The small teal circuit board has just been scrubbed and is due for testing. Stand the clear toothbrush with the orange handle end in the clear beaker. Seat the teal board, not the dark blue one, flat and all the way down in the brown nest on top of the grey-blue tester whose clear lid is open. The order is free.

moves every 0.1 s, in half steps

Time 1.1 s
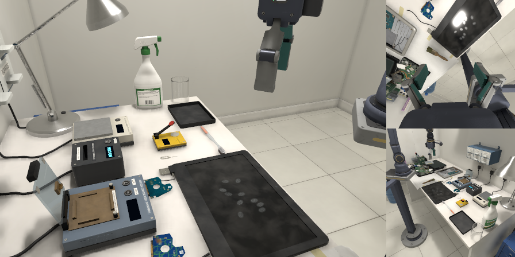C529 R531531352500600500543500590096e595439367

hold
R497504503500498500500
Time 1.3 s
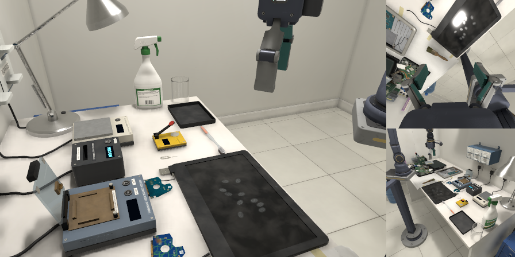C529 R531531352500600500542500591096e595439367

R489510507500496502500
R477524516501490504500
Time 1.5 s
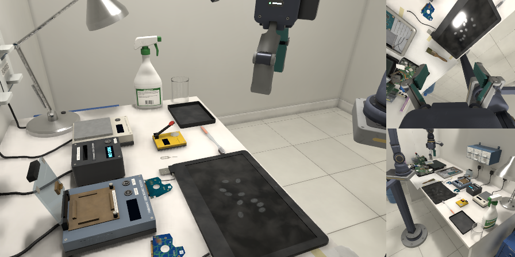C529 R529533353499600500540500592096e594439367

R465538525501484506500
R453550535504480507500
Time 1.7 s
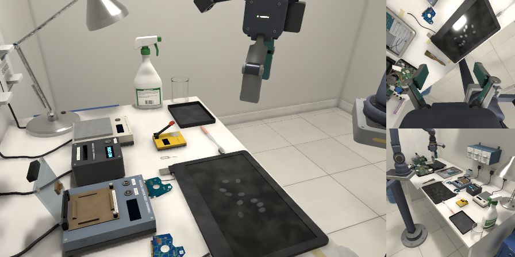C529 R524538356497600501534500594096e589440366

R444560541504478509482
R442568541503474512500
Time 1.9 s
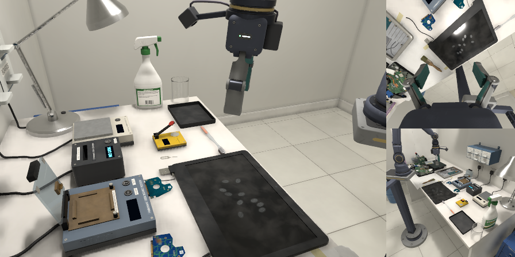C529 R518545361494600502525500597090e582441365

R442572541501474512500
R442574541501474512500
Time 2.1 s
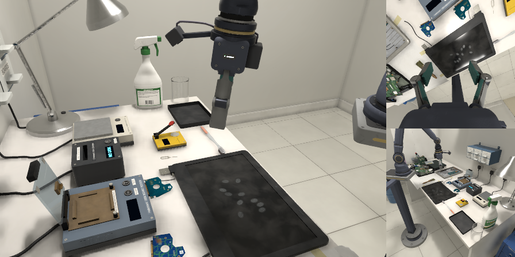C529 R512553365489599501515501599078e573443366

R442574541503472512500
R444574541501472512500
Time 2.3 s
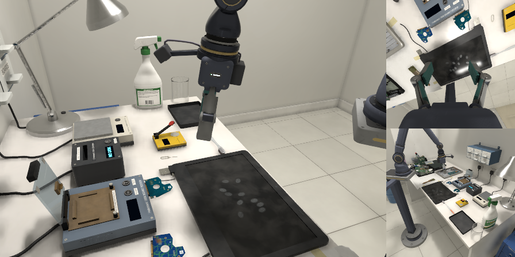C529 R507559369486599501507500600078e564447367

R444574539501474512500
R445576537501474512500
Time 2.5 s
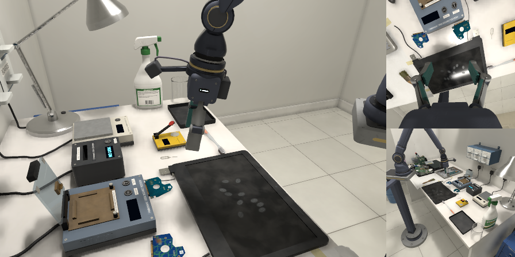C529 R499570374481598499494500600078e555452372

R445576537499474511500
R445576535497474511500
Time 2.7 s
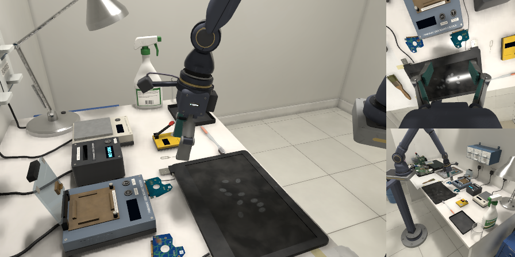C529 R494578378478598496484500599078e548458378

R444576533497472513500
R447570528499474511500
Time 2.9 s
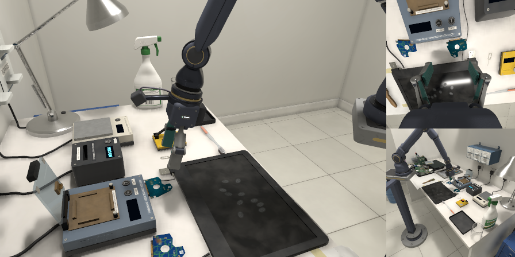C529 R488587382475597493474500597078e541466385

R454562522498480509500
R467546515498486509500
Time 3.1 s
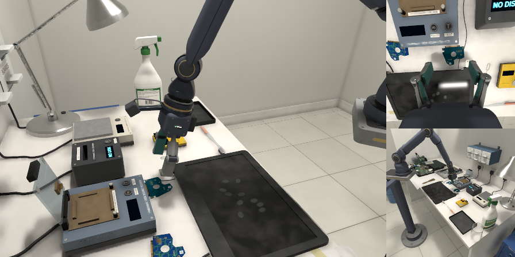C529 R483593384473596490467500595078e537473391

R478530510500490506500
R487516505499494502500
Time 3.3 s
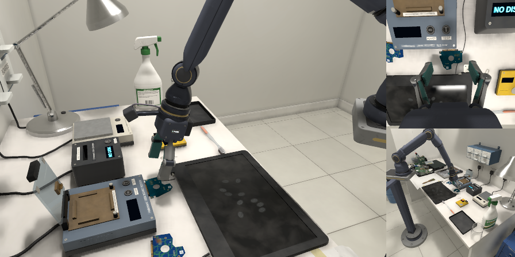C529 R481596385471595489464500593078e535477394

hold
hold
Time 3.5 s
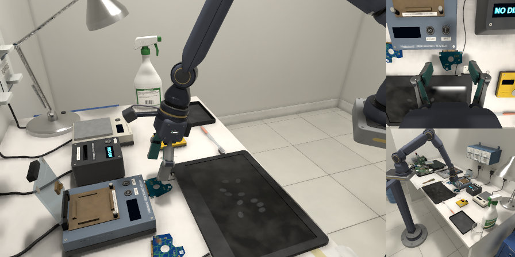C529 R481596385471595488464500593078e535478395

hold
R498506499
R495514497
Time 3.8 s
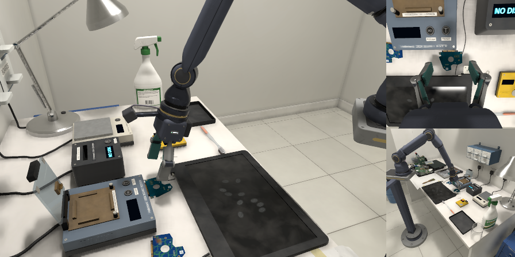C529 R481597385471595489464500593078e535479395

R493524496
R491534496500502500500
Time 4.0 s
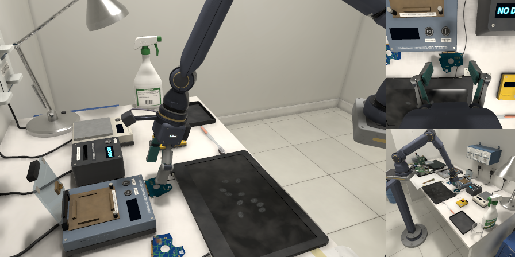C529 R480599384471595489464500593078e533481395

R488538495
R488540495
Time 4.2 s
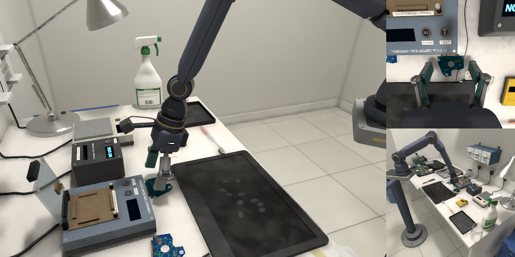C529 R478604384471595489464500593078e531484395

R491532496
R493522498
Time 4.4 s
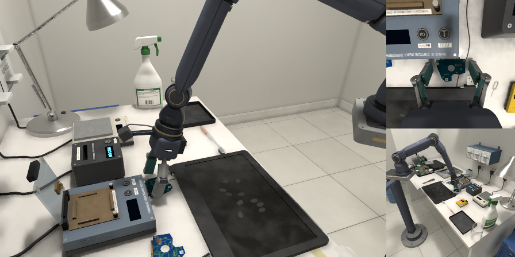C529 R477608383471595489465500594078e529488394

R496514499
R498508499
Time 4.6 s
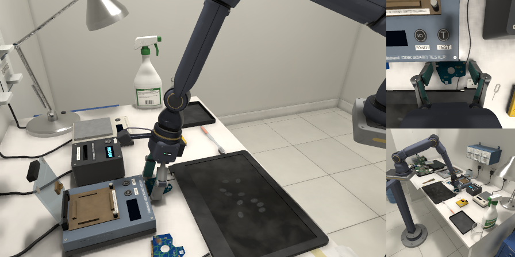C529 R477609383471595489465500594078e529489394

hold
R500500500
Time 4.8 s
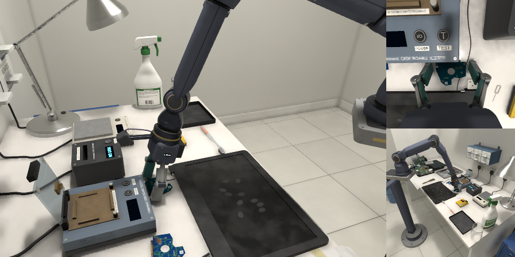C529 R477610383471595489465500594078e528490394

R500500500500500500482
hold
hold
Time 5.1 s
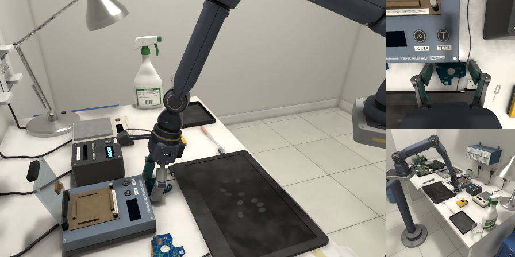C529 R477610383471595489465500594077e528490394

hold
R502500500500500500500
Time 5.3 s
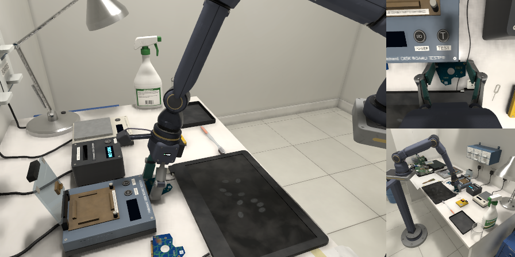C529 R477609383471595489465500594068e528489394

hold
hold
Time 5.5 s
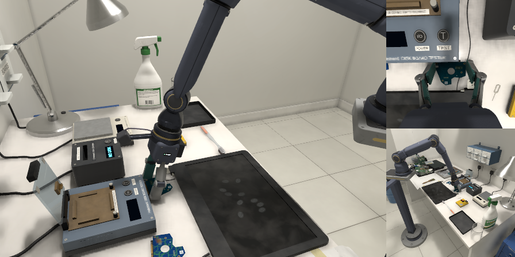C529 R477609383471595489465500594068e528489394

hold
R502496500500500500490
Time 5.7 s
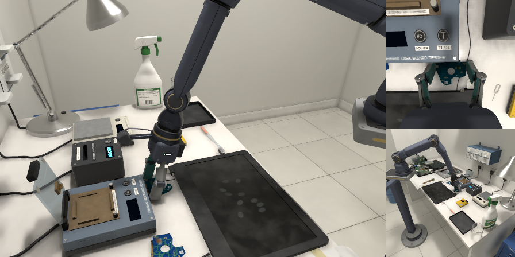C529 R477609383471595489465500594068e528489394

R502486500
R502468501
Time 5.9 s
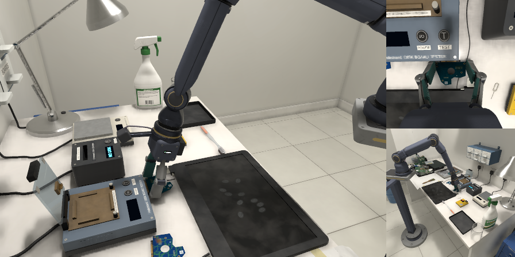C529 R477607383471595489465500594068e529488394

R506456499
R499448490
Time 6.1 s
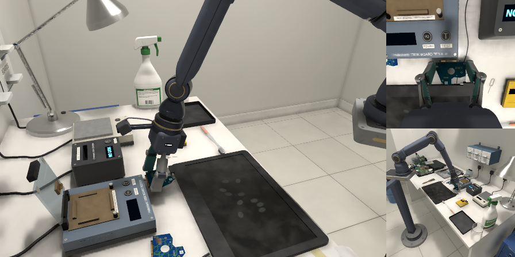C529 R478602383471595489465500594067e531484393

R489446480
R473452466
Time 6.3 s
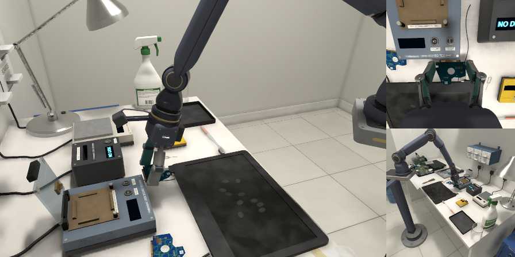C529 R476595380471595489465500594067e533480391

R457464453498500500500
R441480445
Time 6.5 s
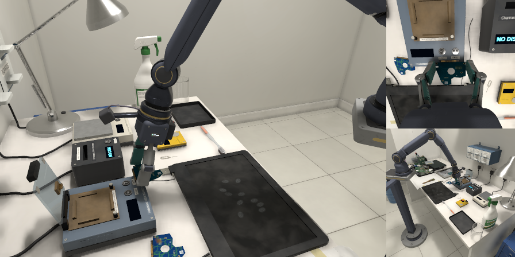C529 R470592374471595488465501594067e532478387

R429492442498500500500
R425500441498500499500
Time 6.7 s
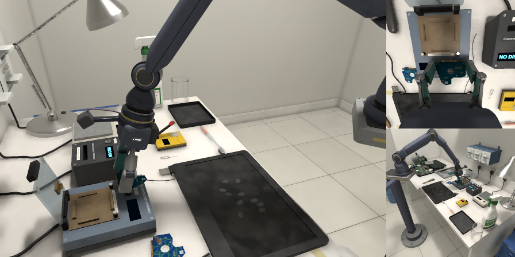C529 R462592368472595488465501594067e529481382

R426506443498502500500
R436510450
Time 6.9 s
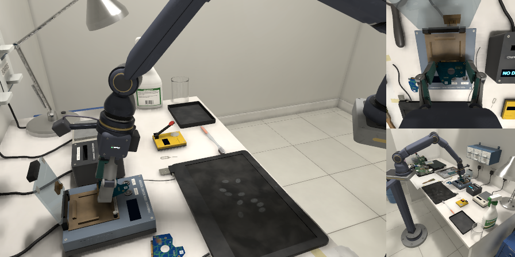C529 R454593361472595487465502594067e526487377

R449512461499500502500
R464510474
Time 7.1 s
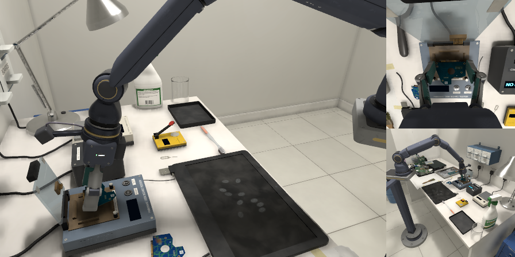C529 R449594358472595487465502594067e523492374

R477508483498500500500
R490504492
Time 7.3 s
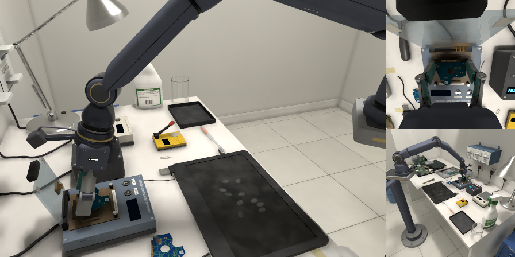C529 R447595356472595487465503594067e522495372

hold
R500500500
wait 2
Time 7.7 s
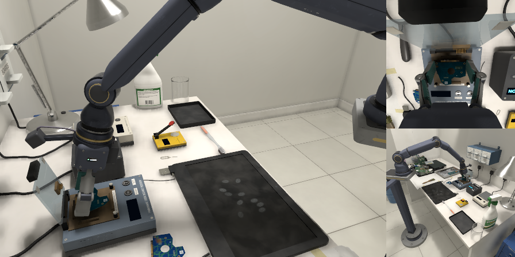C529 R447595356471595486465503594067e522495372

R500502500
R500506500502500501500
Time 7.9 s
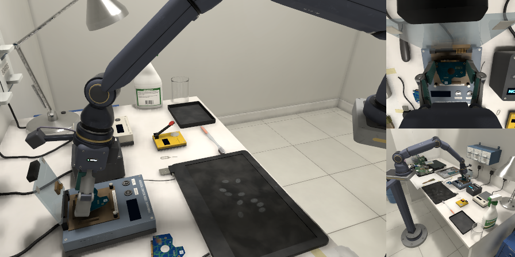C529 R447595356471595487465503594067e522495372

R498508500
R500510500502500501500
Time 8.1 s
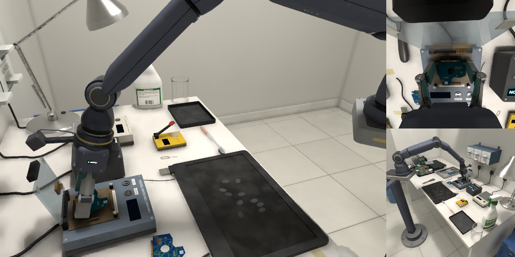C529 R447596356471595488465502594067e522496372

R500510500504500501500
R500508500
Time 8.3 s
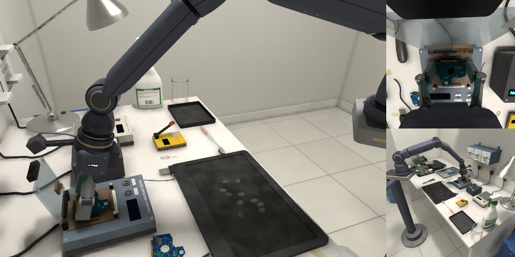C529 R447597356471595489465500594067e521496371

R500504500
R500502500
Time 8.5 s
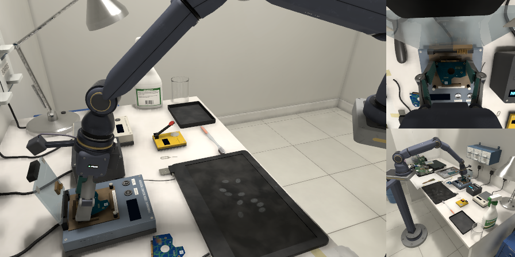C529 R447597356470595489465500594067e521497370

R500502500
R500502500500500500510
hold
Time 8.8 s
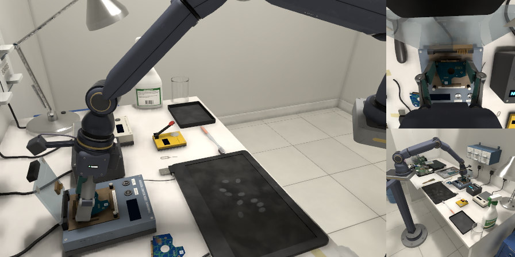C529 R447597356471595489465500594067e521497370

hold
hold
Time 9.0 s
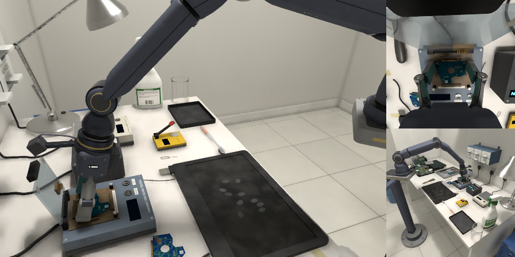C529 R447598356471595489465500594073e521497370

hold
hold
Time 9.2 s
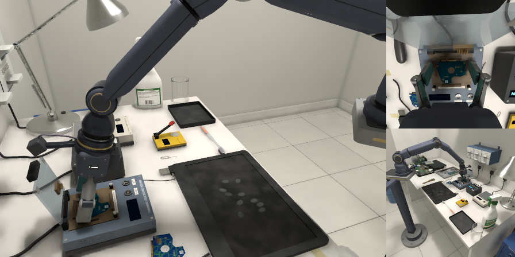C529 R447598356471595489465500594078e521497370

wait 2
R500490500
R502482501
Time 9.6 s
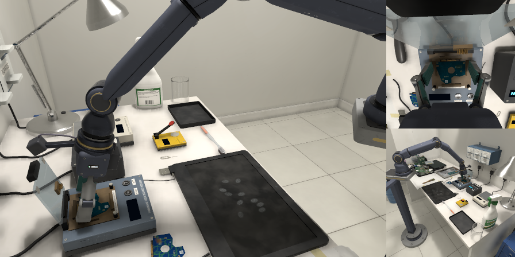C529 R447597356470595489465500594078e521496370

R508472508500496500500
R516464514500490498500
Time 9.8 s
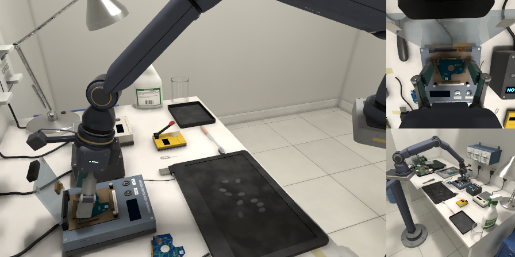C529 R448594357470595489464500593078e522493371

R528460528500482498500
R541464539501476498500
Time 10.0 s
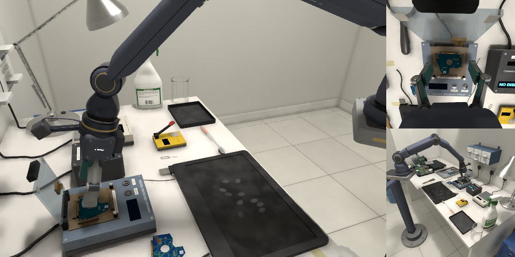C529 R451589360472595487458500591078e524489375

R550474551501470498500
R556482558501466498460
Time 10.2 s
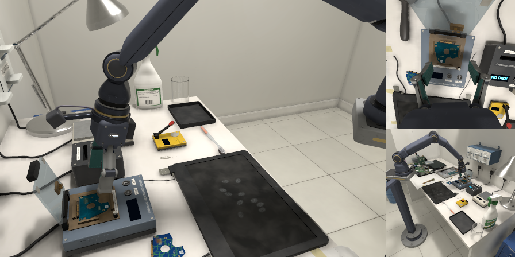C529 R456586365474595485448500586078e528484382

R559488561501464498460
R559494563501462498460
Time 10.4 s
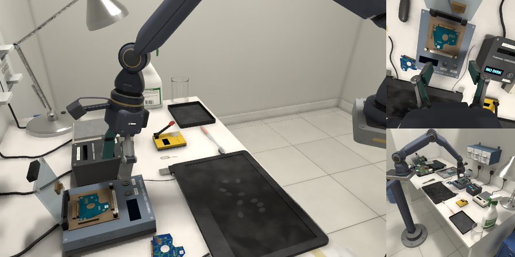C529 R463585372477596482437499578078e531481390

R559496563501462498500
R559498563501464498461
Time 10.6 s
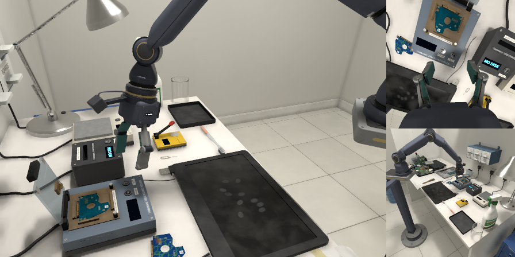C529 R469584379480596479426499568068e535479398

R559500563501464498500
R559502563501462498500
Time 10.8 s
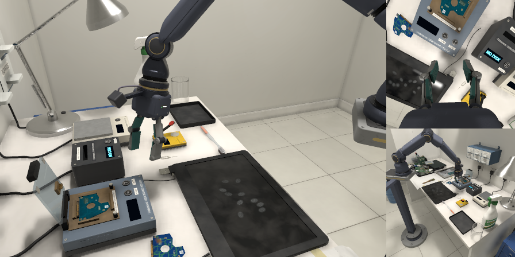C529 R476584386484596477418499557051e540479405

R559502563503462497500
R561504563503464497500
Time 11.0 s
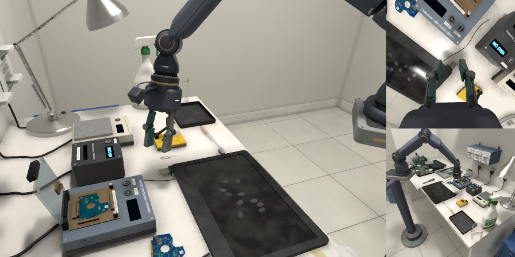C529 R483584393488596476410499544036e544478411

R559504563501464498500
R559506563501462498500
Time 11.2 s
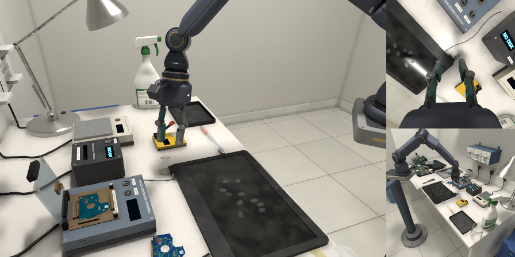C529 R489585400492597476405500531036e548479416

R559508561504462499500
R559510563504464499500
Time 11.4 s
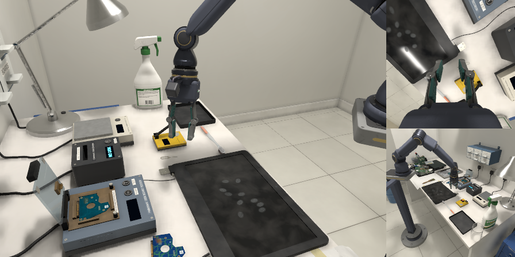C529 R496586407495597476401500517036e553479420

R559512563502464500500
R559514563502464500500
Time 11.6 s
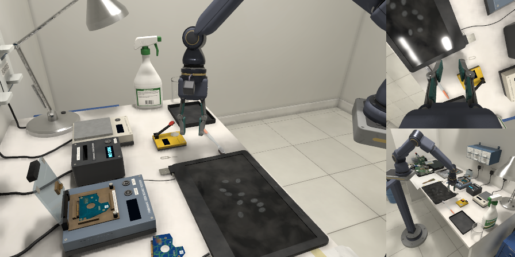C529 R502587414499597476400499503036e557480425

R559518561504464499500
R556522558504464499500
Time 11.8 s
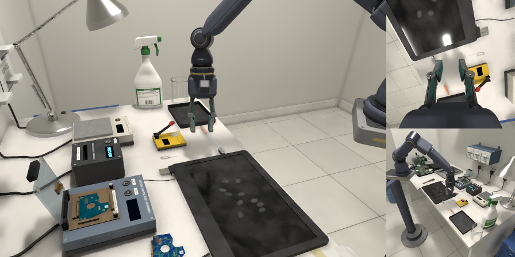C529 R509589421502597477401500489036e561481428

R550522551502466500500
R540522545502472500500
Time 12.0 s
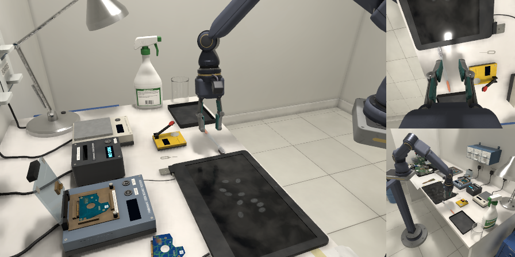C529 R515591427505598479403500476036e565483431

R529518532502480500500
R517512518502488500500
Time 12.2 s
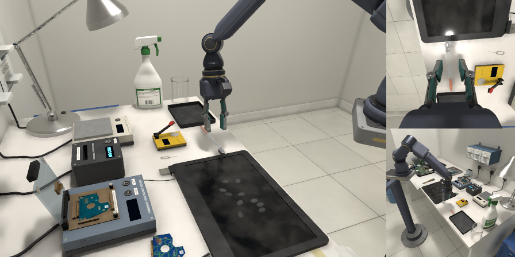C529 R518593430507598479405500470036e566485433

R506506509
hold
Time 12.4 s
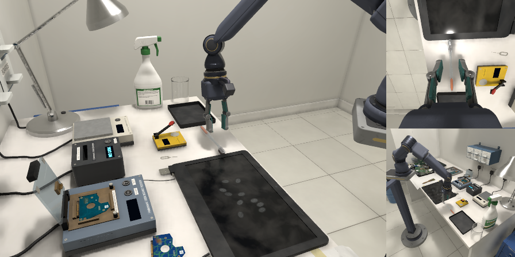C529 R519594432507598480406500466036e567485434

R500500500
hold
R500500498500500502488
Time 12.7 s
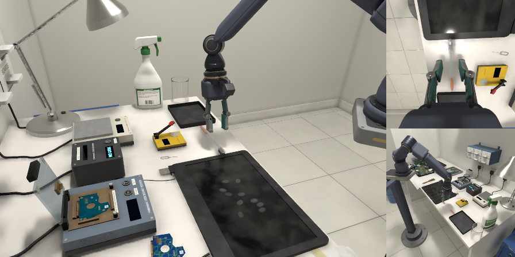C529 R519594432507598480406500466036e567485433

R500506500
R500512500500500500500
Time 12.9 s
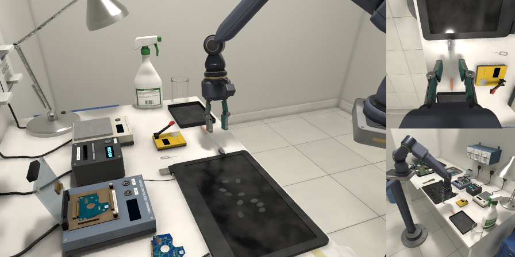C529 R519595432507598480406499466036e567485434

R500524500
R500534500
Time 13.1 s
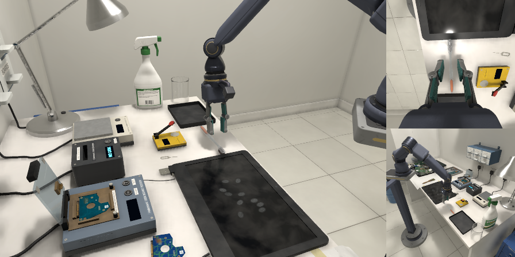C529 R519597432507598480406500466026e566487434

R500540500
R500540500
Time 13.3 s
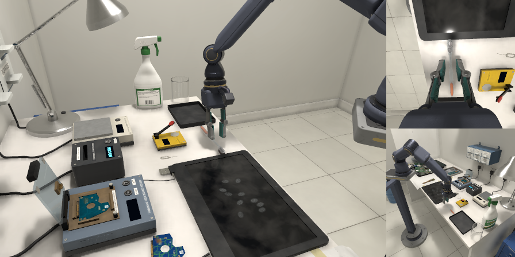C529 R519602432507598480406500466024e564490435

R502534500
R500526500
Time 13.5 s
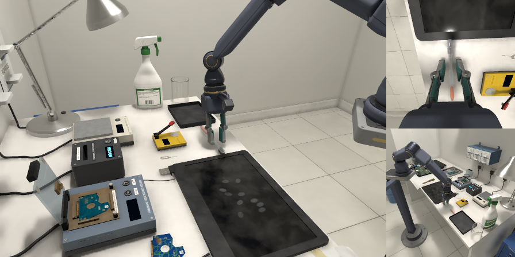C529 R519606432507598480406500466024e563493435

R500516500
R500508500
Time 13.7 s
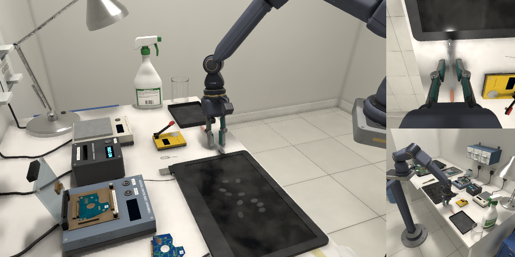C529 R519608431507598480406500466024e563495436

hold
hold
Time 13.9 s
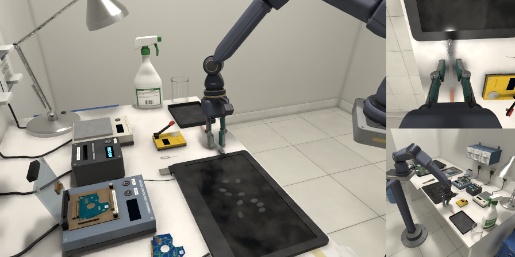C529 R519608431507598480406500466024e563495436

R500500500500500500476
hold
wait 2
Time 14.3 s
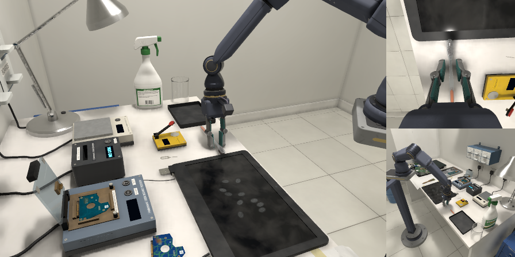C529 R519608431507598480406500466022e563495436

hold
hold
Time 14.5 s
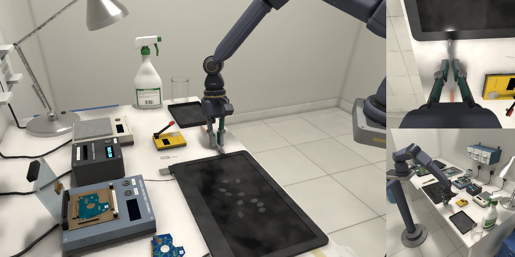C529 R519608431507598480406500466008e563495436

hold
hold
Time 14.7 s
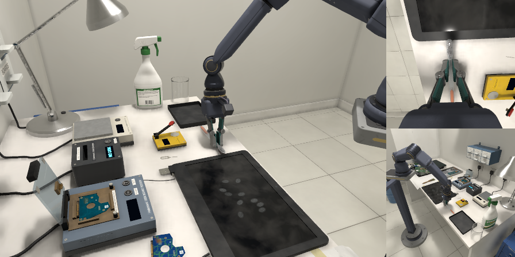C529 R519608431507598480406500466007e563495436

hold
hold
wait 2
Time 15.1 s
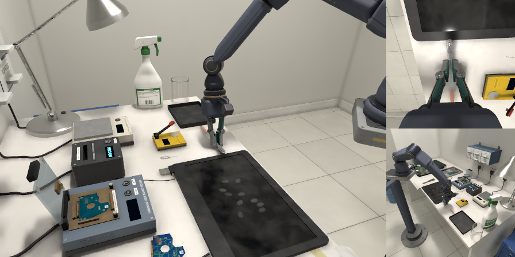C529 R519608431507598480406500466007e563495436

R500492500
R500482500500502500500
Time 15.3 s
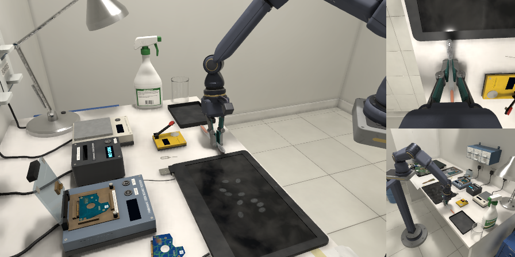C529 R519607432507598480406500466007e563494436

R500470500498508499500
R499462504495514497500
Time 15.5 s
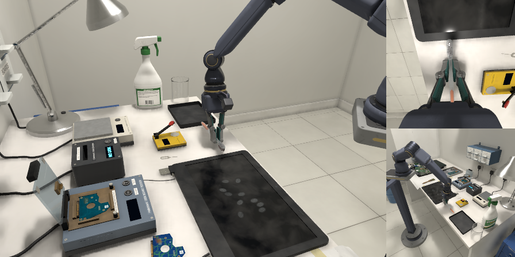C529 R519603432507598479405500470007e564492435

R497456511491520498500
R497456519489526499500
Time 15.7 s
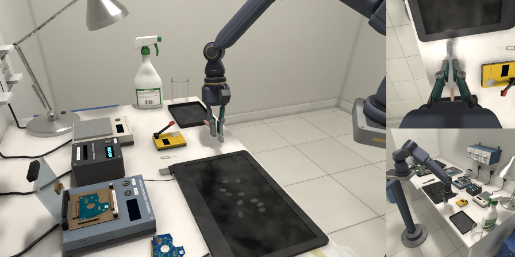C529 R519598433505597475402500478009e566490436

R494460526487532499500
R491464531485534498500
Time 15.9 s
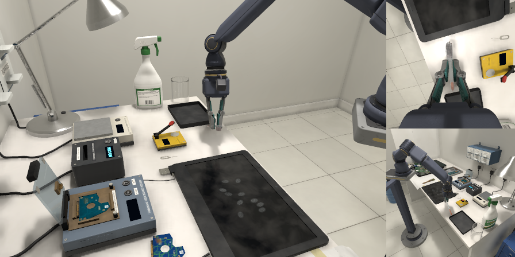C529 R518594437502595470400500491009e569489437

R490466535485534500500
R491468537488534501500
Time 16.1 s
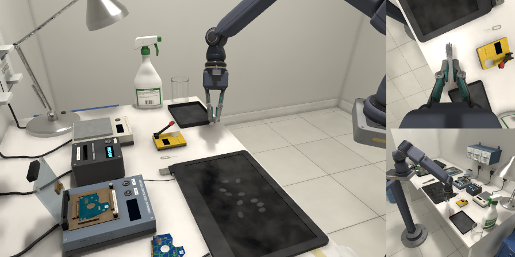C529 R517591439499594466400500501009e572490438

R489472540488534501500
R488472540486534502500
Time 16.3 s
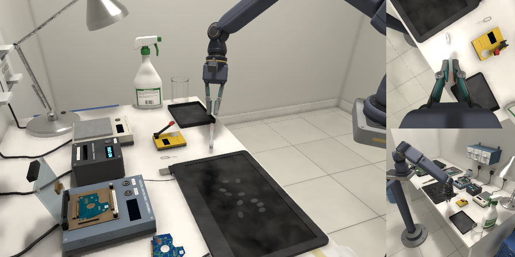C529 R516587445493592461402500517006e574491439

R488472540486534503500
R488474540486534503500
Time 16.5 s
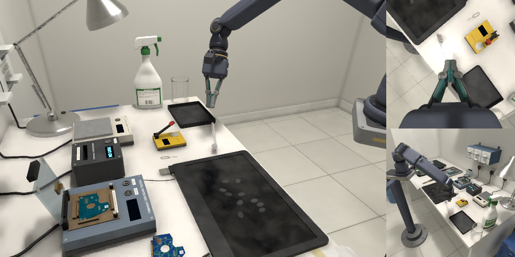C529 R515583449486589457405500530000e576492440

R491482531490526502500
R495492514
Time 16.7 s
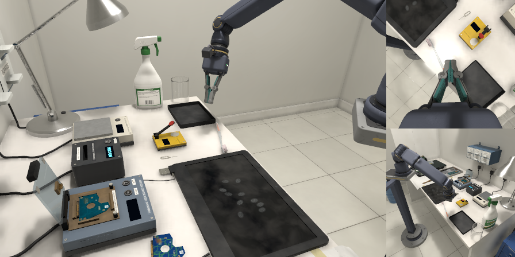C529 R514582452482588456408500538000e577494441

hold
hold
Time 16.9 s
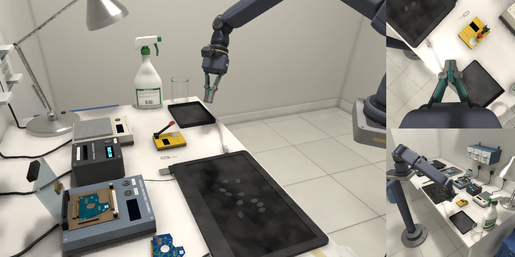C529 R513582452482588456408500538000e577494441

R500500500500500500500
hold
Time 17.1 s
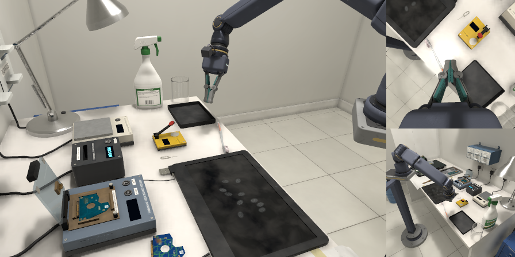C529 R513582452482588456408500538000e577494441

R501500498500500500528
R504502493502496500500
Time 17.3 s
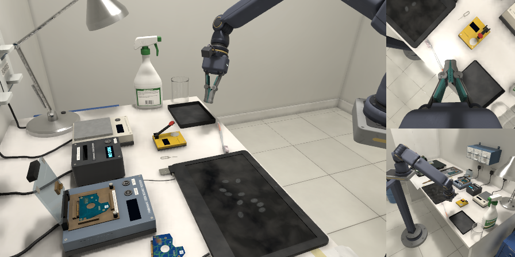C529 R514582452482588456407500538000e577494441

R509504487506492499500
R515510478510488498500
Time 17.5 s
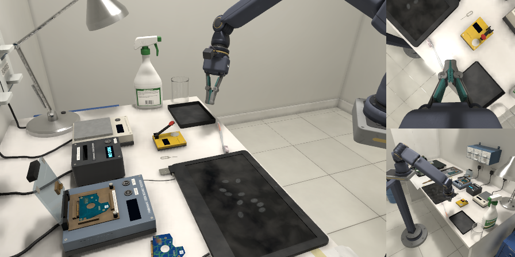C529 R515582450484589458406500534000e577492441

R519516470512482497500
R524524463513476495500
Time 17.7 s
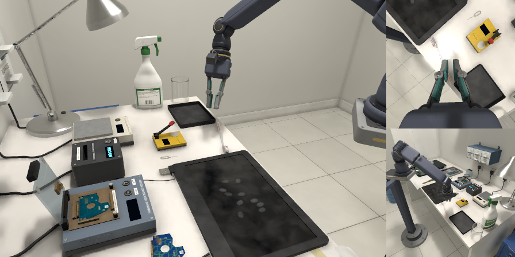C529 R517585446489591461404499527015e577490440

R525532461516474496500
R525540461518474497500
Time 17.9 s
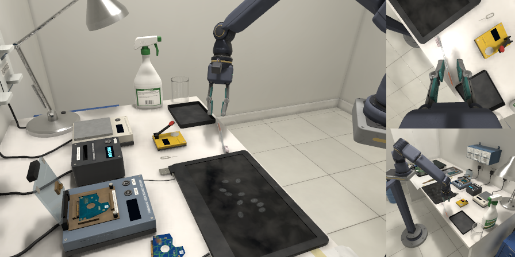C529 R520589442493594466401499517028e576487438

R522544465518474497500
R518550473516476498500
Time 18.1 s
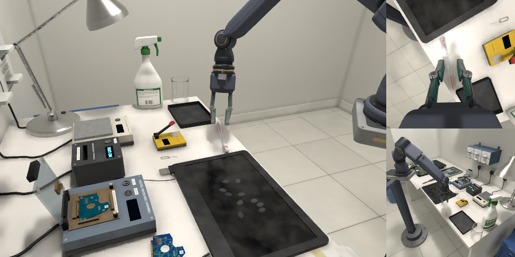C529 R522594438497596472400499507028e574486437

R513552480514480498500
R511552485510484499500
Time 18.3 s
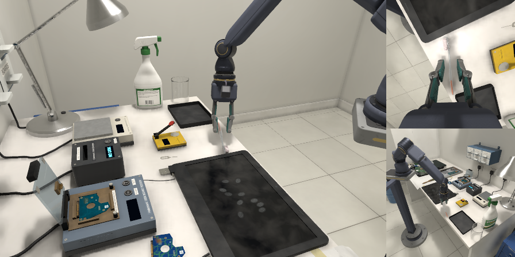C529 R524600436500597477400500500028e571487436

R506548490508490498500
R503540497504496499500
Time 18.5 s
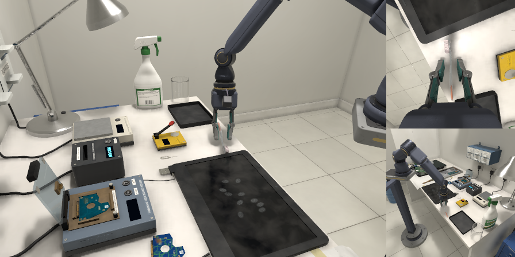C529 R524605435501598479400500497028e568489436

R500528500
R500516500
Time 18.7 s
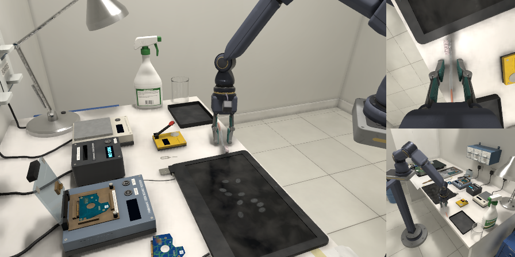C529 R524608435501598479400500497028e567492437

R500506500
R500502500
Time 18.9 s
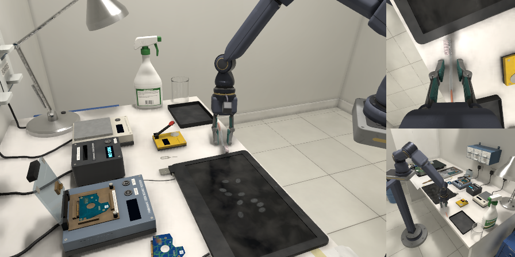C529 R524608436501598479400500497028e567492437

hold
R500500500500500500472
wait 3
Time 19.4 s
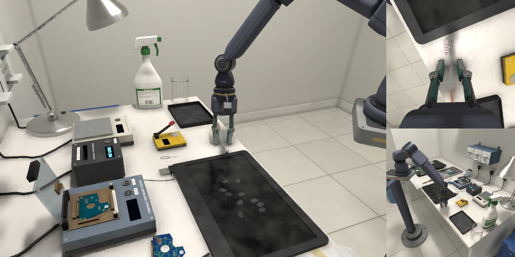C529 R524608436501598479400500497026e567492437

hold
hold
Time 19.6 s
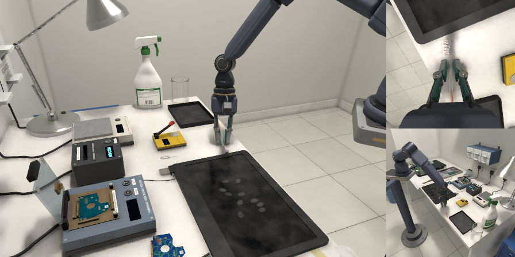C529 R524608436501598479400500497011e567492437

hold
hold
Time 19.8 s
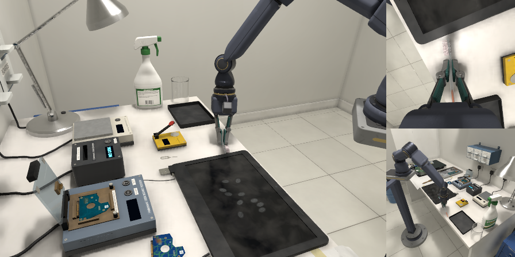C529 R524608436501598479400500497005e567492437

hold
hold
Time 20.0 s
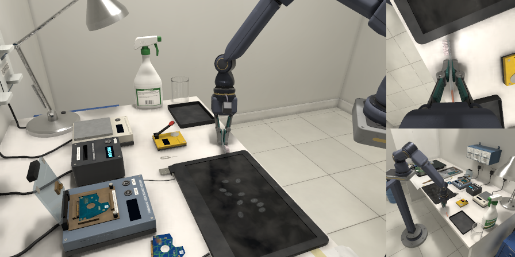C529 R524608436501598479400500497005e567492437

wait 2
R500492500
R500482500
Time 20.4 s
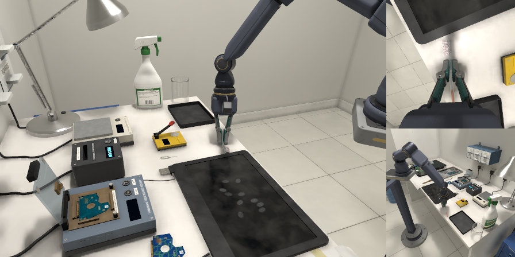C529 R524607436501598479400500497004e567492437

R499470502498506500500
R497460505494514500500
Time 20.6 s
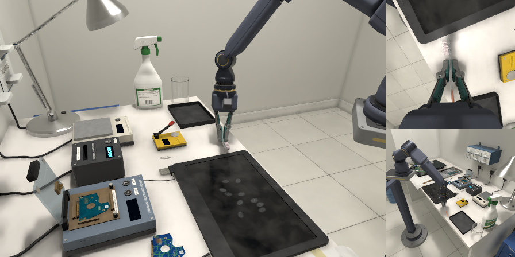C529 R524604436500598479400500499004e569490436

R495454512488522501500
R493452520486526502500
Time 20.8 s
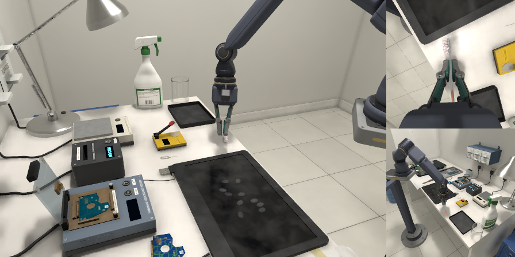C529 R524599437498597475400500507004e572488437

R491456529486530502500
R488460534484534502500
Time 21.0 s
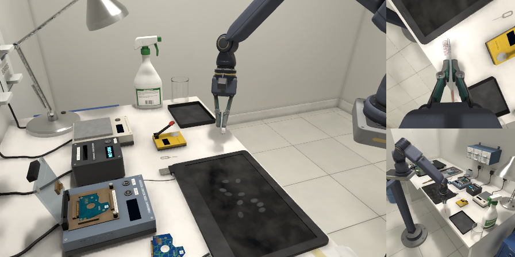C529 R523594440494595470402500518004e575487438

R487464538484534504500
R488466540485532506500
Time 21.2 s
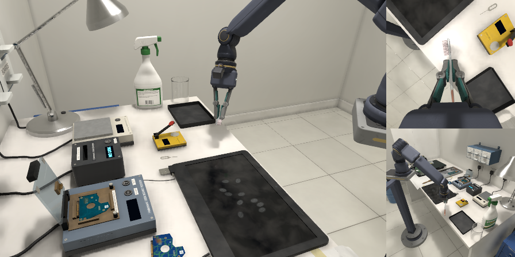C529 R522591443490594466404500528004e578488439

R488468542485534506500
R486470543487534507500e516506506
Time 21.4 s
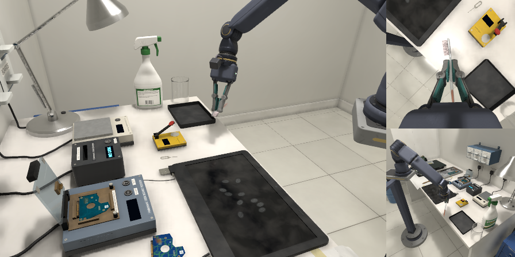C529 R520586449482591462410500543004e581489440

R485472545487532507500e509502504
R485472545487532507500e504502501
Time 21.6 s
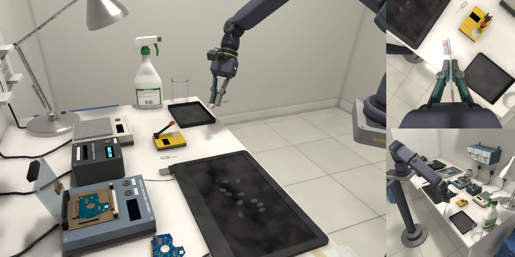C529 R518583454475588460416500554004e582489441

R483472546488534509500e504502501
R483472546488534511500e504502501
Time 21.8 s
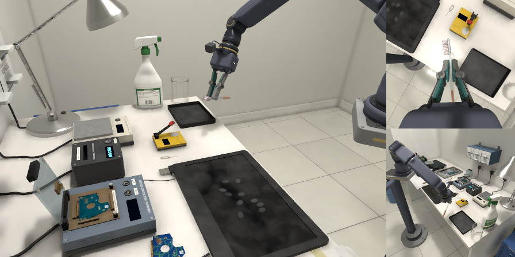C529 R516580459467585460423500564004e582490441

R483474546488534511500e504502501
R483474546490534511500e502502501
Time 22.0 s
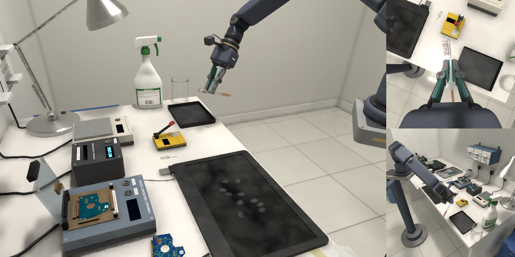C529 R515577464458582461432500574004e583490441

R481474548493532512500e502502501
R481474548493532514500e502502501
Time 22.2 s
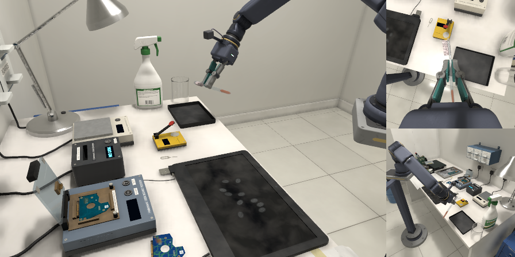C529 R513574469450579464442500581004e583490441

R481476548491534515500e502502501
R481476548493534514500e505502503
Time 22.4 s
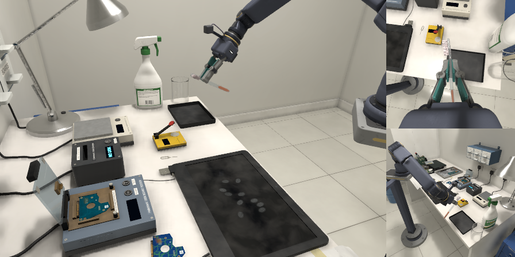C529 R511571475441575469453500588004e583490441

R479476549495534514500e502500501
R479476549495534514500e502500501
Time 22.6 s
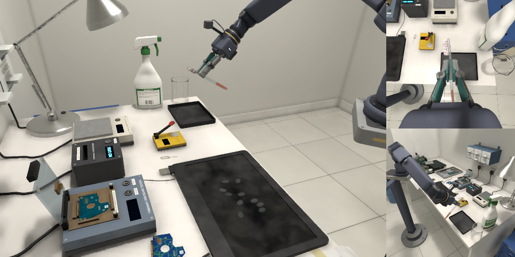C529 R508568480434571475465500594004e583490442

R477478547496534516500e502500501
R479478549498534515500
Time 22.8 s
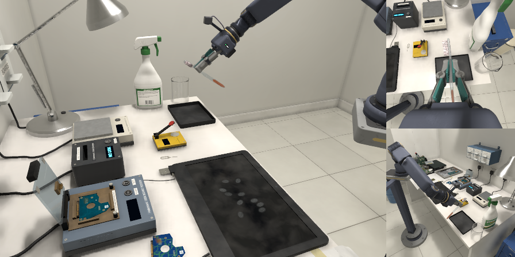C529 R506566485427566483477500597004e584491442

R477478549498534515500e502500500
R475480550500534516500
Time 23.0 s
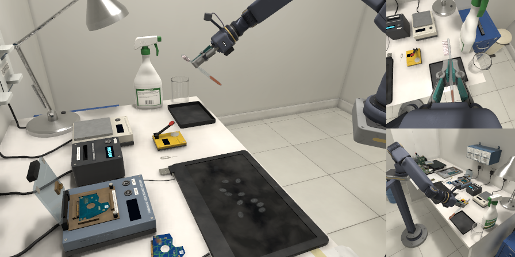C529 R503563491422562492490500599004e584491442

R475480550500534516500
R477480549500534516500
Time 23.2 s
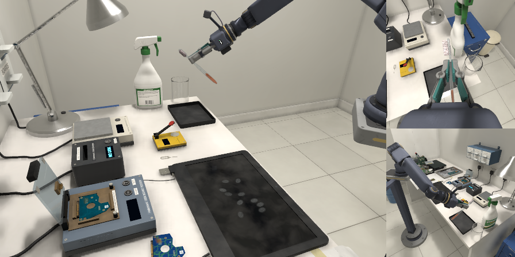C529 R501561496418557502503500600004e585491442

R473480548502532516500
R473482548504534516500
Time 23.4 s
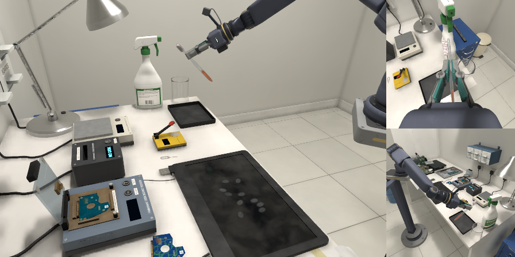C529 R498559502415552513515500599004e585493443

R471484547506534515500
R469484547506534515500
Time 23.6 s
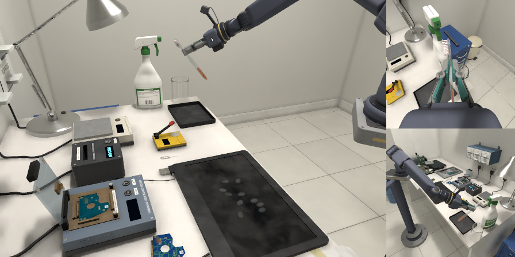C529 R495557507415547525528500596004e586495444

R466486546506534515500
R466488544508532515500
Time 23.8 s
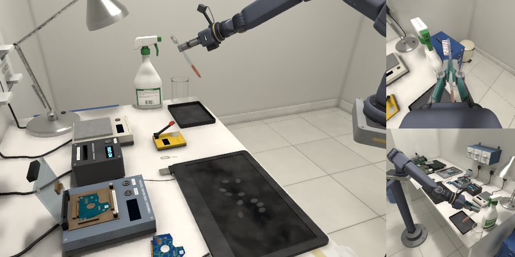C529 R491556512417541536540500592004e586499445

R464490538507530513500
R466490536507530513500e517622516
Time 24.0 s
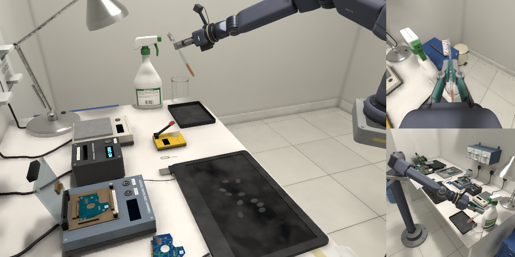C529 R487555516420537547550500586004e588508447

R470492535509528510500e498626507
R474492536509528510500e476608494
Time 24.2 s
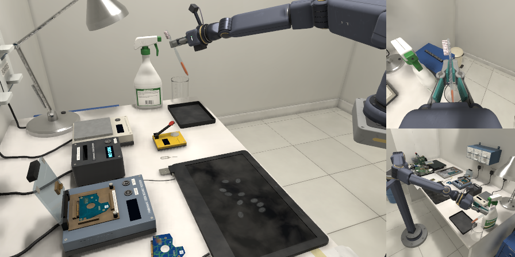C529 R483554520424533556559500581004e588521448

R480496526508522508500e468574489
R486498518506514507500e475546490
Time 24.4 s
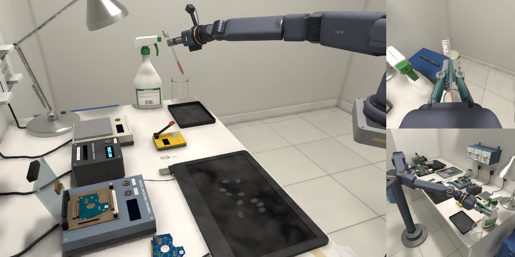C529 R481554523428529563566500575004e584529447

R492498508503508503500e484524494
Re493510498
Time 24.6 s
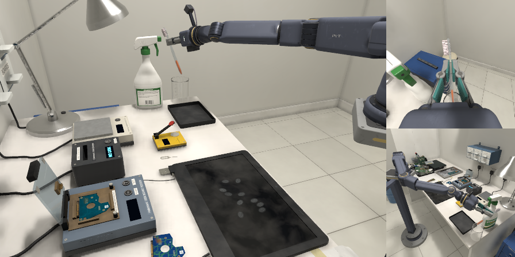C529 R480554524430527566568500573004e583532446

hold
R498500499
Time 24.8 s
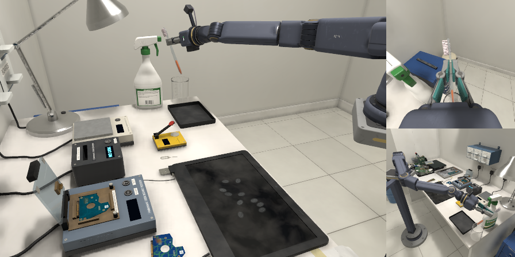C529 R480554524430527566569500573004e582532446

hold
R500506500
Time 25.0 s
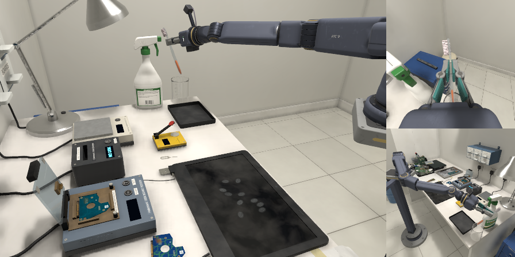C529 R480554524430527566569500573004e582532446

R502516500
R503532497
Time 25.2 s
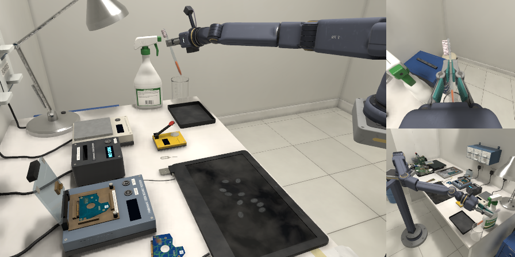C529 R480555524430527566569500573004e582533446

R505548495
R507562494
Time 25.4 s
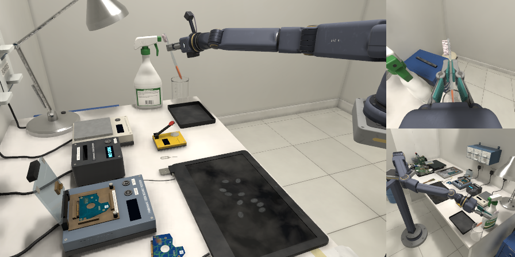C529 R480560523430527566569500573004e583537445

R509572494
R508572492
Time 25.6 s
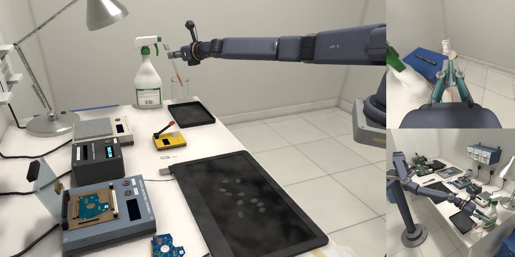C529 R481568522430527566569500573004e583543444

R506564492
R505550495
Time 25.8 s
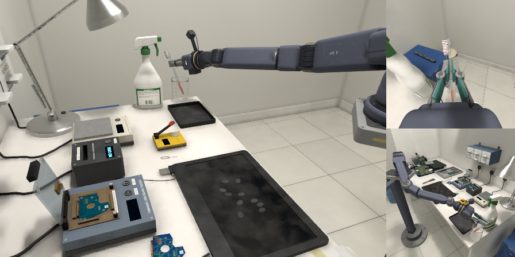C529 R482576522430527566569500573004e583548442

R505536497
R503522495
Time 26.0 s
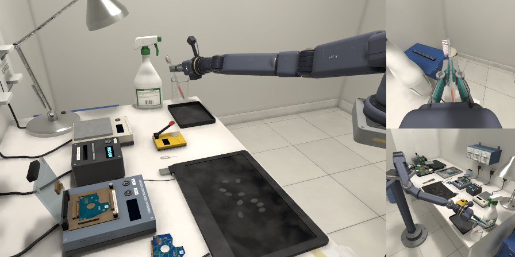C529 R483580521430527566569500573004e582551441

R501512498500500500530
hold
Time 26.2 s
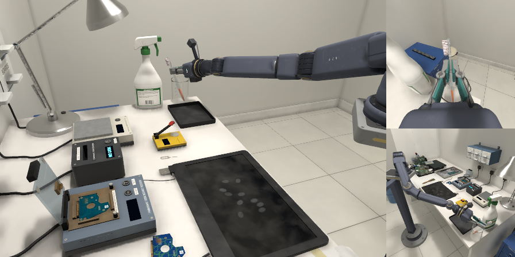C529 R483581521430527566569500573004e582552440

R500502500
hold
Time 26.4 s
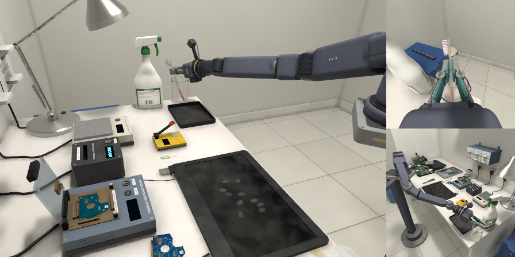C529 R483581521430527566568500573008e582552440

hold
hold
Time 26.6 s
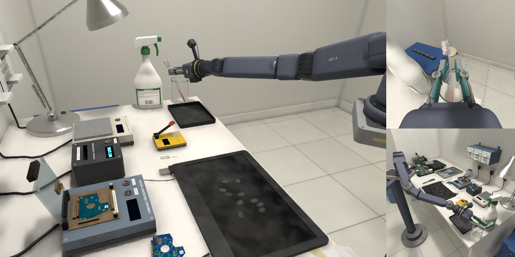C529 R483581521430527566569500573023e582552440

hold
hold
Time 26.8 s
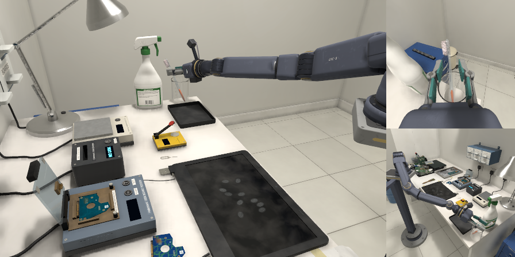C529 R483581521430527566569500573036e582552440

hold
hold
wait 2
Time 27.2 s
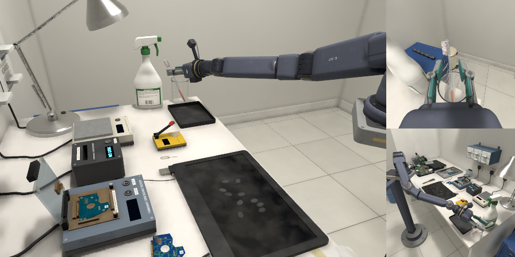C529 R483581521430527566569500573036e582552440

Re502484508
Re501474512
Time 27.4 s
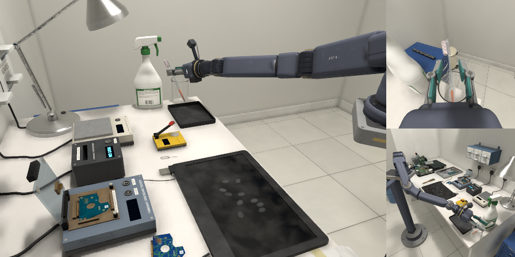C529 R483581521430527566569500573036e582551441

Re501472510
Re498474509
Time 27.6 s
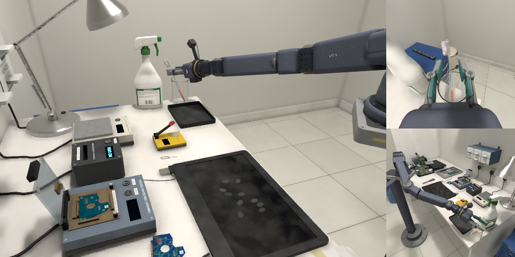C529 R483581521430527566569500573036e582548442

Re498472509
R500500500e496472507
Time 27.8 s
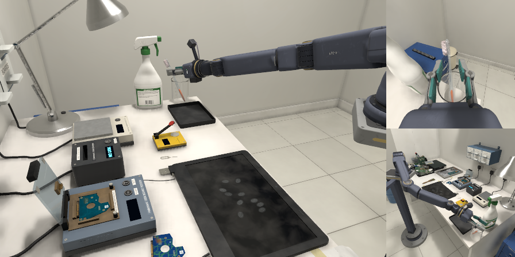C529 R483581521430527566569500573036e582545443

Re494470508
Re491470506
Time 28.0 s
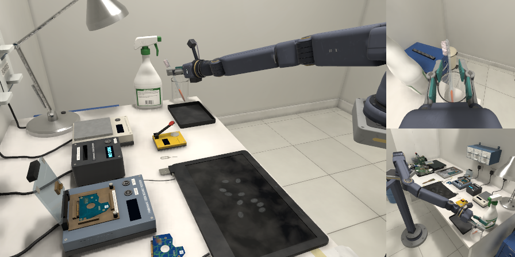C529 R483581521430527566569500573036e581542444

Re489470505
Re487468505
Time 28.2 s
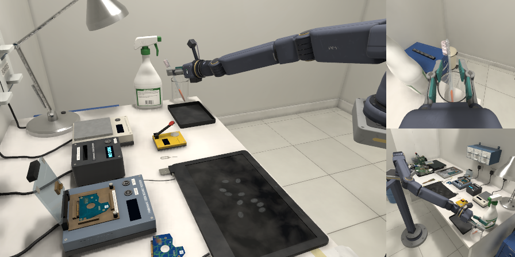C529 R483581521430527566568500573036e580539444

Re484466504
Re482466503
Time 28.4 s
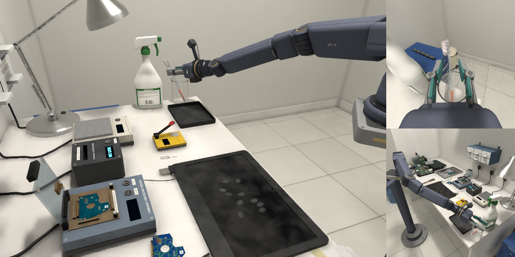C529 R483581521430527566568500573036e579535445

Re479466499
Re475466498
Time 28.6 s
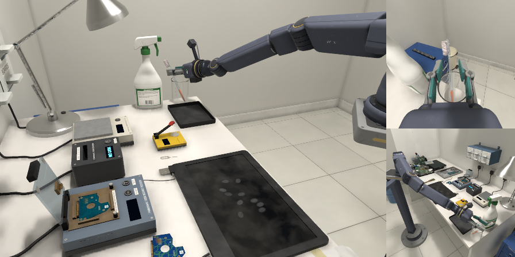C529 R483582521430527566568500573036e577531445

Re472468497
Re469468493
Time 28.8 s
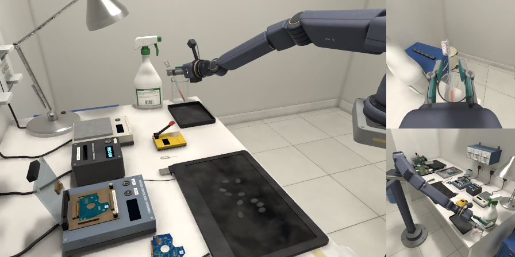C529 R483581521430527566568500573036e574528444

Re466470490
Re466472490
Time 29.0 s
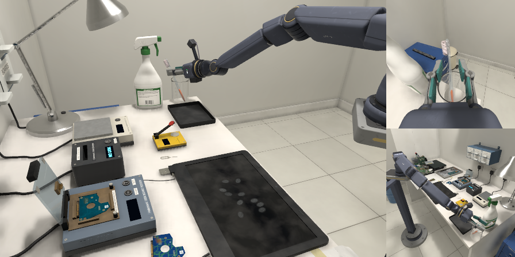C529 R483581521430527566568500573036e570524443

R505496497e480472493
R512490489e496468499
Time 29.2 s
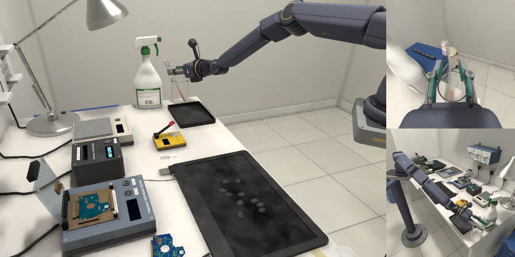C529 R484581520430527566568500573036e568521443

R520484481e511456503
R529474474
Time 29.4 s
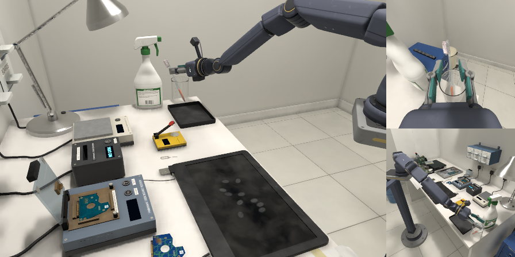C529 R486578518430527566569500573036e569517443

R535462468
R539452465
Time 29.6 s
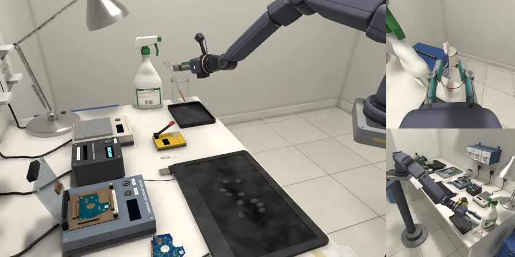C529 R490574514430527566569500573036e572509443

R533452467
R525456475
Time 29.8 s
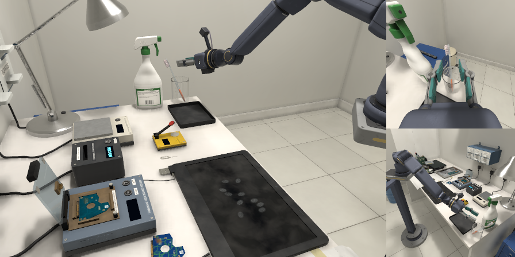C529 R494569510430527566569500573036e575501443

R514466484
R508478492
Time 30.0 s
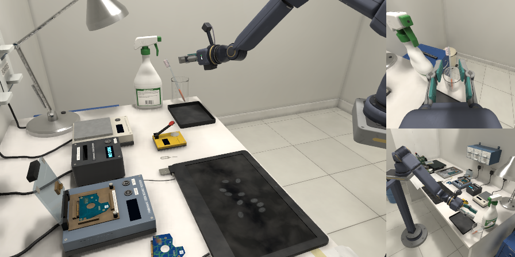C529 R495565509430527566569500573036e577496442

R503488495
hold
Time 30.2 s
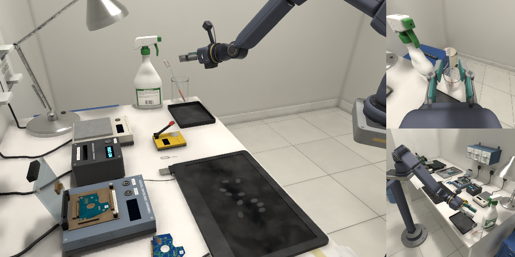C529 R496564509430527566569500573036e577494442

hold
hold
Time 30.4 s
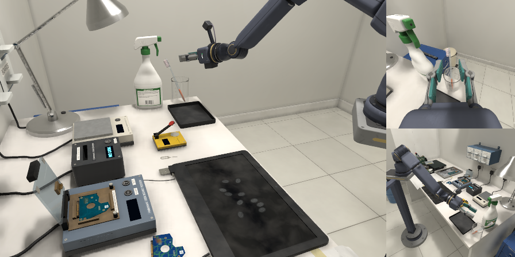C529 R496564509430527566569500573036e577494442

hold
hold
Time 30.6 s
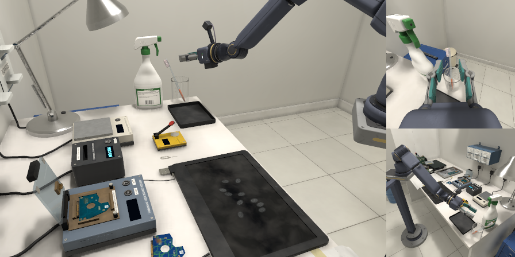C529 R496564509430527566569500573036e577495442

hold
hold
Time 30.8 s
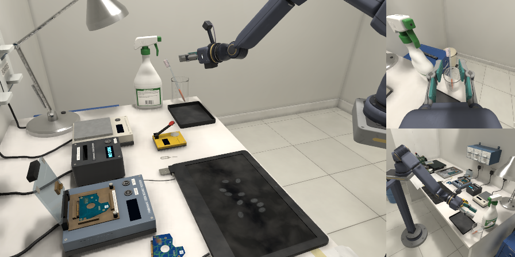C529 R496564509430527566569500573036e577495442

hold
hold
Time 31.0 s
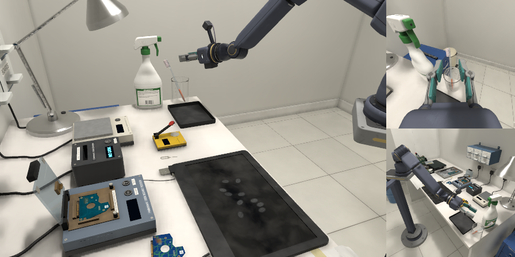C529 R496564509430527566569500573036e577495442

done
